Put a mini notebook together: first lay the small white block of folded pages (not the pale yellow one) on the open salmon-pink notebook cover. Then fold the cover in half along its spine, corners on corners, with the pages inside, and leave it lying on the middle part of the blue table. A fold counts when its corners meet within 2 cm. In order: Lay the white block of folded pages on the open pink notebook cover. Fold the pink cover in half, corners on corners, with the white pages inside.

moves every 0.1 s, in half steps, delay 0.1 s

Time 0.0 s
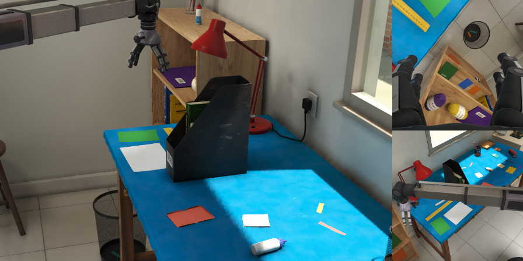C522 R454647789500600500411500545126t518426647i518574647m482574647r482426647e439585769

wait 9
R499500496
R496500475500504500500t500506500i500494500m500494500r500506500
R492500449500506500500t500512500i500489500m500489500r500511500
R486500418500510500500t500511500i500489500m500489500r500511500
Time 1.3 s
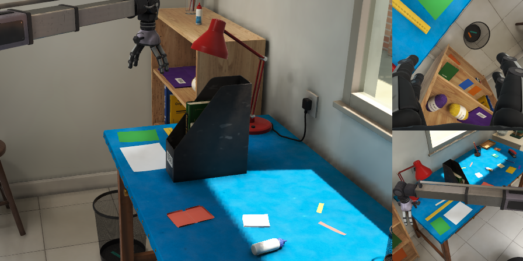C522 R454647786500600500412500547123t518430647i518570647m482570647r482430647e439585767

R482500396500512500500t500509499i500490499m500490499r500510499
R481500384500516500500t500506500i500489500m500489500r500511500
R481500384500516500500t500505500i500489500m500489500r500511500
R484500389500514500500t500505500i500488500m500488500r500512500
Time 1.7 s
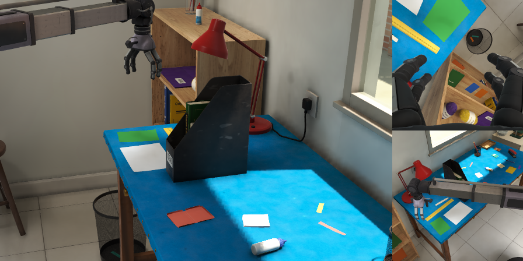C522 R450647765500600500416500555097t518442647i518555647m482555647r482445647e435585748

R484500389499514498500t500507500i500489497m500489497r500511497
R485500386497514500500t500508500i500489492m500489492r500511492
R486500385498514501500t500508500i500490489m500490489r500510489
R490500387500514500500t500509496i500495493m500495493r500505493
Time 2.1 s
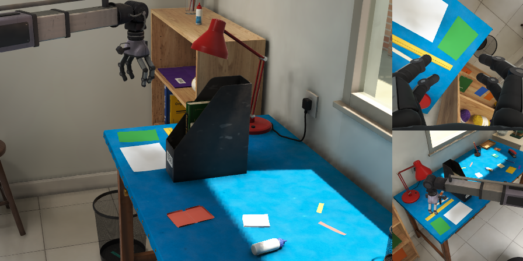C522 R447647742500600500422500563072t518451647i518539641m482539641r482461641e430585726

R492500386500514500500t500509493i500496494m500496494r500504494
R493500388500514500500t500508492
R496500388498514501500t500505493
R498500384497514500500t500504494
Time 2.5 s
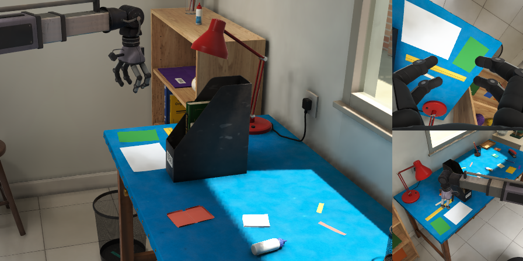C522 R445647718500600501429499570055t518463639i518534634m482534634r482466634e427585704

R501500384499514498500t500503498i500497499m500497499r500503499
R503500388500514500500t500505501i500491497m500491497r500509497
R507500390500514500500t500500499i500501500m500501500r500499500
R512500386498516501500t500499497
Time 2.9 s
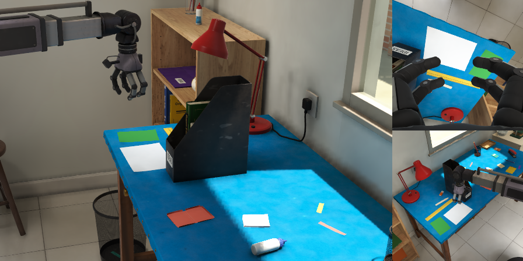C522 R445647694500600501436499577045t518468636i518529632m482529632r482471632e425585682

R515500386497516500500
R519500386497514500500t500499499
R525500386499514498500
R531500392500514500500
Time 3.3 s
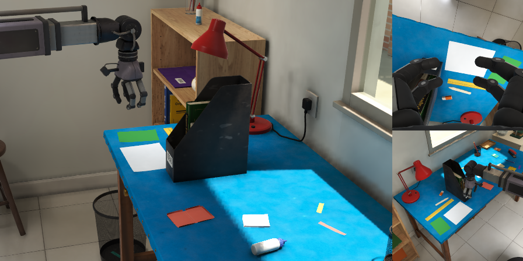C522 R448647671500600500445500584052t518466633i518534633m482534633r482466633e426585662

R536500395500514500500
R545500394497514500500
R550500397497514500500
R558500404499514498500
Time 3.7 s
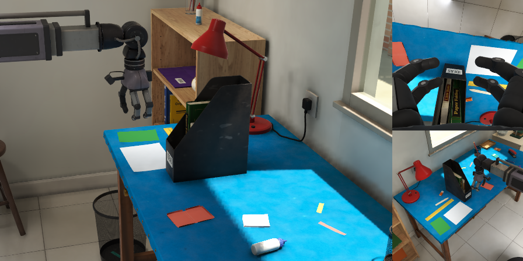C522 R458647646500600500455500589052t518466633i518534633m482534633r482466633e434585639

R565500406500514500500
R570500413500514500500
R576500418497514500500
R581500422497514500500
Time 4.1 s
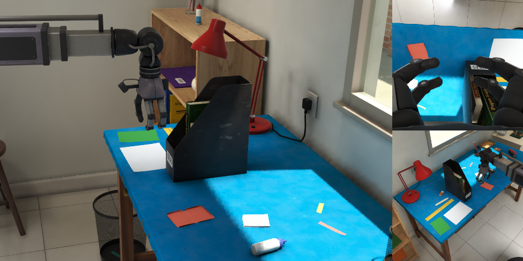C522 R470647630500600501463499593052t518466633i518534633m482534633r482466633e444585627

R586500425499514498500
R593500430500516500500
R595500436500516500500
R601500442497514500500
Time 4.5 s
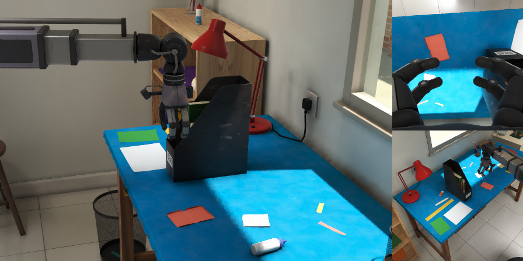C522 R488647615500600501473499596052t518466633i518534633m482534633r482466633e461585614

R599500448499514498500
R602500453499514498500
R605500456500514500500
R606500461500514500500
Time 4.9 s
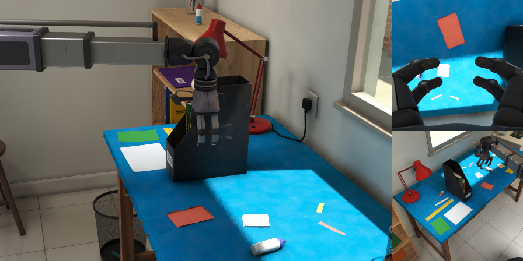C522 R509647604500600500483500599052t518466633i518534633m482534633r482466633e482585605

R606500465500514500500
R608500467499514498500
R607500470499514498500
R592500476499512498500
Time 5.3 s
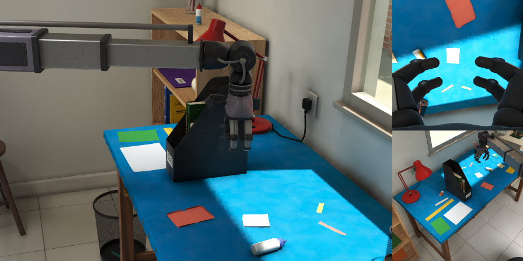C522 R534647596500600500495500600052t518466633i518534633m482534633r482466633e509585597

R567500482500510500500
R534500489
hold
R500500500
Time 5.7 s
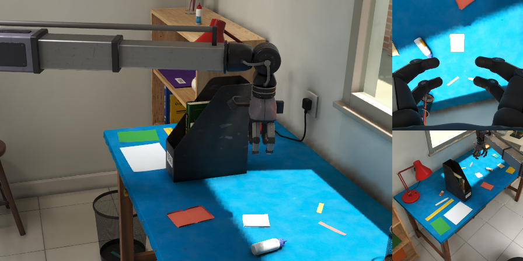C522 R543647593500600500499500600052t518466633i518534633m482534633r482466633e519585595

hold
hold
R500506500
R500516500e498516501
R500530500e500530500
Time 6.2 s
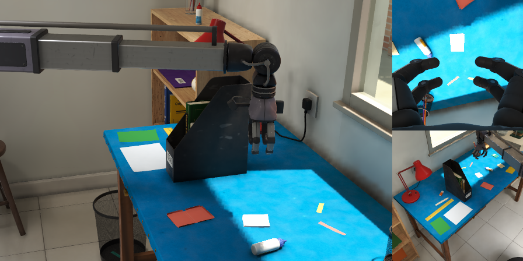C522 R543647593500600500499500600052t518466633i518534633m482534633r482466633e519586595

R500540500e498540501
R500550500e500544500
R500560500e500546500
R500560500e500546500
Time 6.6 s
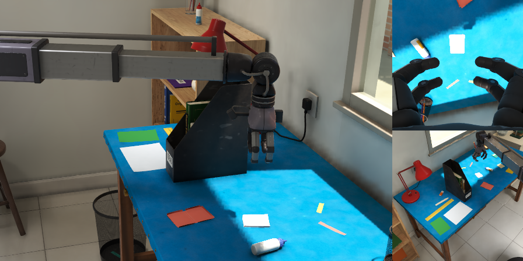C522 R543655593500600500499500600052t518466633i518534633m482534633r482466633e518593595

R500562500e500546500
R500560500e500546500
R500562500e500546500
R500560500e500546500
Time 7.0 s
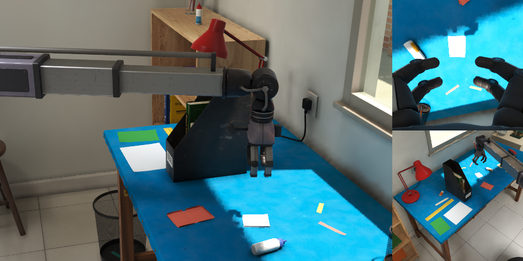C522 R543665593500600500499500600052t518466633i518534633m482534633r482466633e518603595

R500558500e500546500
R500560500e500546500
R500560500e500548500
R500558500e500546500
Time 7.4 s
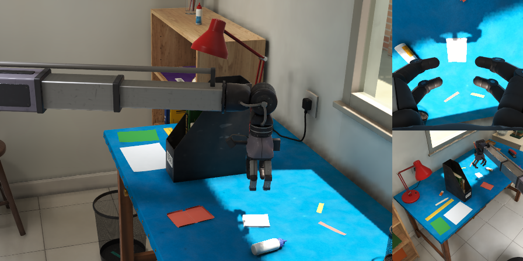C522 R543675593500600500499500600052t518466633i518534633m482534633r482466633e518613595

R500560500e500546500
R500560500e500546500
R500560500e500546500
R500558500e500548500
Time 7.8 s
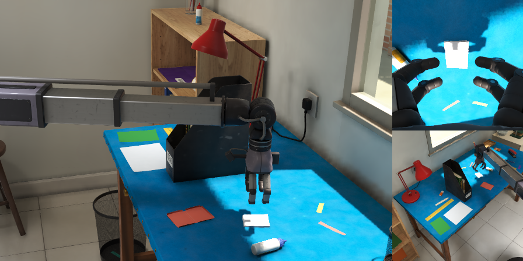C522 R543685593500600500499500600052t518466633i518534633m482534633r482466633e518623595

R500550500e500546500
R500538500e500538500
R500520500e500520500
hold
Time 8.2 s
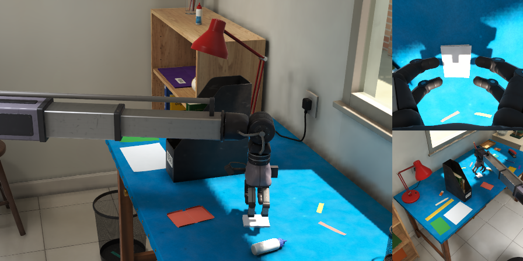C522 R543694593500600500499500600052t518466633i518534633m482534633r482466633e518633595

hold
R503500498
R508500497
hold
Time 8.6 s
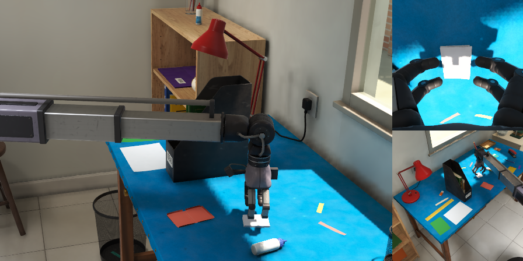C522 R544695593500600500499500600052t518466633i518534633m482534633r482466633e519633594

hold
hold
hold
R500510500e499510498
R500526500e499526498
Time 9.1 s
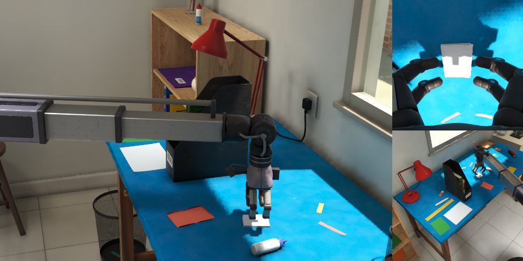C522 R544695593500600500499500600052t518466633i518534633m482534633r482466633e519633594

R500540500e499540498
R500540500e500540500
R500530500e500530500
hold
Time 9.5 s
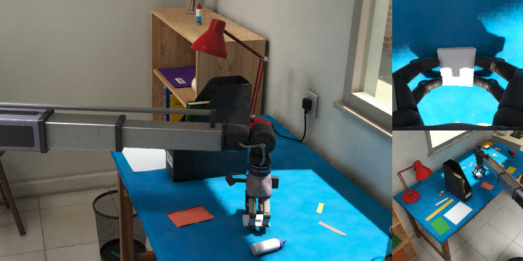C522 R544702593500600500499500600052t518466633i518534633m482534633r482466633e519641594

hold
hold
Rt500506498i500495498m500495498r500505498
Rt500503499i500497499m500497499r500504499
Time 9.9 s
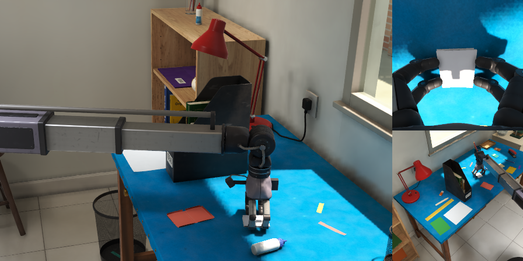C522 R544703593500600500499500600052t518466633i518534632m482534632r482466633e519641594

Rt500504498i500493498m500493498r500507498
Rr500505499
Ri500495499
Rt500504498i500495497m500495497r500505497
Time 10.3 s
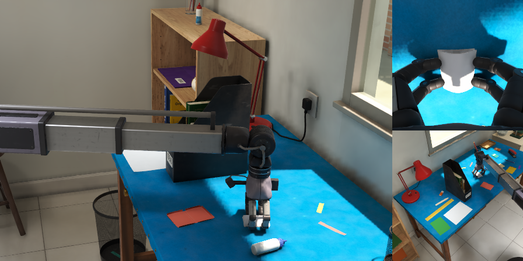C522 R544703593500600500499500600044t518470631i518530631m482529631r482470631e519641594

Rt500506499i500494498m500494498r500507498
Rt500504499i500496499m500496499r500504499
Rt500501500i500498500m500499500
hold
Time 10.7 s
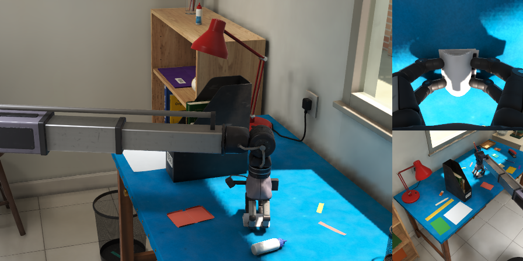C522 R544703593500600500499500600037t518474630i518526630m482526630r482474630e519641594

R500496500r500500501
R500486500e499486498
R500468500t500501500i500500501e499470498
R500452500e499458498
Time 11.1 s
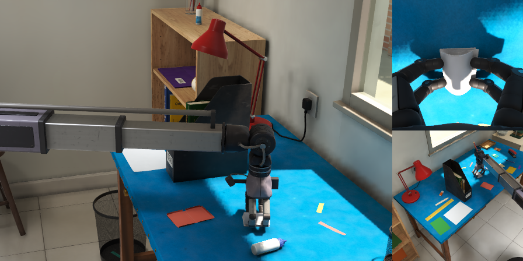C522 R544700593500600500499500600037t518473630i518526630m482526630r482473631e519638594

R500444500e500452500
R500446500m500500501e500452500
R500456500e500456500
R500472500e500472500
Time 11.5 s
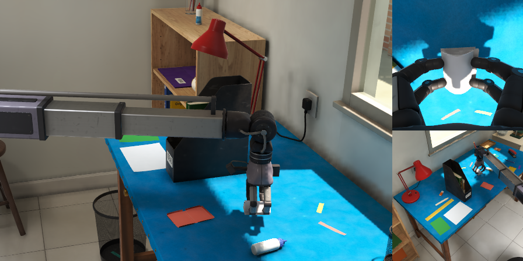C522 R544691593500600500499500600038t518473630i518527631m482527630r482473631e519631594

Ri500499499
hold
hold
hold
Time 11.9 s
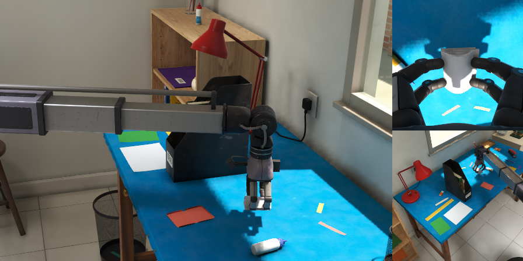C522 R544689593500600500499500600037t518474630i518527630m482527631r482473631e519627594

hold
R473500500500516500500
R441500502499536498500
R407498502499554498500
R387500502502566499500
R377500502502572499500
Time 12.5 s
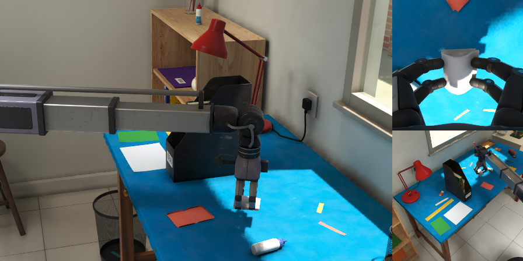C522 R534689593501600499521500598037t518474630i518527630m482527631r482473631e509627595

R375500504500574500500
R378500504501574502500
R380500503501572502500
R398500501500560500500
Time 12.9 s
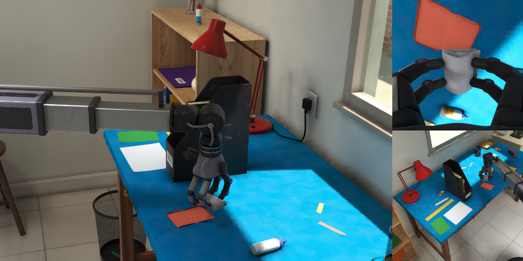C522 R508689594501600500567499574037t518474630i518527630m482527631r482473631e483627595

R422500503500546500500r500501499
R458500501501526502500
hold
hold
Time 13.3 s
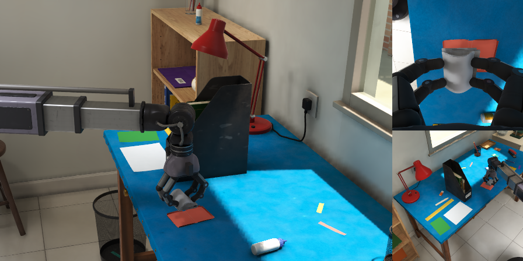C522 R491689594501600500588499547037t518474630i518527630m482527631r482473631e466627596

hold
hold
hold
R499500498
R496500498
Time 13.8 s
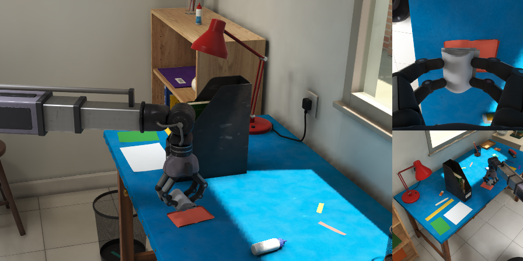C522 R492689594500600500588500547037t518474630i518527630m482527631r482474630e467627596

R496500498498502501500
R499500498
hold
hold
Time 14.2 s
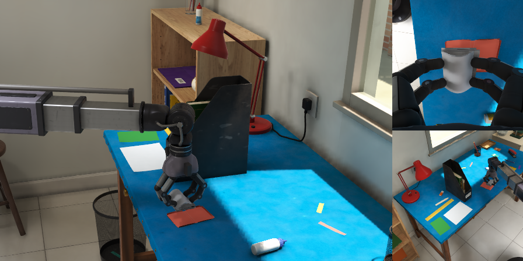C522 R491689594500600500588501547037t518474630i518527630m482527631r482474630e466627596

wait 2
R500504500
R500518500e497518500
R500534500e497534500
R500548500e497544500
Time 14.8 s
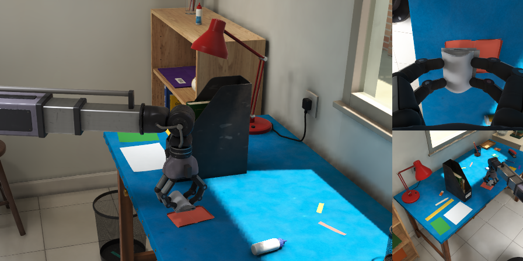C522 R491692594500600500588500547037t518474630i518527630m482527631r482473630e466630596

R500552500e497546500
R500548500e497548500
R500532500e497532500
hold
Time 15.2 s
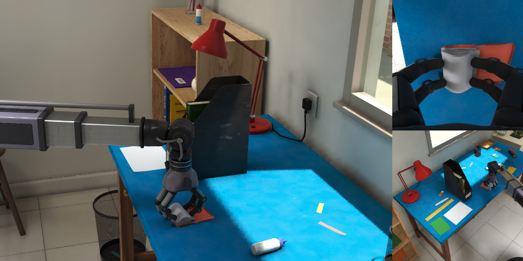C522 R491700594500600500588500547037t518474630i518527630m482527631r482473630e466638596

hold
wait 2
Ri500499500
Rt500499501i500501501m500501501r500499501
Rt500496503i500504503m500504503r500495503
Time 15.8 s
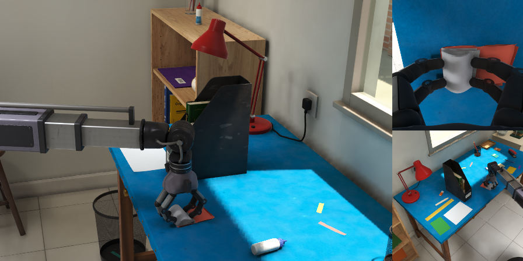C522 R491701594500600500588500547037t518474630i518527630m482527631r482473630e466639596

Rt500493504i500507504m500507504r500492504
Rt500494502i500507503m500507503r500493503
Rt500495500
Rt500498500m500502500
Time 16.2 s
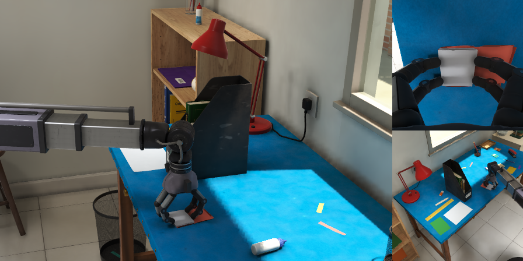C522 R491701594500600500588500547050t518467634i518533634m482533635r482466634e466639596

hold
hold
Rt500500501
R500494500
R500484500e497484500
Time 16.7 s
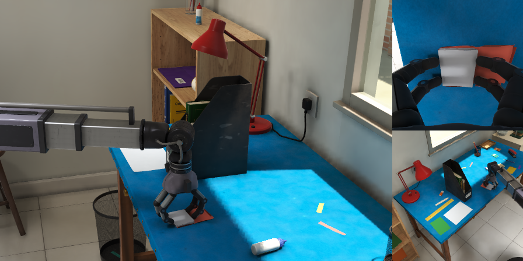C522 R491701594500600500588500547054t518465635i518535635m482535635r482465635e466639596

R500476500e497476500
R500478500e497478500
hold
hold
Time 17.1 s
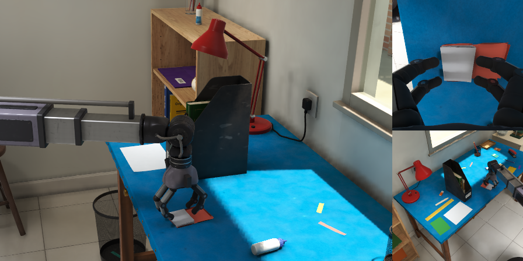C522 R491697594500600500588500547054t518465635i518535635m482535635r482465635e466636596

hold
R510500507500498497500t500505496i500495496m500495496r500505496
R522500513t500510496i500489496m500489496r500511496
R534500519t500510497i500488497m500489497r500511497
R543500520i500491499m500490499r500509499
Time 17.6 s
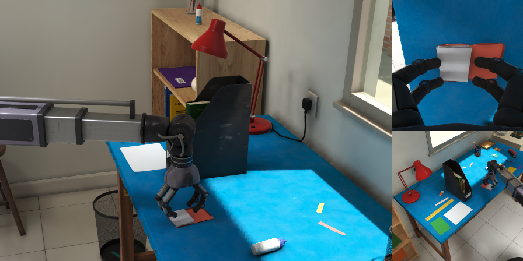C522 R493697595501600500588499548044t518471632i518530632m482530632r482470632e468635597

R547500522i500489499m500489499r500511499
R546500525500502500500t500506500i500489500m500489500r500511500
R548500527t500511500i500495500m500495500r500505500
R545500524t500507500i500498500r500502500
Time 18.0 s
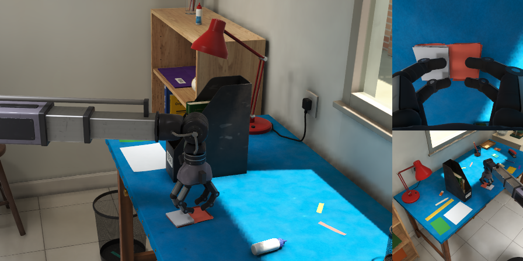C522 R502697600501600500588500547023t518478631i518517631m482517631r482483631e477635601

R539500518t500501497i500492496m500492496r500509496
R529500516t500498500i500497500m500498500r500503500
R514500509t500500499i500498500m500499500r500501500
Rt500509497i500490495m500490495r500509495
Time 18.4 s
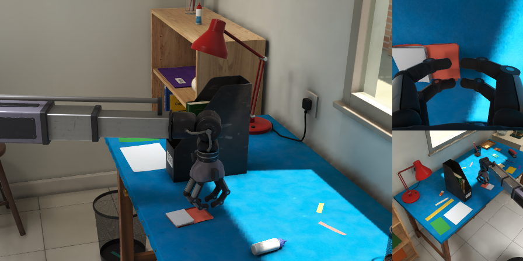C522 R510697604501600500588500547011t518484630i518511629m482511629r482490629e485635604

R500500500t500502501i500501501m500501501r500499501
Rt500502500i500499499m500498499r500502499
R500502500t500498502i500506503m500505503r500495503
R500510500t500500501e502510499
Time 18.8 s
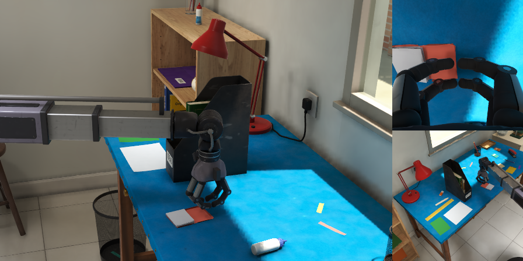C522 R511697604501600500588499547005t518488630i518509629m482509629r482491629e485635604

R500524500e502524499
R500534500e502534499
R500532500m500501500e502532499
R500518500
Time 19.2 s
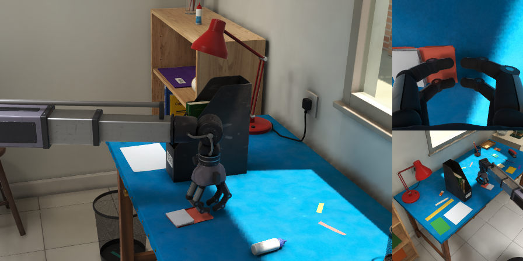C522 R511701604501600500588499547009t518488631i518512630m482512631r482488631e485639604

hold
hold
Rt500502500i500498500m500498500r500502500
Rt500505500i500495500m500495500r500505500
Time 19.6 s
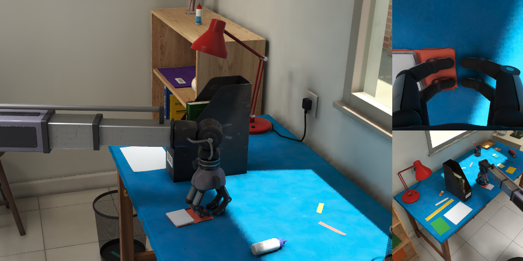C522 R511703604501600500588499547009t518488630i518512631m482512631r482488631e485642604

hold
Rt500504500i500495500m500495500r500505500
Rt500504500i500495500m500495500r500505500
Ri500495500m500495500r500505500
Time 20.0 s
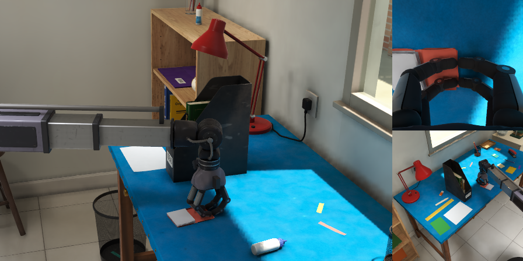C522 R511703604501600500588499547000t518493631i518507631m482507631r482493631e485642604

Rt500504500i500494500m500495500r500503500
Rt500503498i500495497m500495497r500506497
Rt500510492i500484488m500484488r500517488
Rt500517487i500475479m500475479r500526479
Rt500519484i500472475m500472475r500529474
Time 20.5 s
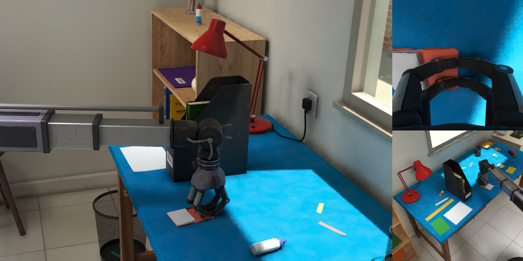C522 R511703604501600500588499547000t518494630i518506631m482506631r482493631e485642604

Rm500472476r500529475
Rt500518485
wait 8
Ri500472476
R500498500
R500494500
R500490500
R500490500
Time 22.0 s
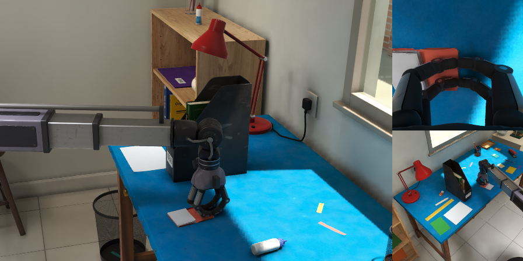C522 R511703604501600500588499547000t518495631i518506631m482506631r482494631e485641604

hold
R500500500
hold
hold
R499500498504500495500
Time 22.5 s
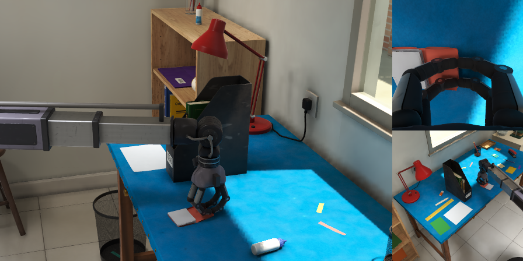C522 R511701604501600500588499547000t518495631i518506631m482506631r482494631e485640604

R496500498509500488500
R492498496511502482500
R492494496513500478500
R491490494515500474500
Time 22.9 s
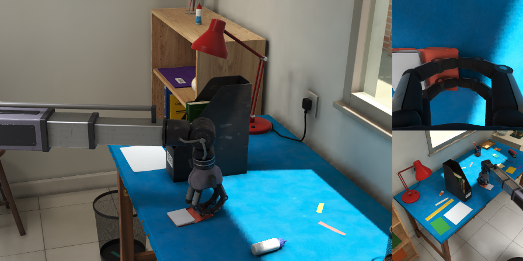C522 R510701604510599505588489546000t518495631i518506631m482506631r482494631e480640602

R491486494516500471500
R489482496514500472500
R492480496514500472500
R492476496514500472500
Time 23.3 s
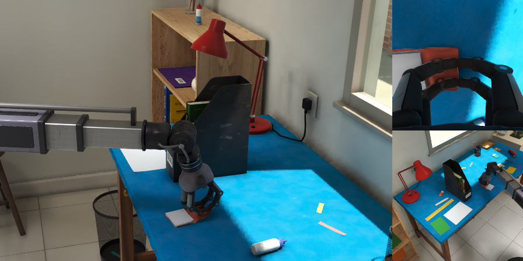C522 R509698603529594516584467544000t518495631i518506631m482506631r482494631e468640596

R492472496516500471500
R491470494514500472500
R492468493514500475500
R493470498513500478500
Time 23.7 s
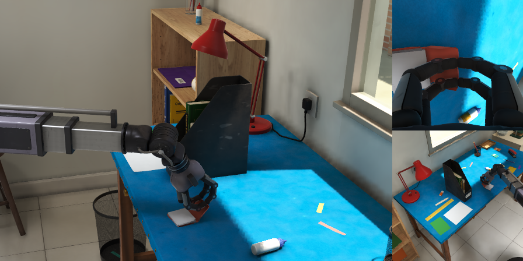C522 R508692602547585525575447539000t518495631i518506631m482506631r482494631e455640591

R495476496510500483500i500472475
R499488498504500489500
R500496500
hold
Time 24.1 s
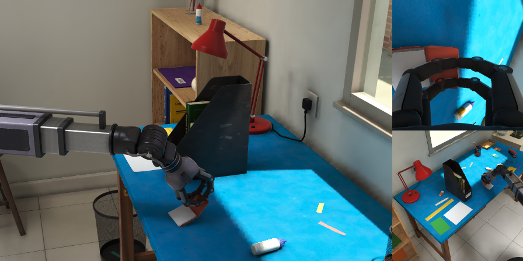C522 R507688602556578529569437536000t518495631i518506631m482505631r482494631e448640587

hold
hold
hold
hold
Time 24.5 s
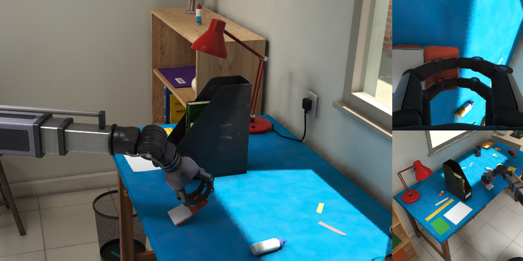C522 R507688602556578529569437536000t518495631i518506631m482505631r482494631e448640587

hold
R500506500e500506500
R500518500e500518500
R500528500e500528500
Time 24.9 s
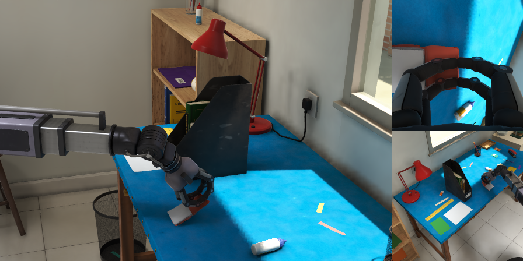C522 R507689602556578529569437536000t518495631i518506631m482505631r482494631e448641587

R500526500e498526501
hold
hold
hold
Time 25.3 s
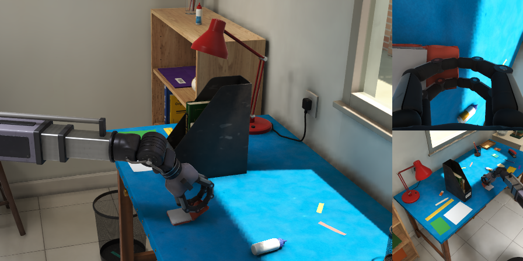C522 R507693602556578529569437536000t518495631i518506631m482505631r482494631e448645587

hold
hold
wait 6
R497490500504500492500
R493478498506502485500
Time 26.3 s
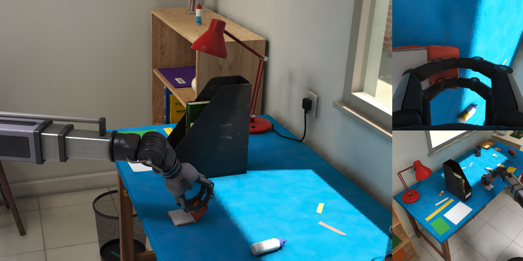C522 R507692602557577530568436535000t518495631i518506631m482505631r482494631e447645587

R490472497510500483500
R493474498510500483500
R498482497t500519485
hold
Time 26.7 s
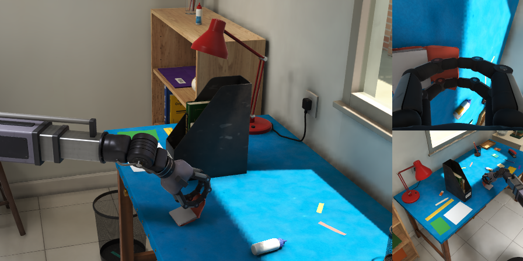C522 R506687602564569534561427532000t518495631i518506631m482505631r482494631e442645585

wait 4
Ri500471475
R500504500
R500516500t500519484e500516500
R500526500e500528500
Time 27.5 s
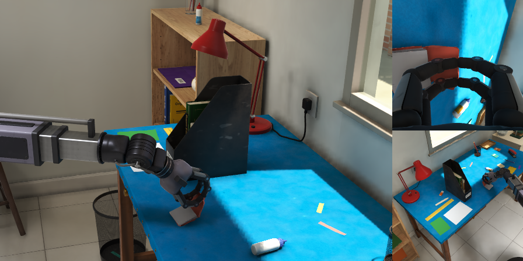C522 R506688602565568534561427531000t518495631i518506632m482505631r482494631e442646585

R500528500e497528500
Re497518500
hold
hold
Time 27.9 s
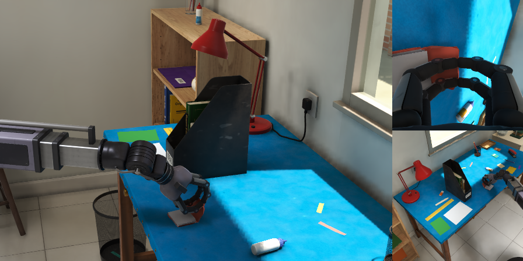C522 R506692602565568534561427531000t518495631i518506632m482505631r482494631e442650585

R500500500
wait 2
R497490500504500492500
R493480498508500487500
R492474496508500484500
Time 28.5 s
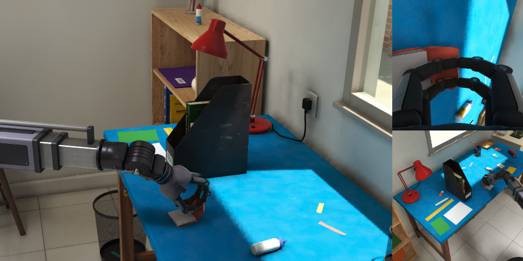C522 R506690601567566535558424530000t518495631i518506632m482505631r482494631e441650585

R494474495506500485500
R495482496
hold
hold
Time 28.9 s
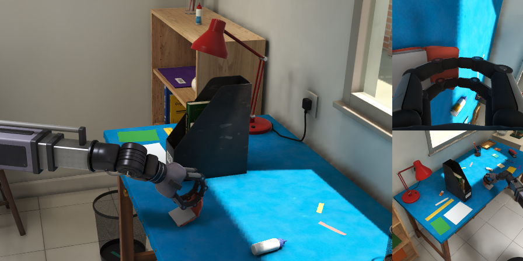C522 R505686601572559537552419527000t518495631i518506632m482505631r482494631e436650583

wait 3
R500510500e500510500
R500522500e500524500
R500530500e500532500
R500524500e500526500
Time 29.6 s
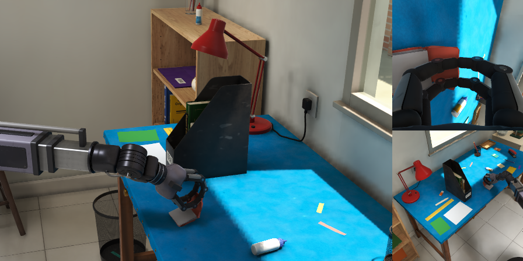C522 R505688601572559537552419527000t518495631i518506632m482505631r482494631e436653583

Re500514500
hold
hold
hold
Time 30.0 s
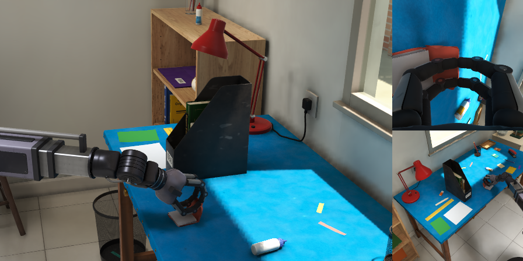C522 R505691601572559537552419527000t518495631i518506632m482505631r482494631e436655583

R497490500504500495500
R496480498507500490500
R495476496508498487500
R495478496506500488500
R496484498503500490500
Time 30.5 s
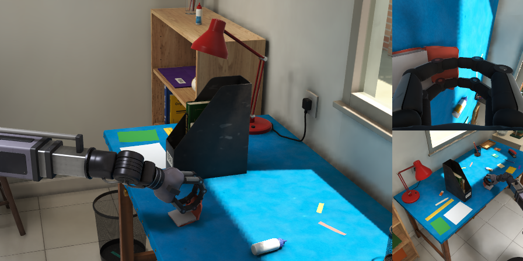C522 R504687601575554539548416525000t518495631i518506632m482505631r482494631e434655581

hold
R502498499502500499500
R502500499
hold
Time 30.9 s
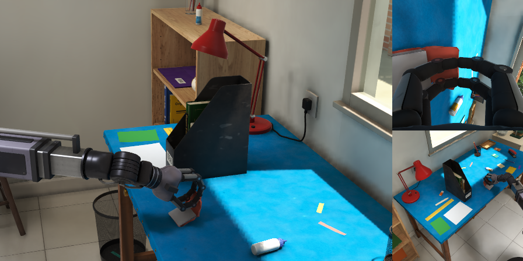C522 R504685600577550540544413523000t518495631i518506632m482505631r482494631e432655581

hold
R500510500e500510500
R500522500e500524500
R500530500e500530500
R500522500e500522500
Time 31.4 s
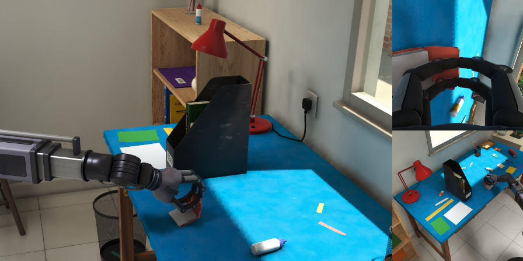C522 R504687600577550540544413523000t518495631i518506632m482505631r482494631e432657581

hold
hold
hold
hold
R493504498498500501500
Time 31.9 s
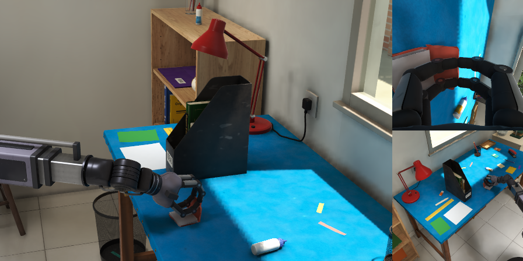C522 R504690600577550540544413523000t518495631i518506632m482505631r482494631e432659581

R489506496
R488506494498500504500
R489506496
R493502498i500471474
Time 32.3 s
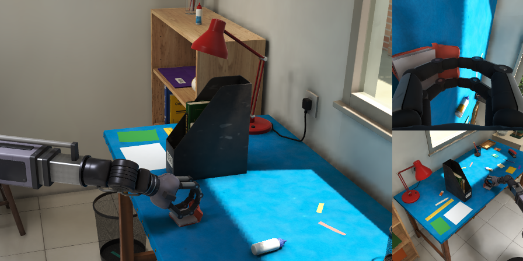C522 R502691599576552540546414524000t518495631i518506632m482505631r482494631e431660580

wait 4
Rr500529475
hold
hold
hold
R494504495500500500500
R487506490498500501500
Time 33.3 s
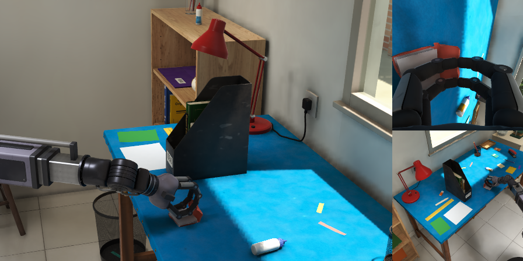C522 R501691599576552540546415524000t518495631i518506632m482505631r482494631e430659580

R484510489496500505500
R487512492496500508500
R489516496496500508500
R492516496496500508500
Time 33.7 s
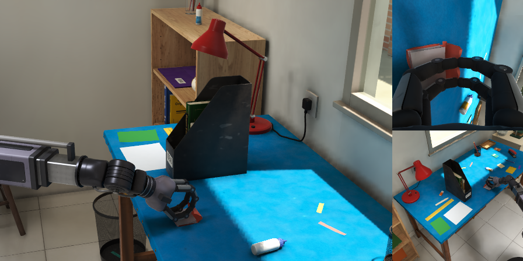C522 R498693597574555539549416526000t518495631i518506632m482505631r482494631e429659579

R496512498
hold
hold
hold
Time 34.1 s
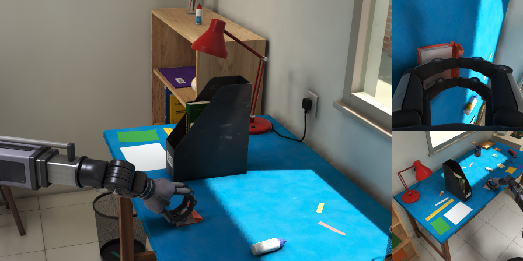C522 R497695597572558538552419527000t518495631i518506632m482505631r482494631e429660579

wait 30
R493498498
R486496495
R482498493
R484500492
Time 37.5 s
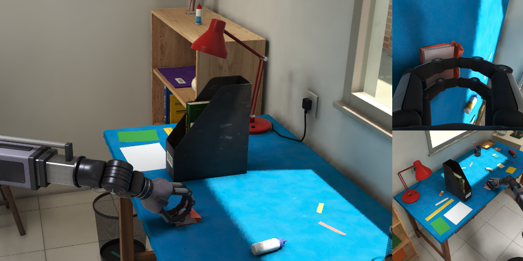C522 R496695596572558538551419527000t518495631i518506632m482505631r482494631e427660579

R487506492498500501500
R490508493500500503500
R494506495500500503500
hold
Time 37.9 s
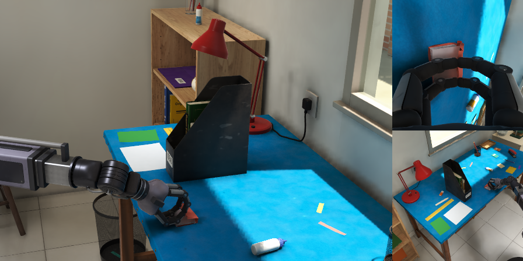C522 R493696595571559537553419527000t518495631i518506632m482505631r482494631e425659578

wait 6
Ri500484494m500485495
Ri500511507m500511507
Ri500515507m500515507
Ri500515506m500515506r500525474
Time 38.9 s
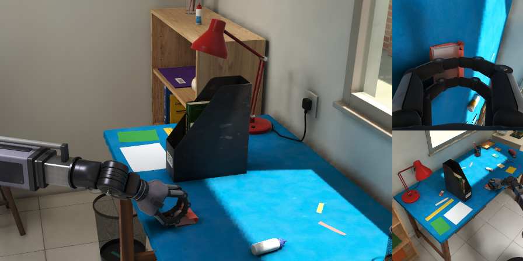C522 R493696595571559537553420528000t518498631i518509634m482509633r482498632e425660578

Ri500516505m500515505
Ri500513504
Ri500510503m500510503
Ri500508503m500508503
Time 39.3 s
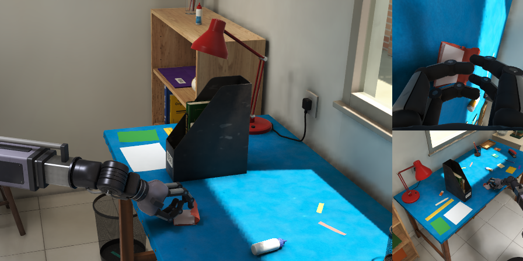C522 R493696595571559537553420527000t518514615i518529642m482529642r482523607e425660578

Ri500507503m500506503
Ri500506503m500506503
Ri500505502m500505502
hold
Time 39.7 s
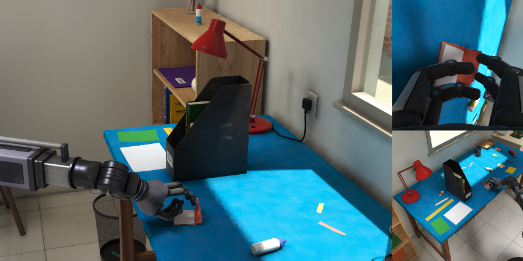C522 R493696595571559537553420527010t518514615i518540646m482539646r482523606e425660578

Ri500501500
R500492500e500490500
R500478500e500478500
R500462500e498462501
R500450500e497456500
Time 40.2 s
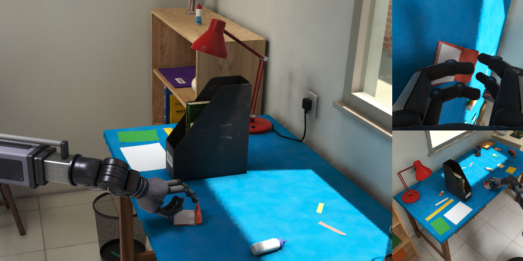C522 R493692595571560537553420528011t518514615i518541646m482541646r482523606e425656578

R500440500e494452499
R500440500e494452499
R500444500e497452500
R500446500e498454501
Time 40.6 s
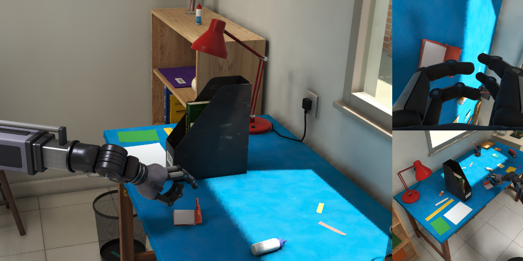C522 R493682595572558538552419527011t518514615i518541646m482541646r482523606e424648578

R500448500e498454501
R500448500e498454501
R500450500e500454500
R500456500e501454502
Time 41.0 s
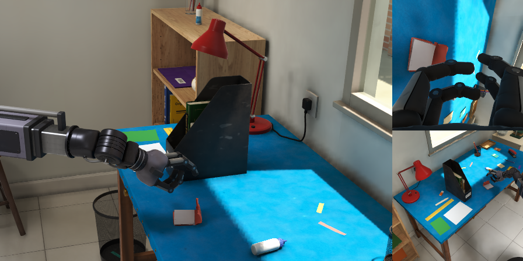C522 R493672595572558538552419527011t518514615i518541646m482541646r482523606e424638578

R500468500e502464503
hold
hold
hold
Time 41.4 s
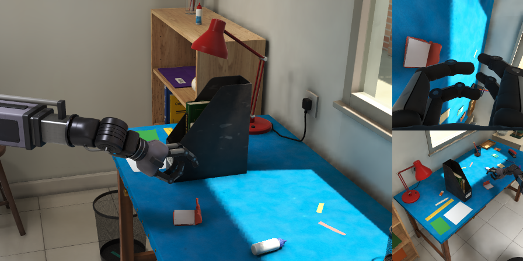C522 R493667595571560537553420528011t518514615i518541646m482541646r482523606e425630578

hold
Rt500502500i500503500m500502500r500498502
Rt500499513i500515500m500515500r500492512
Rt500485521m500515500r500491513
Rt500478518i500513500m500513500r500490512
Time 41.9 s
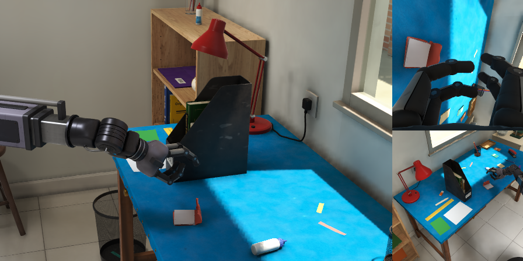C522 R493667595571560537553420528020t518513623i518549647m482549647r482519613e425631578

Rt500480511i500509500m500510500r500489512
Rt500481506i500507500m500507500r500488511
Rt500482504r500487510
Rm500502500r500486510
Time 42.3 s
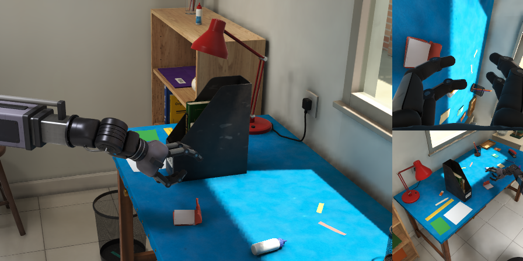C522 R493667595571560537553420528059t518486639i518561647m482561647r482505628e425631578

Rr500485509
Rt500496502r500485508
Rt500495504r500484507
Rt500493505r500483506
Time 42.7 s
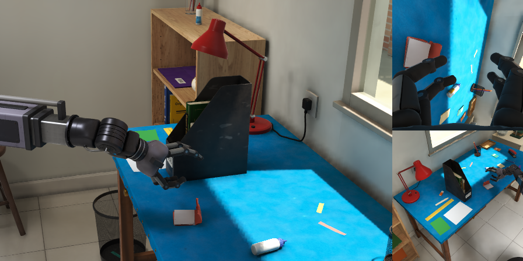C522 R493667595571560537553420528071t518475642i518562647m482562647r482487639e425631578

Rt500493504r500486505
R500502500r500489504
R501510502496504505500r500492503
R504520502493508510500
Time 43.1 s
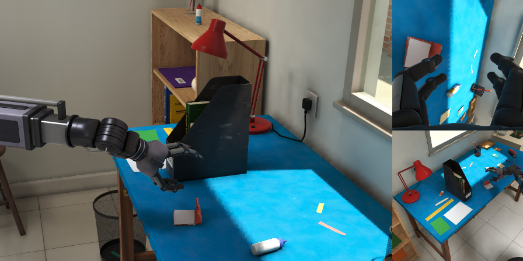C522 R493668595571560537553420528078t518468647i518562647m482562647r482470646e425631578

R507532502490512517500
R508540501490514523500
R510542503489516528500
R510542503489516528500
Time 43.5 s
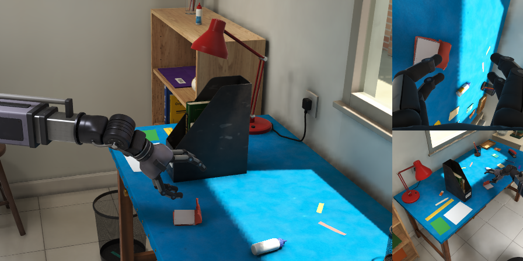C522 R494675595565572527566430528079t518467647i518562647m482562647r482467647e429631582

R510538503489516528500
R510536503490516527500
R511534502492516529500
R511532502493516530500
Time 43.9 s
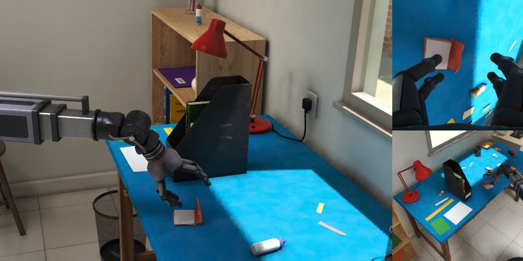C522 R495683595551585514581447523079t518467647i518562647m482562647r482467647e438631589

R511528502494516529500
R510524503494516529500
R510522503494516529500
R511518502494516529500
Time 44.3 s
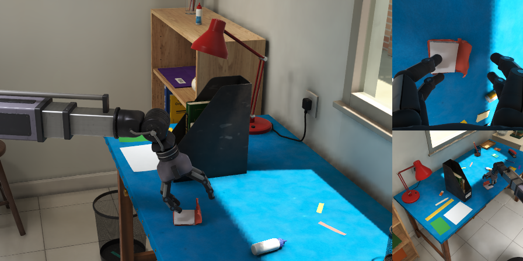C522 R497689595533594505593466515079t518467647i518562647m482562647r482467647e450631593

R510514500496514525500
R507508502499510518500
R504504502500506510500
hold
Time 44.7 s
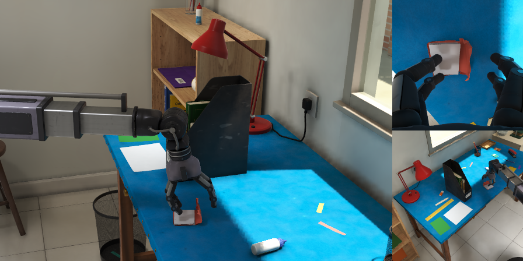C522 R498691595518598501598482507079t518467647i518562647m482562647r482467647e462631596

hold
hold
R500504500
R500516500e500516500
R500530500e500530500
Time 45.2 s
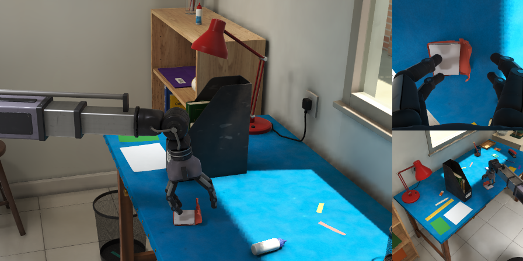C522 R499691595518598501598482507079t518467647i518562647m482562647r482467647e463631596

R500536500e500536500
R500528500e500528500
hold
hold
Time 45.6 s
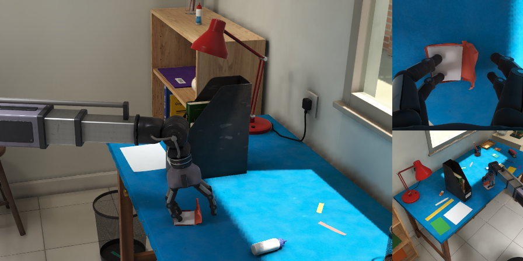C522 R498697595518598501598482507077t518469646i518562647m482562647r482468646e463637596

hold
hold
Ri500496500m500495500
Ri500482502m500482502
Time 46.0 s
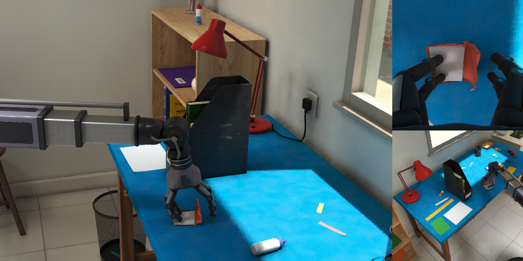C522 R498698595516599501598484507076t518470646i518562647m482562647r482470646e463637596

Ri500481502m500481502
Ri500481501m500481501
Ri500481499m500481499
Ri500482498m500482498
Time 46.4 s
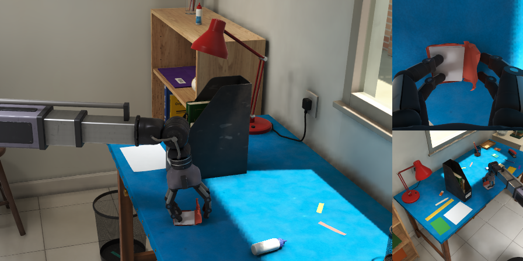C522 R498698595516599501598484507055t518470646i518540649m482541649r482470646e463637596

Ri500487498m500487498
hold
hold
hold
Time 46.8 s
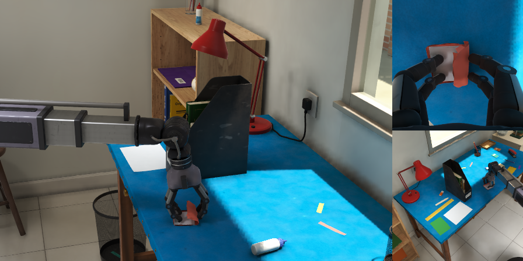C522 R498698595516599501598484507039t518470646i518525646m482526647r482470646e463637596

hold
Ri500496500m500496500
Ri500491501m500490501
Ri500490501
Ri500489500m500489500
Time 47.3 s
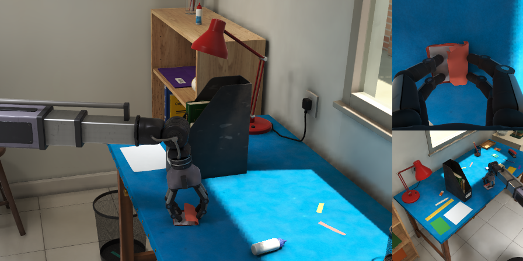C522 R498698595516599501598484507034t518470646i518520647m482520647r482470646e463637596

Ri500488498m500488498
hold
hold
hold
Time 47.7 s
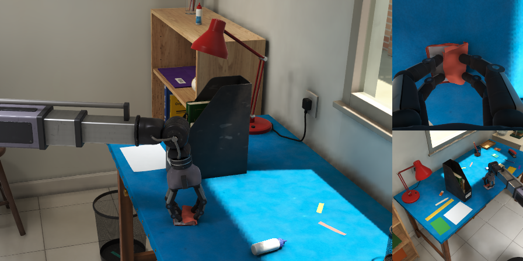C522 R498698595517599501598483507022t518470646i518508646m482511647r482469646e463637596

hold
hold
hold
R503496500
R503484500e494482502
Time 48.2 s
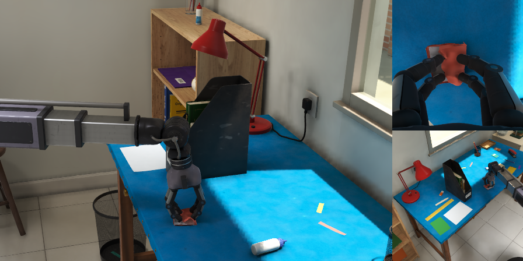C522 R498698595516599501598484507021t518470646i518506645m482508646r482469646e463637596

R503468500e494468502
R500460500e496462501
R499470498e497470500
R500486500
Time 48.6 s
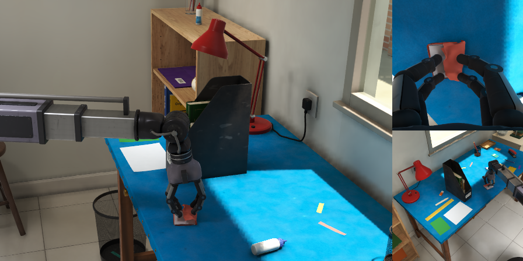C522 R498693595517598501598483507023t518468647i518506645m482507646r482467647e463632596

hold
hold
hold
Rt500505500i500505501m500505501r500503500
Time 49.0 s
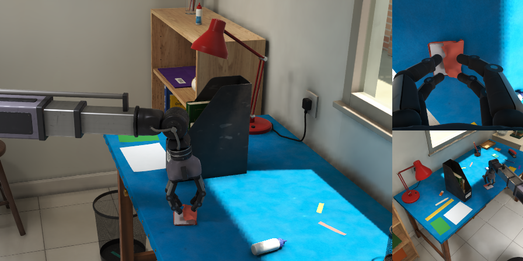C522 R498691595518598501598482507023t518468647i518506645m482507646r482467647e463630596

Rt500506500i500510500m500509500r500507500
Ri500514503m500514503r500506500
Ri500519505m500519505
Ri500519504m500519504
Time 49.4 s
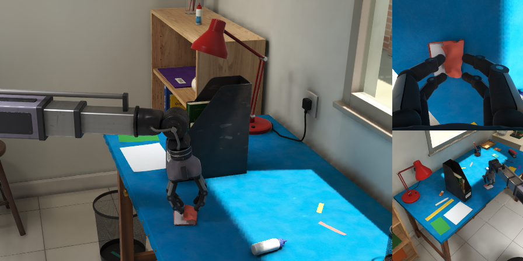C522 R498691595518598501598482507029t518473647i518518648m482518648r482473647e463630596

Ri500517502m500516502
Ri500514500m500514500
Ri500513499m500513499
Ri500513498m500512498
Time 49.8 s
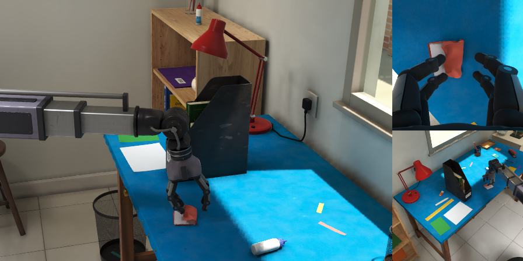C522 R498691595518598501598482507049t518473647i518538651m482538651r482474647e463630596

Ri500513498m500512498
Ri500513497m500513497
Rm500511498
R499500498m500507498
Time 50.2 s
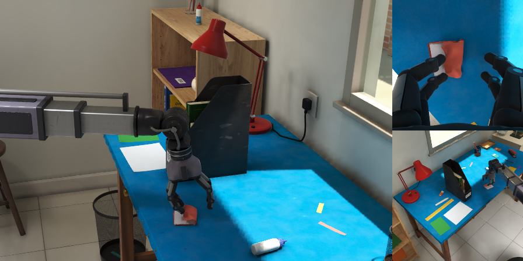C522 R498691595518598501598482507065t518473647i518554648m482553648r482474647e463630596

R493500498500500503500
R486500498499498506500
R476502498500498507500
R473502498499500508500
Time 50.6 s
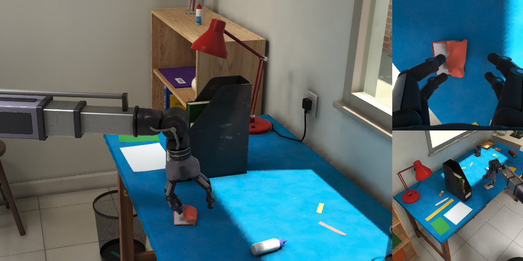C522 R496691595515599501599485508068t518473647i518557647m482558647r482474647e462630596

R475502496
R480500497499500506500
R489500498
hold
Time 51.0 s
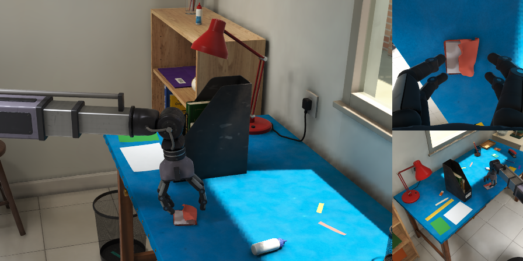C522 R492691594511599501599489508068t518473647i518557647m482558647r482474647e460630596

hold
R498506501
R498518501e500518500
R500532500e500532500
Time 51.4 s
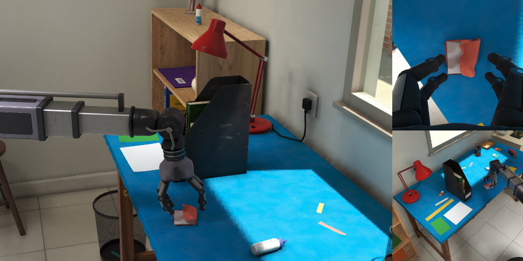C522 R491692594511599501599489508068t518473647i518557647m482558647r482474647e460631596

R502536499e502536499
R500530500e500530500
R500514500
hold
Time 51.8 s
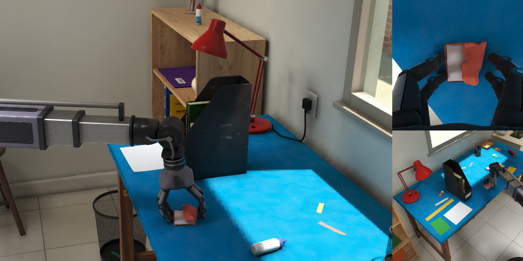C522 R491698594511599501599489508067t518475646i518557647m482558647r482475646e460637596

hold
Rt501498501r500498501
hold
Ri500489500m500488500r500497501
Rt500499500i500481501m500481501
Ri500481500m500481500
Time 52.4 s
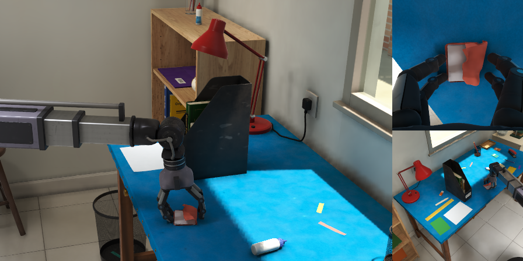C522 R491698594510599501599490508065t519474647i518555647m482555647r482474647e460637596

Ri500483499m500483499
Rm500490499r500497501
Rt499500501m500494500
Ri500494500
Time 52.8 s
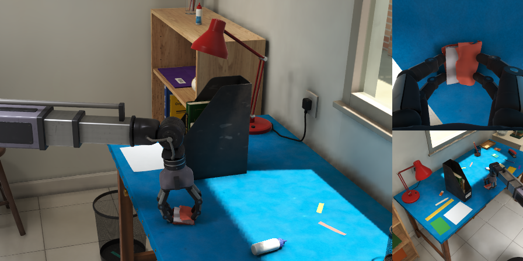C522 R491698594511599501599489508048t519474646i518537647m482534646r482473647e460637596

Rt499501501r500498501
R500502500
hold
Rt501499500r500501500
hold
Rt501498499r500501500
Rt501497500r500502500
R500490500e498490501
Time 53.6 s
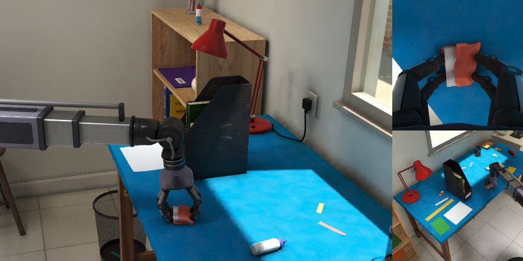C522 R491698594511599501599489508044t519474646i518534647m482532647r482473646e460637596

R502474499e500474500
R500462500t500500501e500462500
R500466500t499502500r500499500e500466500
R500480500r500499500e500480500
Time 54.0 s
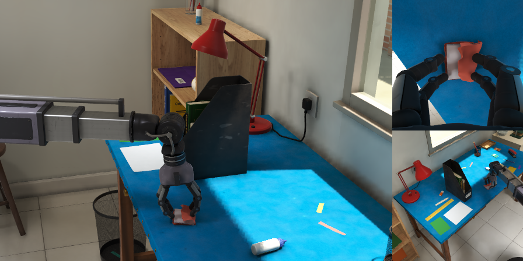C522 R491694594511599501599489508044t519472647i518532647m482532647r482475646e460633596

hold
hold
Ri500506500m500506500
Ri500516500m500516500
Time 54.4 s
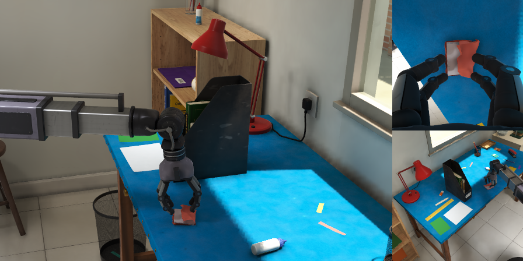C522 R491692594511599501599489508042t518474647i518532647m482532647r482474647e460630596

hold
hold
hold
hold
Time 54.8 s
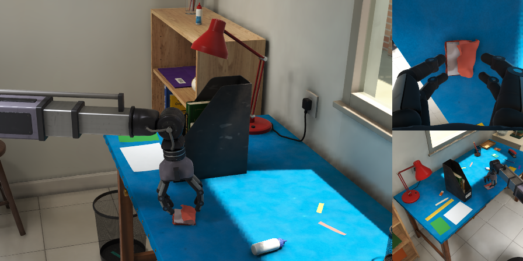C522 R491692594511599501599489508058t518474647i518547647m482547647r482474647e460631596

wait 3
R506500501500502500500
R512500503500504500500
R517500502
R516500501500502500500
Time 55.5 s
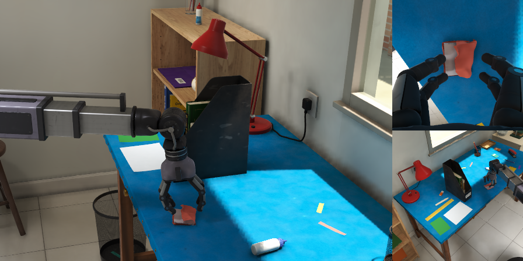C522 R493692595511599500599489506058t518474647i518547647m482547647r482474647e462631596

R510500500
hold
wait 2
R500504500
R500516500e499516498
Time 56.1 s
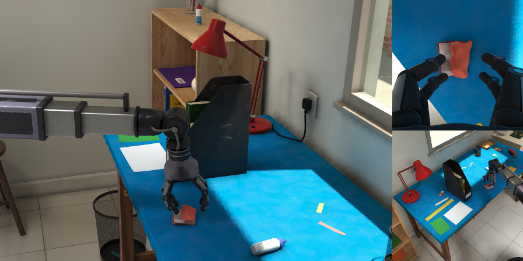C522 R495692595511599500599489505058t518474647i518547647m482547647r482474647e463631596

R500530500e499532498
R500538500e499538498
R500530500e499530498
hold
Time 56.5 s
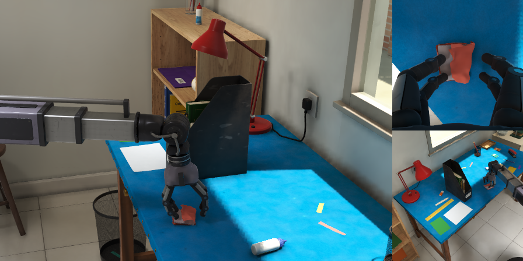C522 R495698595511599500599489505058t518474646i518547647m482547647r482474646e463637596

hold
hold
hold
Ri500487500m500487500
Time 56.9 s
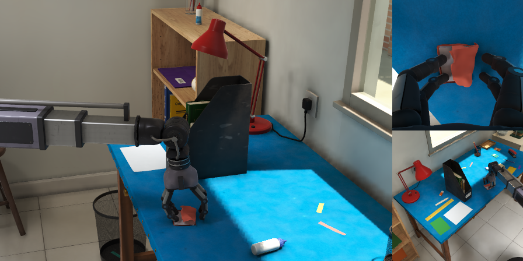C522 R494698595510599501599490505056t518476646i518547647m482547647r482476645e463637596

Ri500484500m500484500
Ri500485500m500485500
Ri500486500m500487500
Ri500488500m500488500
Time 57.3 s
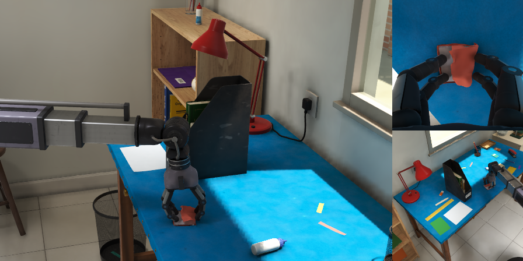C522 R494698595510599501599490505042t518476646i518533647m482533647r482476645e463637596

hold
hold
hold
hold
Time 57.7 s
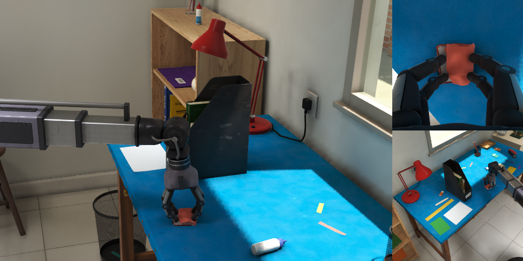C522 R494698595510599501599490505036t518475646i518526648m482524647r482475646e463637596

R503502500500500500500
R503502500501502504500
R503502500499502508500
R503502500499500508500
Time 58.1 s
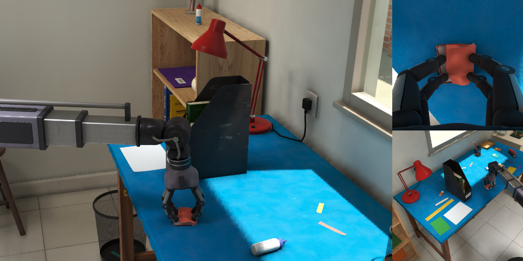C522 R494698595509600501599491505035t518475646i518525648m482524647r482475646e465637596

R503502500499500506500
hold
hold
Ri500492500m500492500
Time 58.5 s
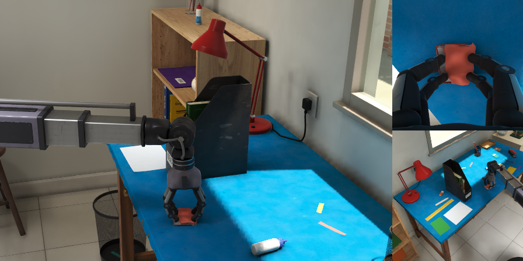C522 R495699595505600500600495505035t518474646i518524647m482522647r482474646e467637596

Ri500490500
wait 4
Ri500492498
hold
hold
R497502500500500497500
R497502500501500494500
hold
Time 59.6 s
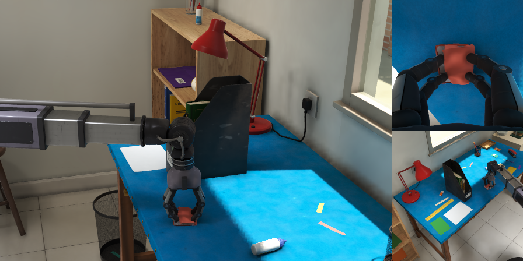C522 R495698595507600501600493505033t518474646i518523648m482521648r482474646e466637596

hold
hold
Rm500492498
Ri500489498m500490498
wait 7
Rt500494500r500494501
hold
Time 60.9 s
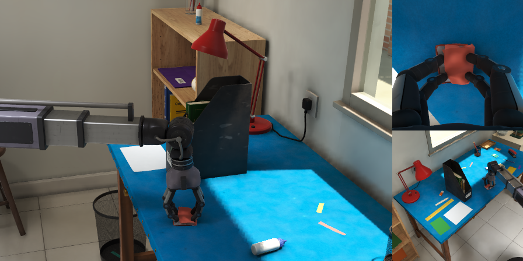C522 R495698595507600501600493505033t518473646i518522649m482521649r482473646e466637596

R497502500
Rt500496501
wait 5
R494496499
R494484499e493482500
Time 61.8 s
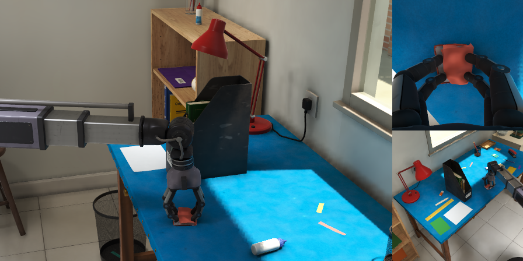C522 R495698595507600501600493505034t518470646i518519648m482518648r482470646e466637596

R496466501e493466500
R497456500e496456501
R500458500e498458501
R500474500e500474500
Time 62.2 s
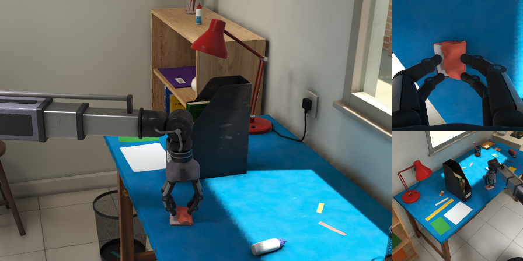C522 R495692595507600501600493505029t518467646i518512647m482512646r482468647e465632596

hold
hold
hold
Rt500508500i500510500m500510500r500508500
hold
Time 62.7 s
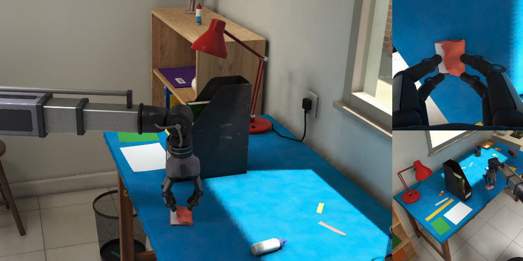C522 R495690595507600501600493505029t518468646i518512646m482512646r482468647e465628596

Ri500511500m500511500
hold
hold
hold
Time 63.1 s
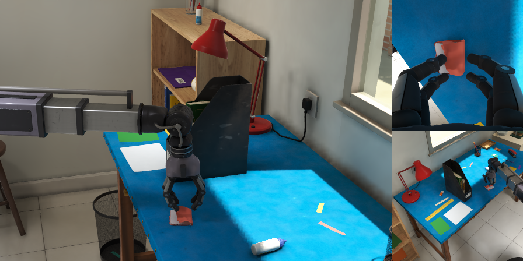C522 R495690595507600501600493505033t518475646i518524647m482524646r482476647e465628596

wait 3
R494498495500504497500
R486498491499506496500
R480498487498506494500
R483500488499506496500
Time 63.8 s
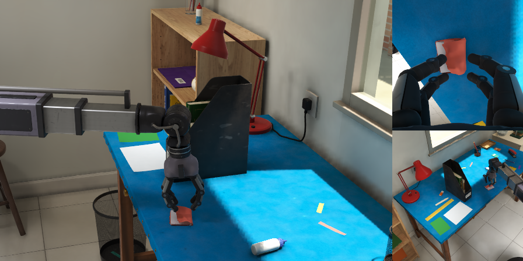C522 R493689594509600500600491503034t518475646i518525647m482524646r482476647e463628595

R490500493500504497500
hold
hold
hold
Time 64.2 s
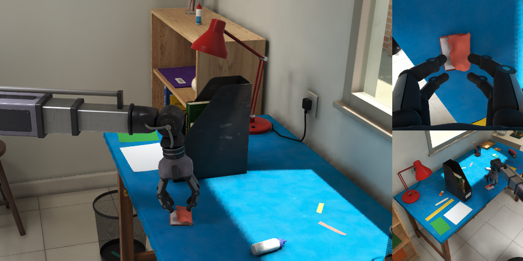C522 R491689592511599500599489500034t518475646i518525647m482524646r482476647e459628594

R500506500
R500518500e499518498
R500534500e499534498
R500544500e500542500
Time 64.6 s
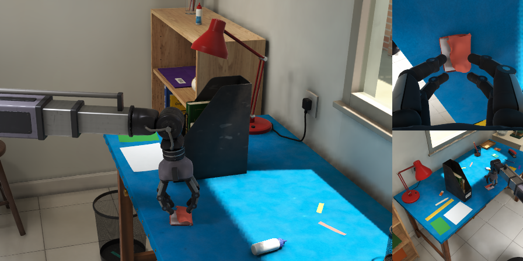C522 R491692592511599500599489500034t518475646i518525647m482524646r482476647e459630594

R500542500e500542500
R500530500e500530500
hold
hold
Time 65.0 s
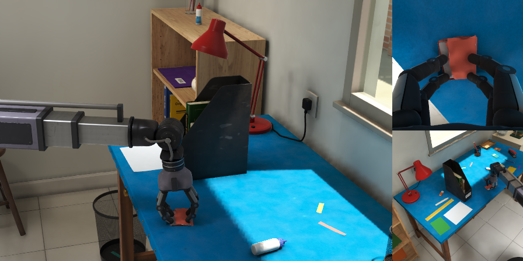C522 R490699592511599500599489500031t518478645i518525646m482524646r482478645e459638594

hold
hold
Ri500490500m500490500
hold
hold
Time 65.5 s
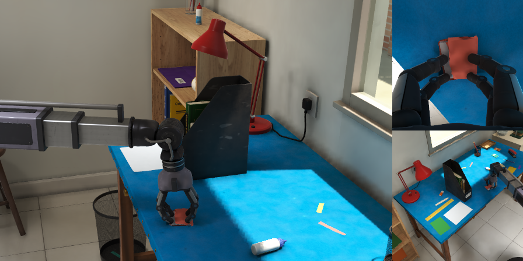C522 R490699592510599500599490500030t518478645i518523647m482522646r482478645e460638594

hold
hold
hold
hold
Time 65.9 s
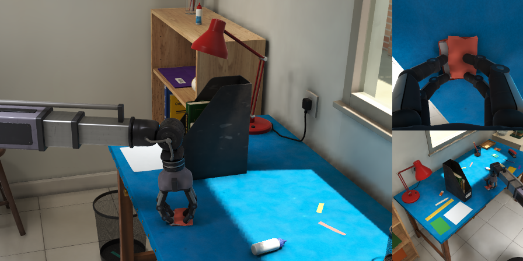C522 R491699592510600500600490500023t518477645i518516647m482518647r482478645e460638594

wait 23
R504498499
R504488499e494486499
R503472500e494472499
R500460500e494462499
R498462501e496464501
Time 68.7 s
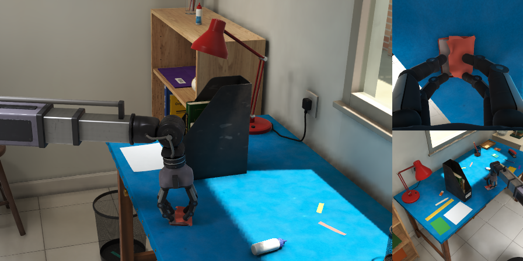C522 R491695592511599500599489500024t518475646i518515647m482515647r482476647e460635594

R500478500e497478500
hold
hold
R500502507500498500500
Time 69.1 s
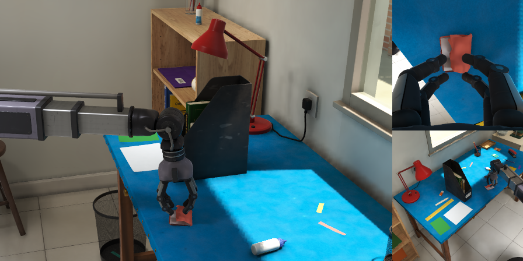C522 R491691592511599500599489500024t518475646i518515647m482515646r482476647e459630594

R500502513500496500500
R499500518500494500500
R499500518500494500500
hold
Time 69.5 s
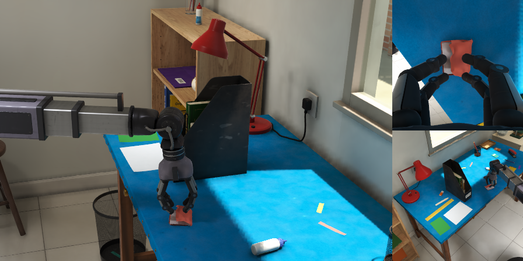C522 R491691595511599500599489503024t518475646i518515647m482515646r482476647e459630596

hold
hold
Ri500511500m500510500
Ri500512500m500512500
Ri500512501m500512501
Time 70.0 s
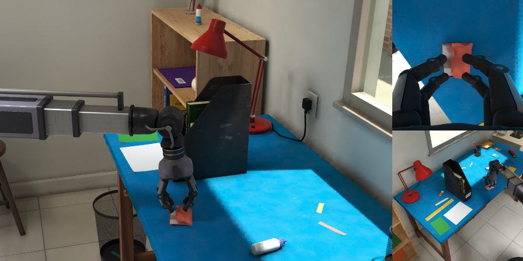C522 R491691596511599500599489504026t518475646i518517647m482516646r482476647e459630597

Ri500513500m500514500
Ri500513500m500514500
hold
Ri500506500
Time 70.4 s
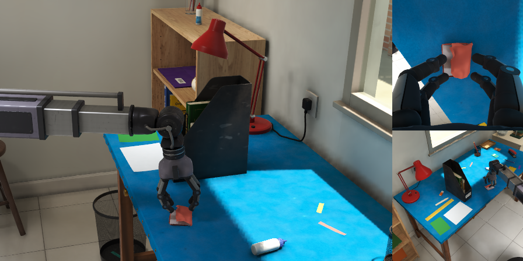C522 R491691596511599500599489504043t518475646i518534647m482534647r482476647e459630597

hold
hold
R498502501501504502500m500501500
R497502500501506504500
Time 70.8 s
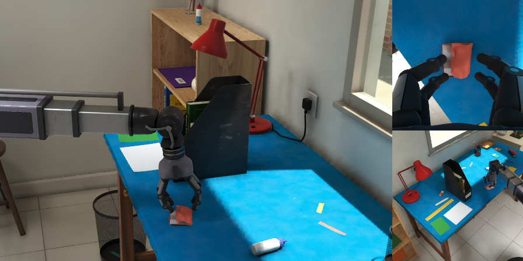C522 R491691596511599500599489504048t518475646i518539647m482539647r482476647e459630597

R497502500500508507500
R499500498500508507500
hold
hold
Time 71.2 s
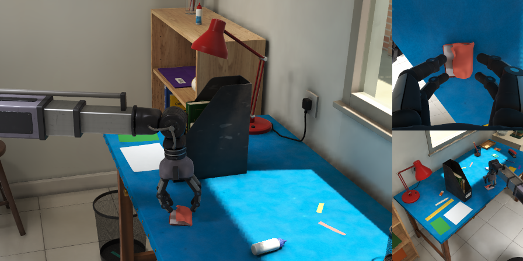C522 R490692596507600500600493498048t518475646i518539647m482539647r482476647e461630597

hold
R500506500
R500518500e500518500
R500532500e500532500
R500540500e500538500
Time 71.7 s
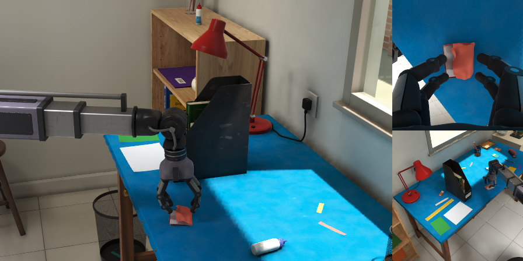C522 R490693596507600500600493498048t518475646i518539647m482539647r482476647e461632597

R500534500e500534500
R500518500e500518500
Rr500499501
Rt501495503r500495503
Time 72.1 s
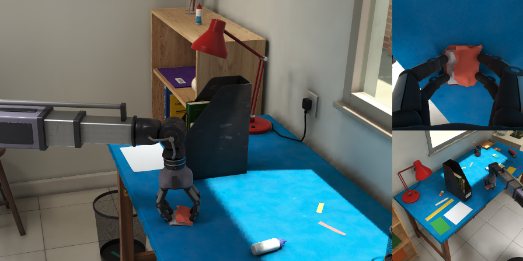C522 R490699596506600500600494498046t518478645i518540647m482539647r482478645e461638597

Rt501493504
Rt502491504r500494503
Rt502489504r500493503
R503504500500500493500t502487504r500492503
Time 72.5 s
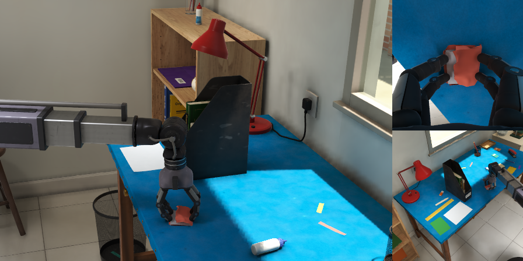C522 R490699596505600501600495498046t518478646i518540647m482539647r482478646e462638597

R503502500499502488500
R503502500497502490500t500497501r500497501
R504504502497500492500t500495501r500494502
Rt500494501r500492503
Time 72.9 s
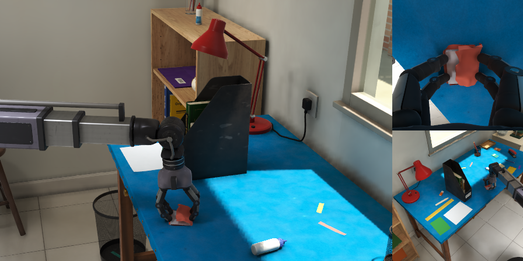C522 R489699596508600501600492498046t518478646i518540647m482539647r482478646e460638597

R506502501t500492502r500491503
Rt500490504i500493500m500493500
Rt500490505i500486500m500487500r500491503
Rt500488506i500486500m500487500
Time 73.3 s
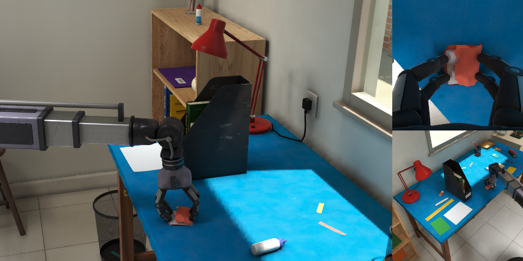C522 R489699596508600500600492498045t518478644i518539647m482538647r482478645e460638597

Ri500486499m500486499
Rt501487506m500487499r500492503
Rt501486506i500490499
R504504499500500500500r500493503
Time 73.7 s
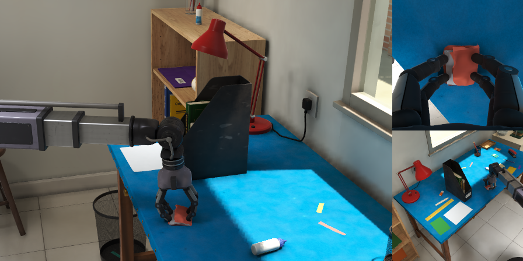C522 R490699596508600501600492498036t518478646i518530648m482530648r482477645e460638597

hold
hold
Rt500497499r500500501
Rt500497498r500499502
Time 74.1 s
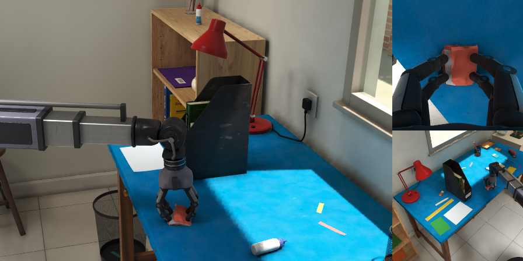C522 R490699596506600503600494499035t518478647i518528648m482529647r482476646e462638596

R504504499500500500500t501497497
Rt501497498r500502503
Rt500499501r500505503
Rr500508502
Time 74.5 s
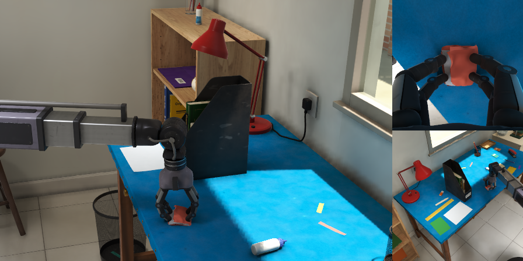C522 R490699596506600502600494499037t519475644i518527647m482528647r482475645e462638596

R503502500502500499500t500501502r500508502
R503502500501500494500r500508502
R504502499500500493500r500508502
R504502499500500493500t499501502
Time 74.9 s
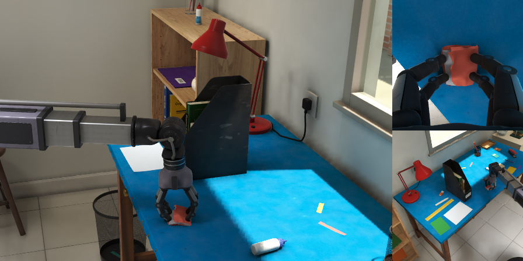C522 R489699596507600501600493498038t519475646i518529648m482529647r482476646e461638597

Rr500506502
Rt499499503r500503503
Rt499497503r500500502
Rt499495503r500496502
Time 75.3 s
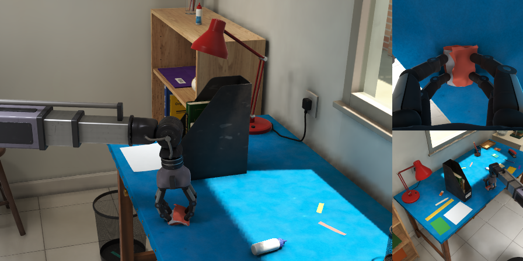C522 R489699596508600500600492498035t519478647i518528648m482528648r482479647e460638597

Rt498493503r500493502
Rt498492502i500506499m500507499r500490502
Rt499491502r500488502
Rr500486502
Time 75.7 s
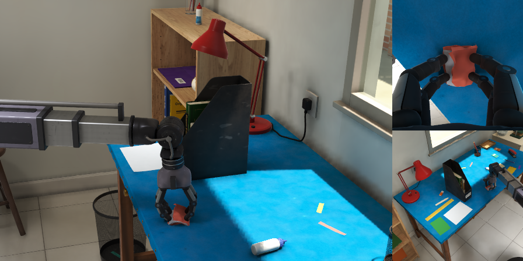C522 R489699596508600501600492498037t518476647i518529648m482528647r482477646e460638596

Rt499492502r500485503
Rt500493502
Rt500495503r500487503
hold
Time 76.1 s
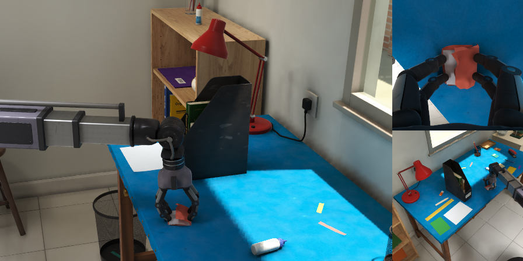C522 R490699596508600501600492498043t518475646i518534647m482534647r482476645e460638596

hold
Rt500501501r500500502
hold
Rt501502501r500499503
hold
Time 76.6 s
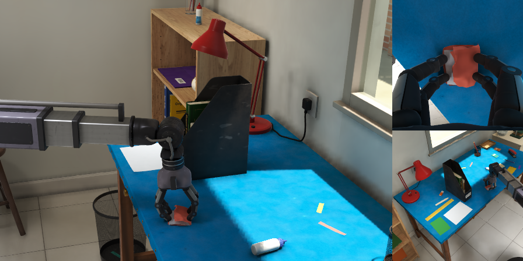C522 R489699596508600502600492498041t518477646i518534647m482535647r482477645e460638596

Rt501500502
Rt501498502r500495503
R509498498
R510486500e493484500
R509470498e494468502
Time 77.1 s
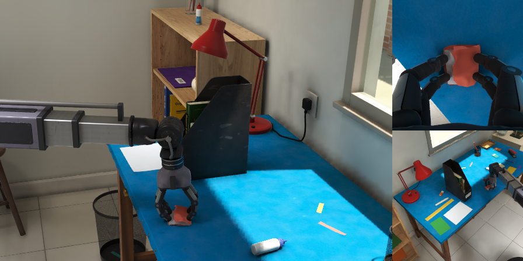C522 R489699596508600501600492498041t519477647i518534647m482535647r482478646e460638597

R503458500t499500499r500500499e493458500
R497460500e493460500
R500476500e496476501
hold
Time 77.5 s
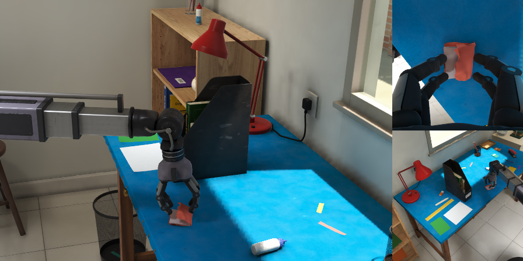C522 R490692596510600501599490498043t518476647i518534647m482535647r482475647e459631597

hold
R500502500
hold
Ri500505500m500505500
Ri500515500m500514500
hold
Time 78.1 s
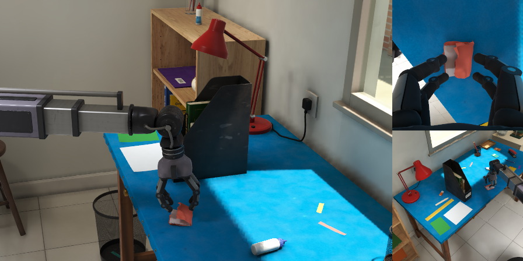C522 R490691596510599501599490498044t518475647i518535647m482536647r482476647e459630597

Rm500509500
hold
hold
hold
hold
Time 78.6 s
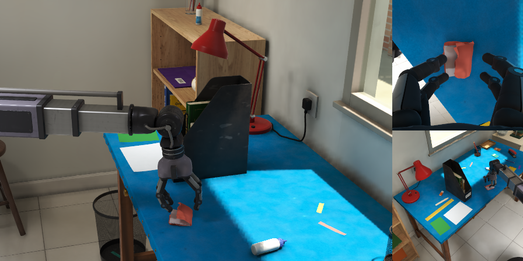C522 R490691596510599501599490498057t518476647i518549647m482549647r482476647e459630597

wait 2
R500502497500504503500
R498502494498506507500
R498502491499508508500
R500500493499506508500
R499500496500504507500
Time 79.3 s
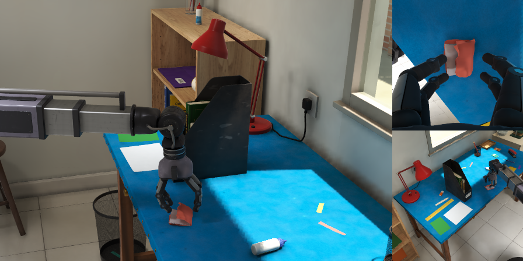C522 R490691594506600500600494494057t518476647i518549647m482549647r482476647e462630596

hold
hold
hold
hold
R503500500500500497500
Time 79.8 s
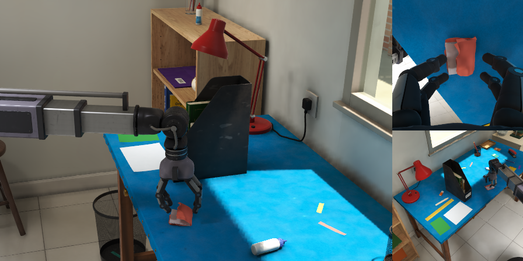C522 R490691594504600500600496493057t518476647i518549647m482549647r482476647e463630596

hold
hold
hold
R500504500
R500516500e502516499
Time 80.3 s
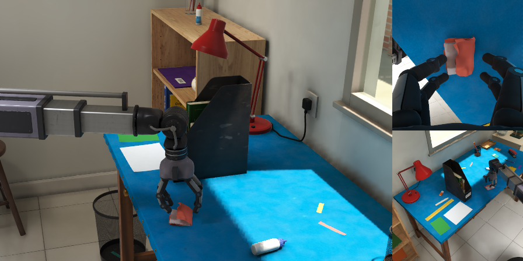C522 R490691594505600500600495493057t518476647i518549647m482549647r482476647e462630596

R500532500e502532499
R500542500e502542499
R500538500e502538499
R500522500e502522499
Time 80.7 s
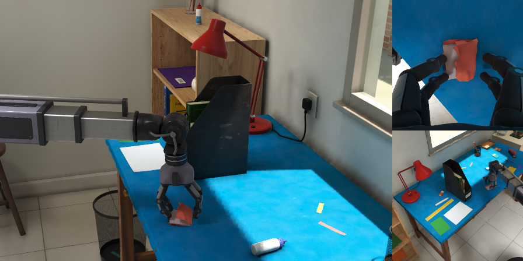C522 R490698594505600500600495493057t518476647i518549647m482549647r482476647e462637596

hold
Rt501497502r500497502
R504502499t501496503r500495503
Rt502494503r500494503
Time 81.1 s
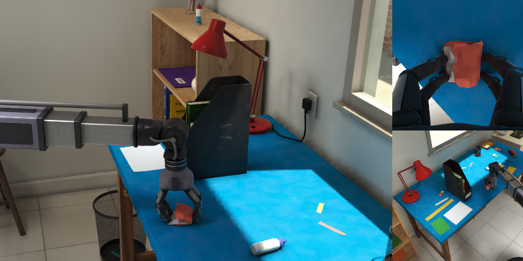C522 R489699594504600500600496493056t518477646i518549647m482549647r482477646e463638596

Rt502493503r500492503
R503504500498500494500t502492503r500491503
R503502500497500490500t501490503r500490503
R501502502498500487500t500498501r500498501
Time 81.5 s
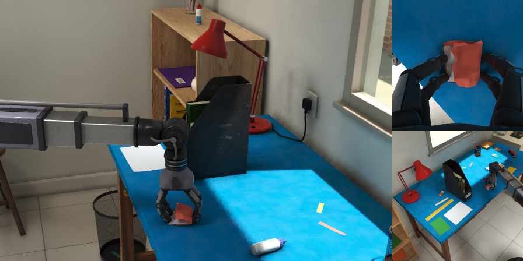C522 R489699594504600500600496493056t519477646i518549647m482549647r482477646e463638595

R501502502499502486500t499497501r500497501
Rt499496501r500495501
R506502501498500491500t498494501r500493502
Rt498492502r500490503
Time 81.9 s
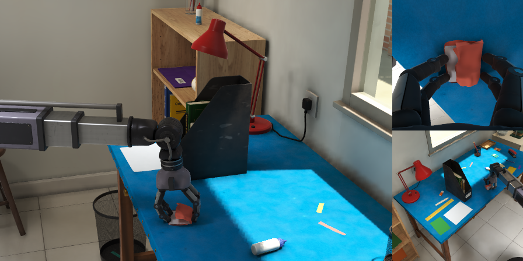C522 R489699594509600500599491493055t518478645i518549647m482549647r482478645e459638596

Rt498490503
Rt499490504
Rt501497502i500497500m500497500r500498502
Rt501498503i500496500m500496500r500497503
Rt502497503m500496500r500497503
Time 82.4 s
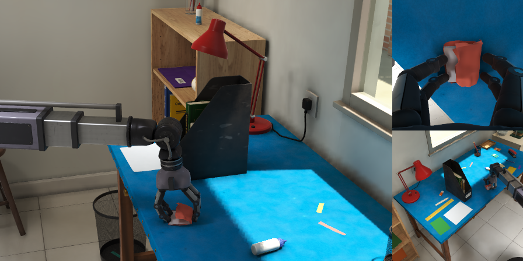C522 R489699594510599500599490493054t518478645i518547647m482547647r482477645e458638596

Rt502495504
Rt502493504r500494503
Rt502490505r500491504
Rt501487504r500489503
hold
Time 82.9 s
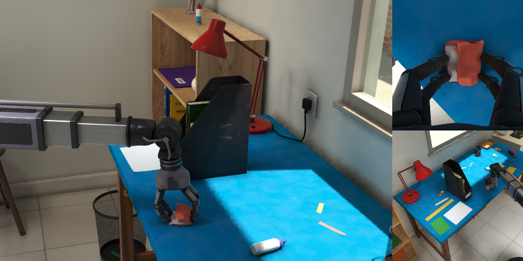C522 R489699594510600500599490493050t519479646i518545647m482545647r482479646e458638596

hold
Rt500495501r500495501
Rt499494500r500492501
Rr500490502
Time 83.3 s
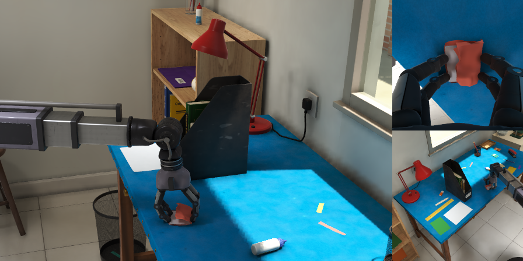C522 R489699594509600500599491493051t519478645i518545647m482545647r482478645e459638595

Rt499492502r500489503
Rt499492504r500491503
Rt500490504i500498499m500496499r500494503
Rt500495505i500494500m500495500r500496503
Rt500495506i500495500r500498503
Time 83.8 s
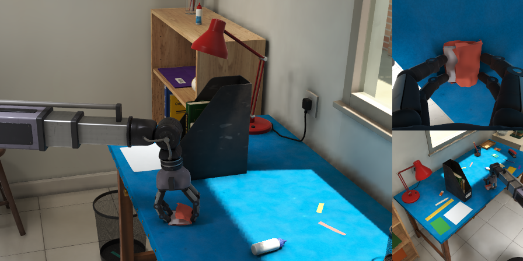C522 R489699594510599500599490493052t518477645i518544647m482544647r482476645e458638596

Rt501494506r500498503
Rt501491505r500496503
Rt501488504r500492503
Rt501484503r500488503
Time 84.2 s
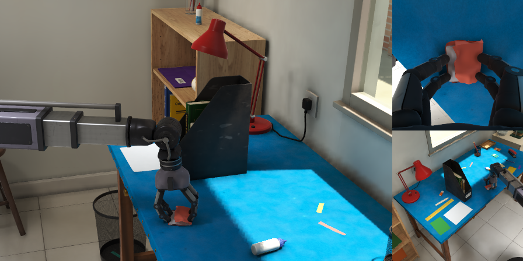C522 R488699594510600501599490494044t518480647i518540647m482540647r482480646e458638595

hold
Rt500496500r500496501
Rt500495500r500494501
Rt500494501r500492502
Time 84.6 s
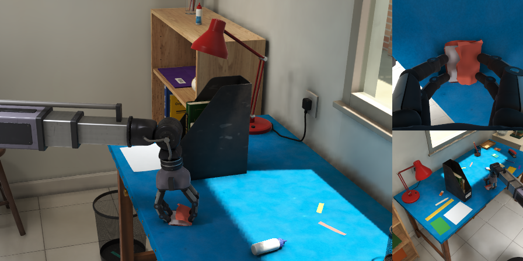C522 R489699594509600500599491493046t518478646i518540647m482540647r482478646e459638596

Rt501492502r500490503
Rt501491504r500492503
Rt501491505r500494503
R503496500
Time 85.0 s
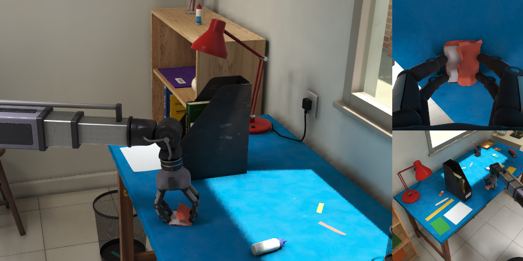C522 R489699594510599499599490493047t518477645i518540647m482540647r482476645e458638596

R506488501t500498502r500498502e492486503
R504482502t500497502r500498503e494480505
R501484502r500500501e494484505
R497492500t500501500r500501500
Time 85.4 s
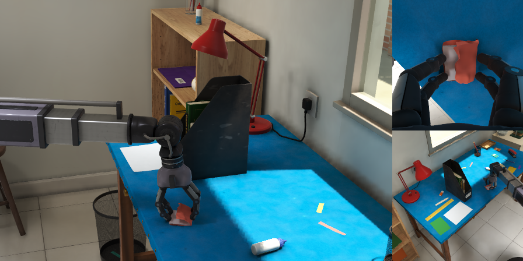C522 R490697594511599499599489493050t519474648i518540647m482540647r482474648e458636596

Rt500501499r500502499
Rt500501499r500501499
hold
Rt500504500r500503500
Rt500512500r500511500
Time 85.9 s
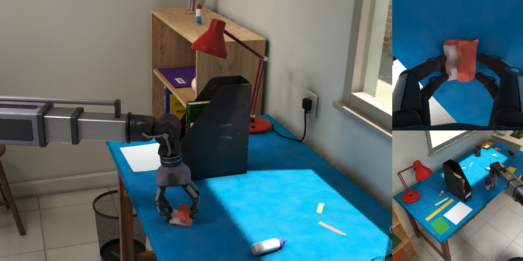C522 R490696594512599499599488493049t519475647i518540647m482540647r482476647e457635596

hold
hold
hold
hold
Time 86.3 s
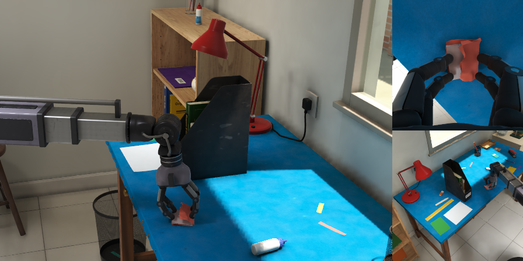C522 R490696594512599499599488493037t519487647i518540647m482540647r482485647e457635596

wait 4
R502502499502500509500
R503502500502500516500
R504502499502500519500r500501500
R502500499500500517500
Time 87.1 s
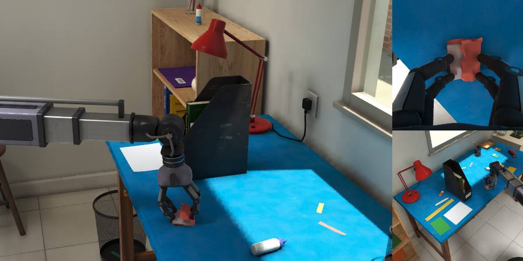C522 R490696594507600500600493493037t519487647i518540647m482540647r482486647e461635596

R502500499501500512500
hold
hold
hold
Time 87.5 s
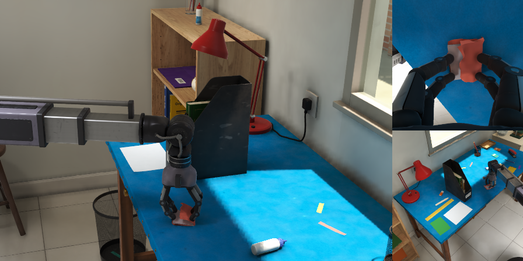C522 R490697594498600501600502493037t519487647i518540647m482540647r482487647e466635595

R500504500
R500512500e500512503
R500518500e500518503
R500514500e500514503
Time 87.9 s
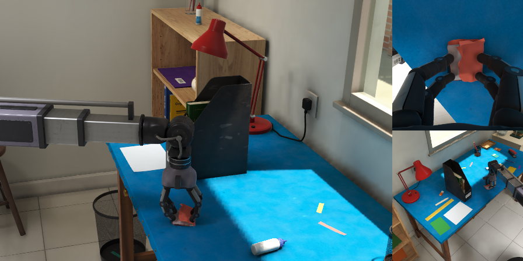C522 R490698594498600501600502493037t519487647i518540647m482540647r482487647e466636595

R500506500
R500504500500500503500
hold
hold
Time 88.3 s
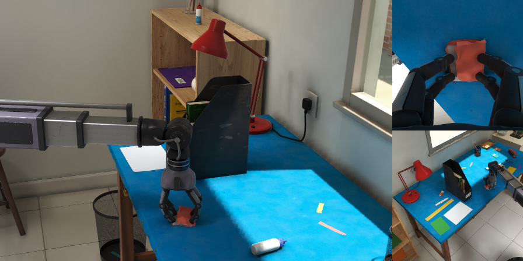C522 R490699594500600500600500493036t519488647i518540646m482540646r482488647e465638595

R502502499
R502492499e507490500
R502480499e507478500
R502472499e507472500
R500478500e504478499
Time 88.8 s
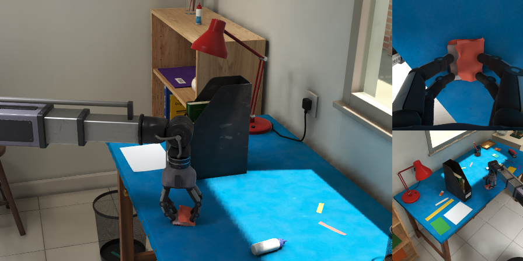C522 R490696594499600500600501493037t519487647i518540647m482540647r482487647e465636595

hold
hold
hold
Rt500496500r500497500
hold
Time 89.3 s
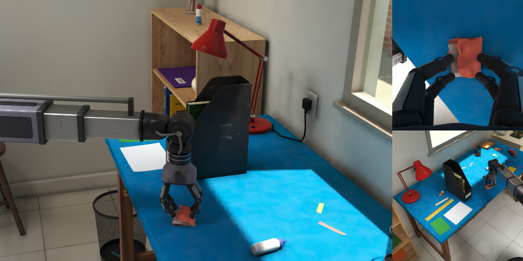C522 R490695594498600500600502493037t519487647i518539647m482540647r482487647e466633595

hold
hold
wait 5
R504500499500496500500
R507500500501492502500
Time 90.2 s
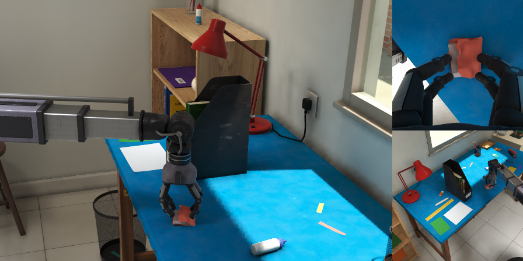C522 R490695594498600500600502494040t519483647i518539647m482540647r482484647e466633595

R510500497500492503500
R509500498500492503500
R506500498
hold
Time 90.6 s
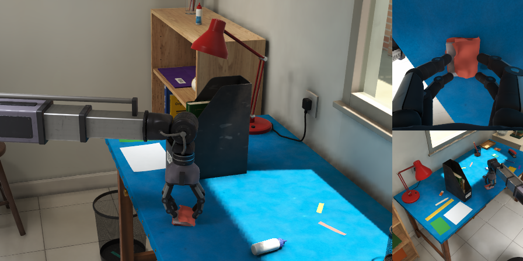C522 R492695593497600500600503499040t519483647i518539647m482540647r482484647e469633595

hold
hold
R500504500
R500514500e500514500
R500526500e500526500
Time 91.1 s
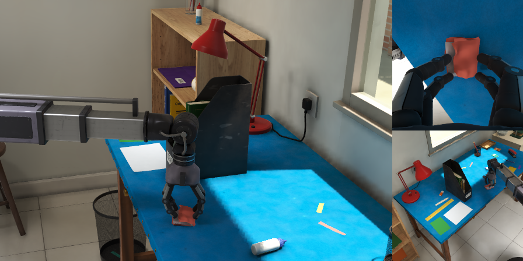C522 R492695593497600500600503499040t519483647i518539647m482540647r482484647e469633595

R500528500e500528500
R500516500e500516500
hold
Rm500499501r500499500
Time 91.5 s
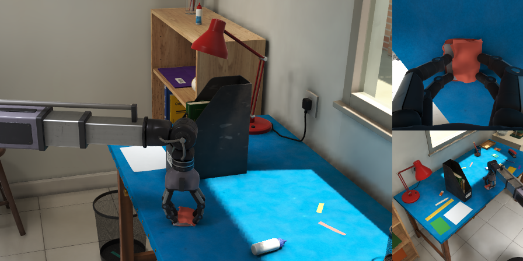C522 R492699593498600500600502499040t519484647i518540646m482540646r482485646e469638595

Ri500499501m500498501
Rm500497501
Rt500492500i500498502m500496502r500491501
hold
Rm500496502
Ri500500502m500498502
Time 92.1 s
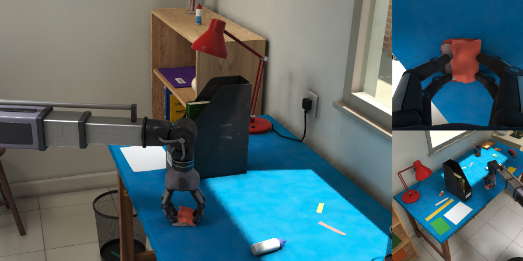C522 R492699593499600500600501499042t519480646i518538647m482538647r482481646e468638595

Rt500497501i500502502m500499501
Ri500503502m500501501
Ri500505501m500502500
hold
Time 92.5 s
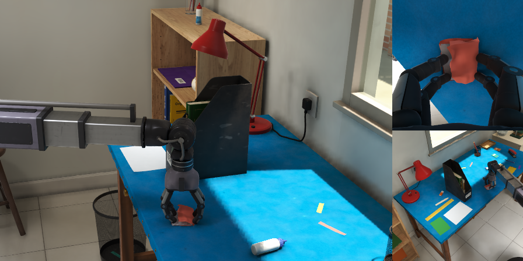C522 R492699593500600500600500499044t518478646i518538647m482538647r482480646e468638595

hold
Ri500501500
hold
Ri500502500
hold
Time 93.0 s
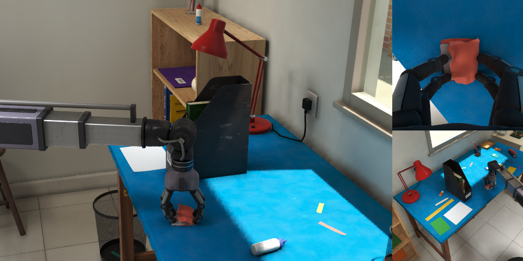C522 R492699593499600500600501499044t518479646i518539646m482539646r482480645e468638595

Ri500503501
R500494500i500503502m500501502e506492501
R500480500e506478501
R500470500i500500501m500499500e506468501
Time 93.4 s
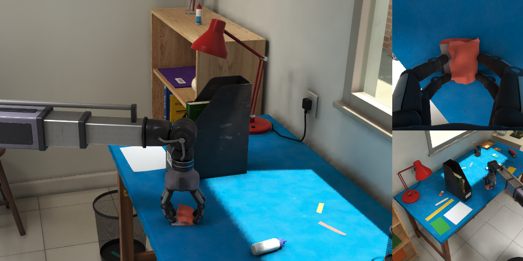C522 R492699593498600500600502499046t518478646i518540647m482539647r482479646e468637595

R498470501i500498499m500499499e504472499
hold
hold
hold
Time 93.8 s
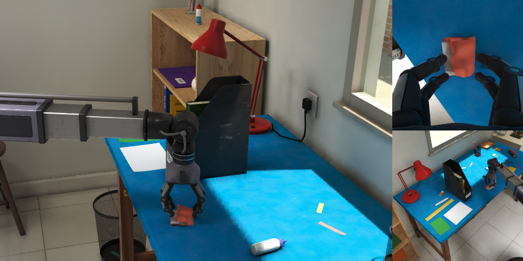C522 R492694593497600500600503499048t518476647i518540647m482539647r482476647e469632595

hold
hold
R499500506
R500500513
R498500521
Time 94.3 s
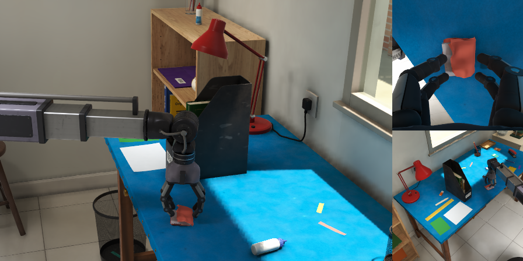C522 R492694594497600500600503499048t518476647i518540647m482539647r482476647e469632595

R498500524
R498500521
R500500517
R500500510
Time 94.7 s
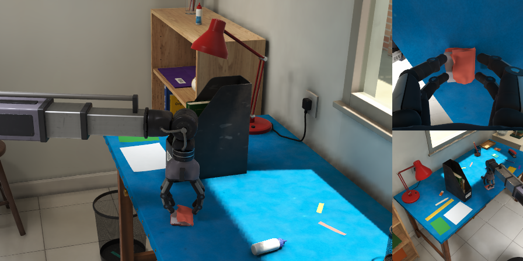C522 R492694598497600500600503499048t518476647i518540647m482539647r482476647e469632599

hold
hold
hold
Ri500486500m500486500
hold
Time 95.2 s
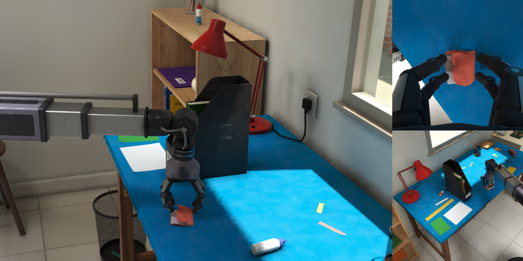C522 R491694599497600500600503499047t518476647i518539647m482539647r482476647e469632600

Ri500488500m500488500
hold
hold
hold
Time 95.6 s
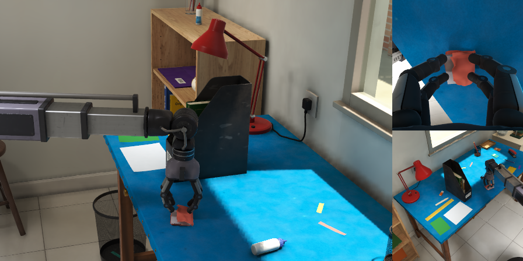C522 R492694599497600500600503499033t518476647i518525647m482525647r482476647e469632600

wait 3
R500500493500498493500
R498500487499496486500
R495498484500496483500
R496498485500496483500
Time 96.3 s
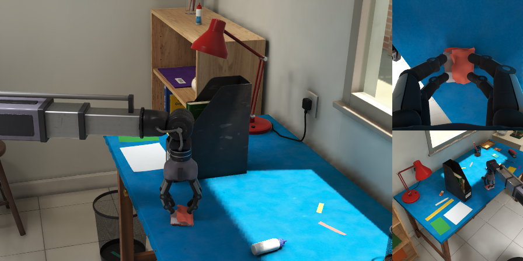C522 R491694597503600500600497501033t518476647i518525647m482525647r482476647e466632599

R500498490
R499498496499498496500
hold
hold
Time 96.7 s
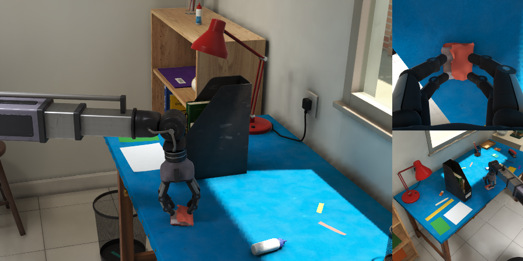C522 R491694596509600500600491503033t518476647i518525647m482525647r482476647e461632597

R497500500502502499500
R494500499
hold
hold
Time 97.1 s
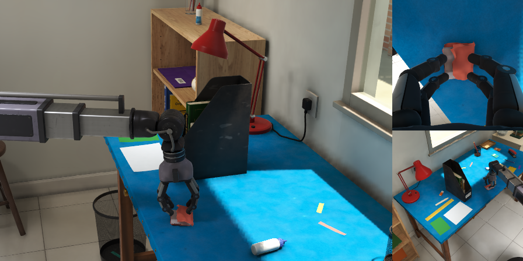C522 R491693596510599500599490502033t518476647i518525647m482525647r482476647e460632597

hold
R500506500
R500516500e500516500
R500528500e500528500
R500532500e500532500
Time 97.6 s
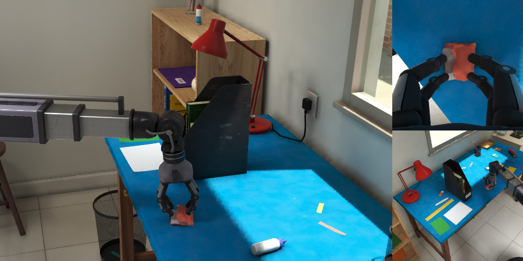C522 R491696596510600500599490502033t518476647i518525647m482525647r482476647e460635597

R500522500e500522500
hold
Rt500496502r500496502
Rt500492503r500492503
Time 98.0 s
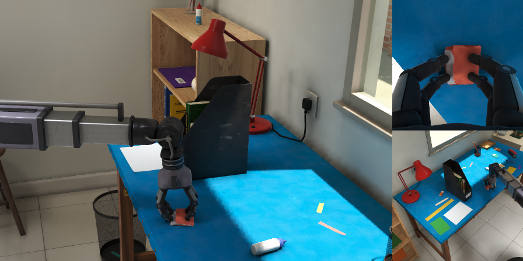C522 R490699596509600500600491502031t518479645i518525647m482526647r482479645e460638597

Rt500490504r500491504
Rt500488504r500490503
Rt500486505i500493500m500493500r500489503
Rt500484505r500488503
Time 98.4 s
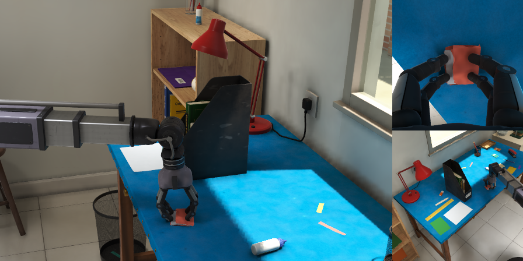C522 R490699596509600501600491502031t518478646i518525647m482525647r482478646e460638597

Rt500484505r500487503
Rt500484504
hold
Rm500495499
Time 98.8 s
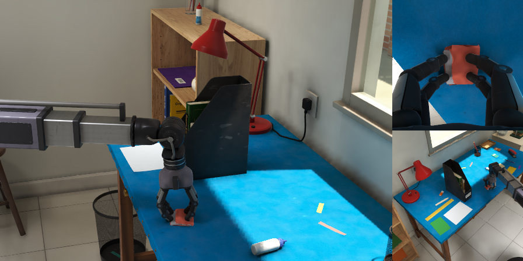C522 R490699596508600501600492502028t518477646i518521647m482523648r482476646e461638596

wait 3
Rt500499500i500491499m500490499r500499501
Rt500501500m500488499r500498502
Rr500498503
Rt500502501m500489499r500500503
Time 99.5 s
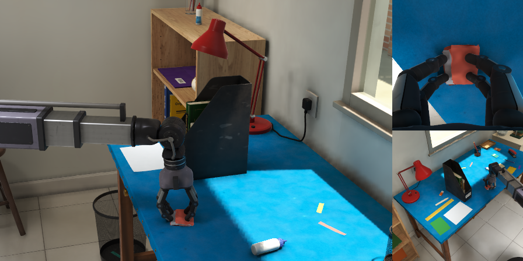C522 R491699596509600501600491502028t518476645i518520647m482522648r482476645e461638597

Rt500501502r500501503
Rt500500503i500491499
Rt500498504
hold
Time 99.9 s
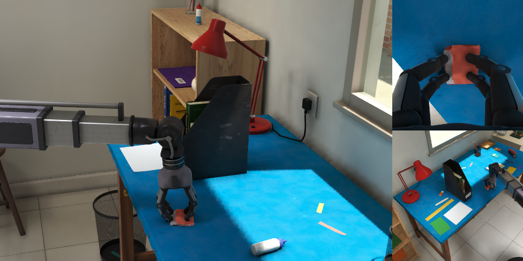C522 R490699596510600500600490502027t518478646i518521648m482523649r482478646e460638597

Rt500496500r500496500
R506506501500500500500t500493499r500493500
Rt500491499r500491500
R500504500t500492500r500492501
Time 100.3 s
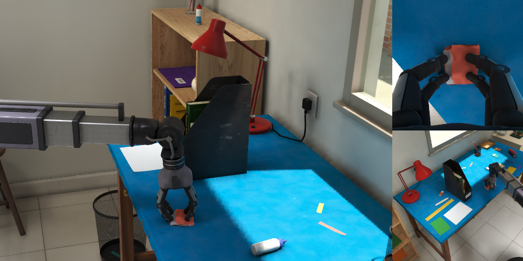C522 R490699596510600501600490502027t518476646i518519648m482522648r482476645e460638597

R497502500500500503500t500494503r500495503
Rt500497504r500501503
hold
R497504500t500503502r500503502
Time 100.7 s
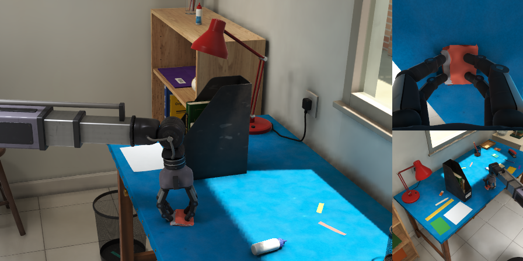C522 R491699596510600501600490502027t518475646i518518648m482520648r482474645e461638597

R497504500500500500500r500502503
R498504501499500498500t500502502r500503503
R500504500499500496500r500501503
R503504500500500493500t500498501r500498502
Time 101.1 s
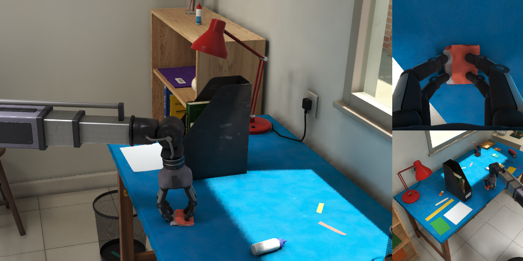C522 R490698596510600501600490502026t518478647i518520649m482522649r482478647e460638597

Rt500494501r500495502
hold
R506502501
hold
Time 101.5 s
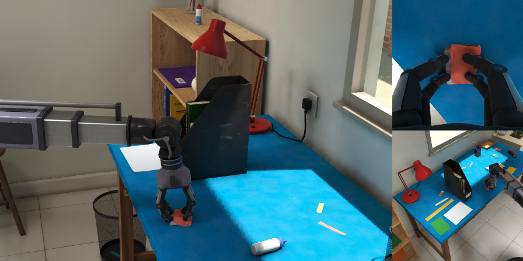C522 R490699596512599500599488502021t518479646i518515648m482520649r482478646e458638597

hold
Rt500497501i500499499r500497501
Rt500495502i500491498r500495501
Rt500493502r500493502
Rt500491503r500491502
R503502500500500497500t500490503r500490503
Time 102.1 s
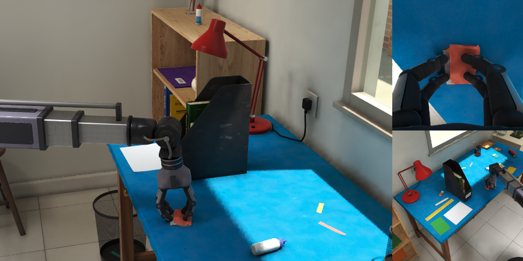C522 R490699596512599501599488502020t518477646i518513648m482518648r482477646e458638597

Rt500489503r500491503
Rt500489504r500492503
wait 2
Rt500499501r500500501
hold
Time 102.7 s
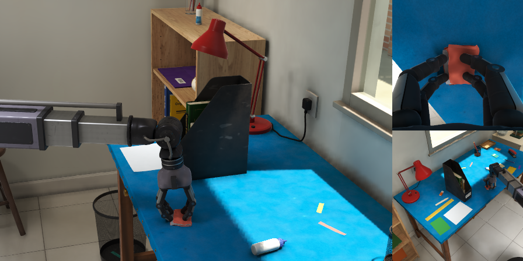C522 R490698596512599501599488502019t518477646i518512648m482516648r482476646e459638597

Rr500499502
Rr500498503
Rt500497501
Rt500496502i500503499m500503498r500498503
Rt500495502
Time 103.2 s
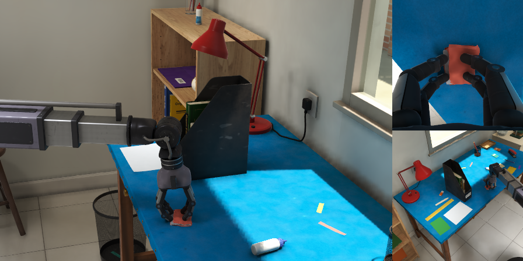C522 R490699596512599501599488502019t518477646i518512648m482517648r482477646e458638597

Rt500493503r500497503
Rt500490503i500500499r500495503
Rt500488504r500493503
Rt500486504r500491503
hold
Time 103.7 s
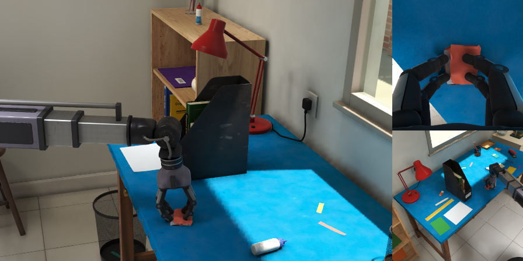C522 R490699596512599500599488502021t518478646i518515647m482520646r482478646e458638597

hold
Rt500497500r500497500
Rt500496500r500496501
R503502500r500494502
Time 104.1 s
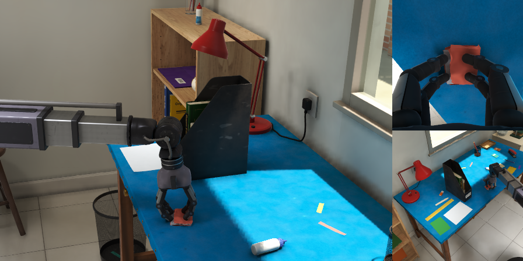C522 R490699596511599501599489502022t518478646i518515647m482520646r482477646e459638597

Rt500494502r500493503
Rt500493503r500494503
Rt500492504
R503492500e493490500
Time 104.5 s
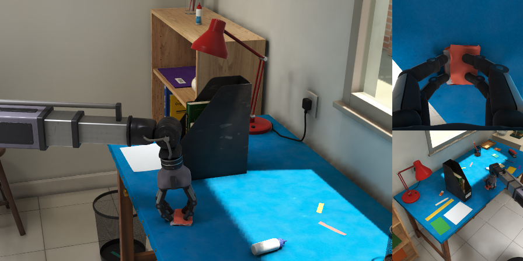C522 R490699596512599501599488502022t518477645i518515646m482520646r482477645e458638597

R503478500t500497501r500498501e493478500
R500468500t500497500r500499501e493468500
R497470500t500502499e494472502
Rr500501500
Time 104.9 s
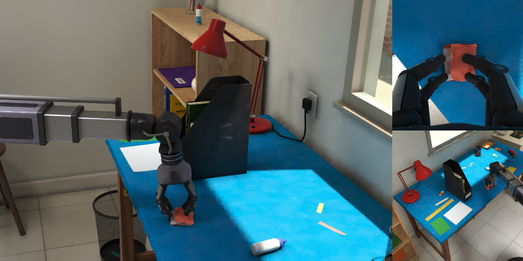C522 R490694596513599501599487502025t518474647i518515646m482520646r482474647e457633597

hold
Rt500501500
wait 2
R490500500
R477500500500502500500
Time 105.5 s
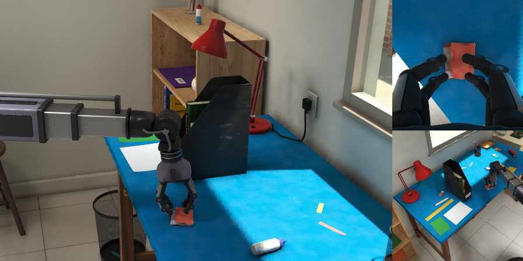C522 R490693596513599501599487502024t518475647i518515646m482520646r482475647e457632597

R462500499
R453500498
R456500498
R467500500
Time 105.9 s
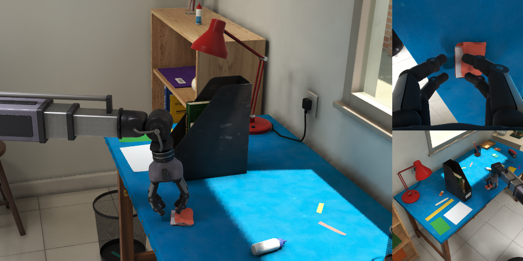C522 R484693595513599500599487502024t518475647i518515646m482520646r482475647e451632597

R483500500
hold
hold
hold
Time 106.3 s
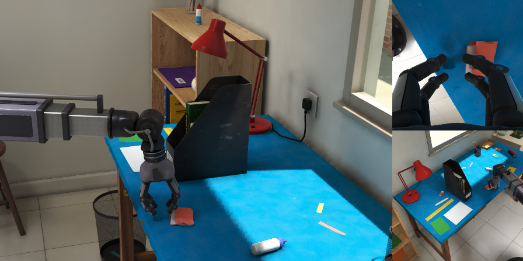C522 R479693595513599500599487502024t518475647i518515646m482520646r482475647e446632597

R500496500
R500482500e500484500
R500466500e500466500
R500450500e497456500
R500444500e496454501
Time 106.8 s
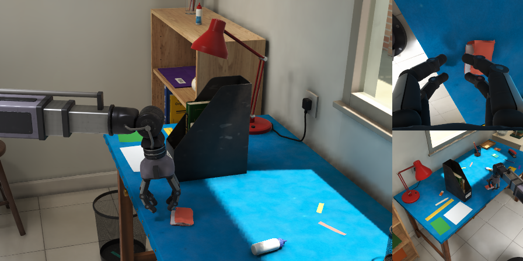C522 R479690595513599500599487502024t518475647i518515646m482520646r482475647e446629597

R500440500e496454501
R500444500e498452501
R500458500e503458500
R500476500e503476500
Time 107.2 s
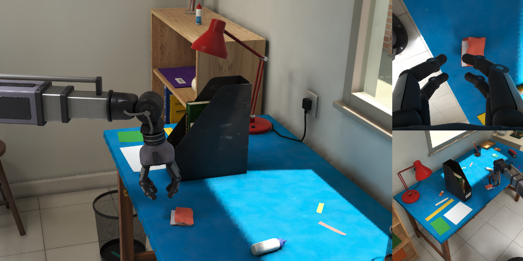C522 R479680595514599500599486502024t518475647i518515646m482520646r482475647e446619597

hold
hold
Rt500489500i500511500m500511500r500489499
Rt500471500i500514501m500517502r500481501
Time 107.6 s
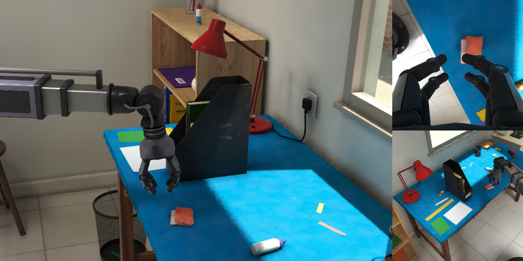C522 R479677595513599500599487502024t518475647i518515646m482520646r482475647e446616597

Rt500478501i500519503m500519502r500481501
Rt500487501i500519502m500519501r500482500
Rt500493502i500519501m500519500r500486500
Rt500493501i500519499m500515499r500489500
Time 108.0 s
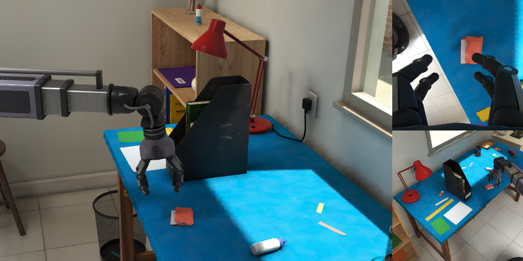C522 R479677595513599500599487502068t518450648i518535649m482540648r482454648e446616597

Rt500492501i500517499m500511500r500492501
Rt500491500i500513499m500508500r500493500
Rt500491500i500509500m500507500r500493500
Rt500491499i500507500m500507500r500493500
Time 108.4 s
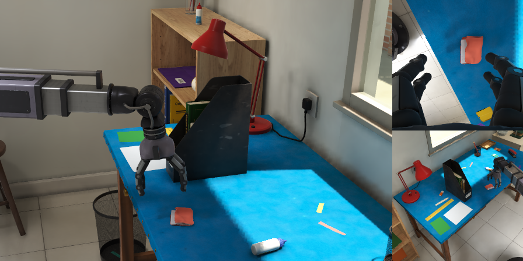C522 R479677595513599500599487502100t518440649i518556648m482557648r482442648e446616597

Rt500491498i500507500m500506500r500494500
Rt500491497i500507499m500506499r500494499
Rt500495498i500507499m500506499r500493499
Ri500506499m500506499r500493499
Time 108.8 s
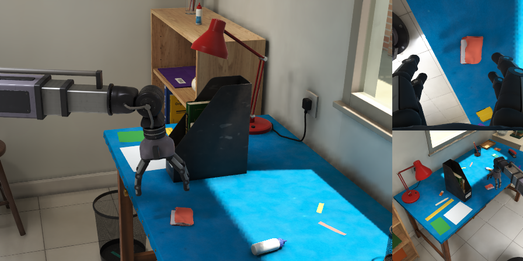C522 R479677595513599500599487502122t518428647i518565648m482565648r482433648e446616597

Ri500506499m500505499r500495499
Ri500505499m500505499
hold
Ri500501500
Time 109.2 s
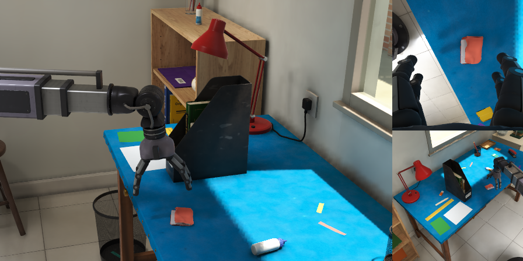C522 R479677595513599500599487502126t518426646i518573647m482572647r482426647e446616597

hold
hold
hold
hold
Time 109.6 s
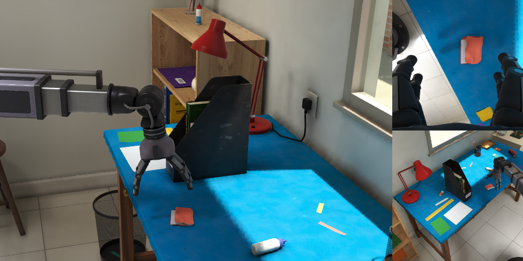C522 R479677595513599500599487502126t518426646i518574647m482574646r482426647e446616597

hold
hold
hold
hold
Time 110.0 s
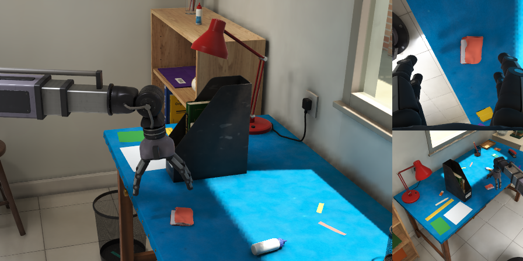C522 R479677595513599500599487502126t518426646i518574647m482574646r482426647e446616597

done
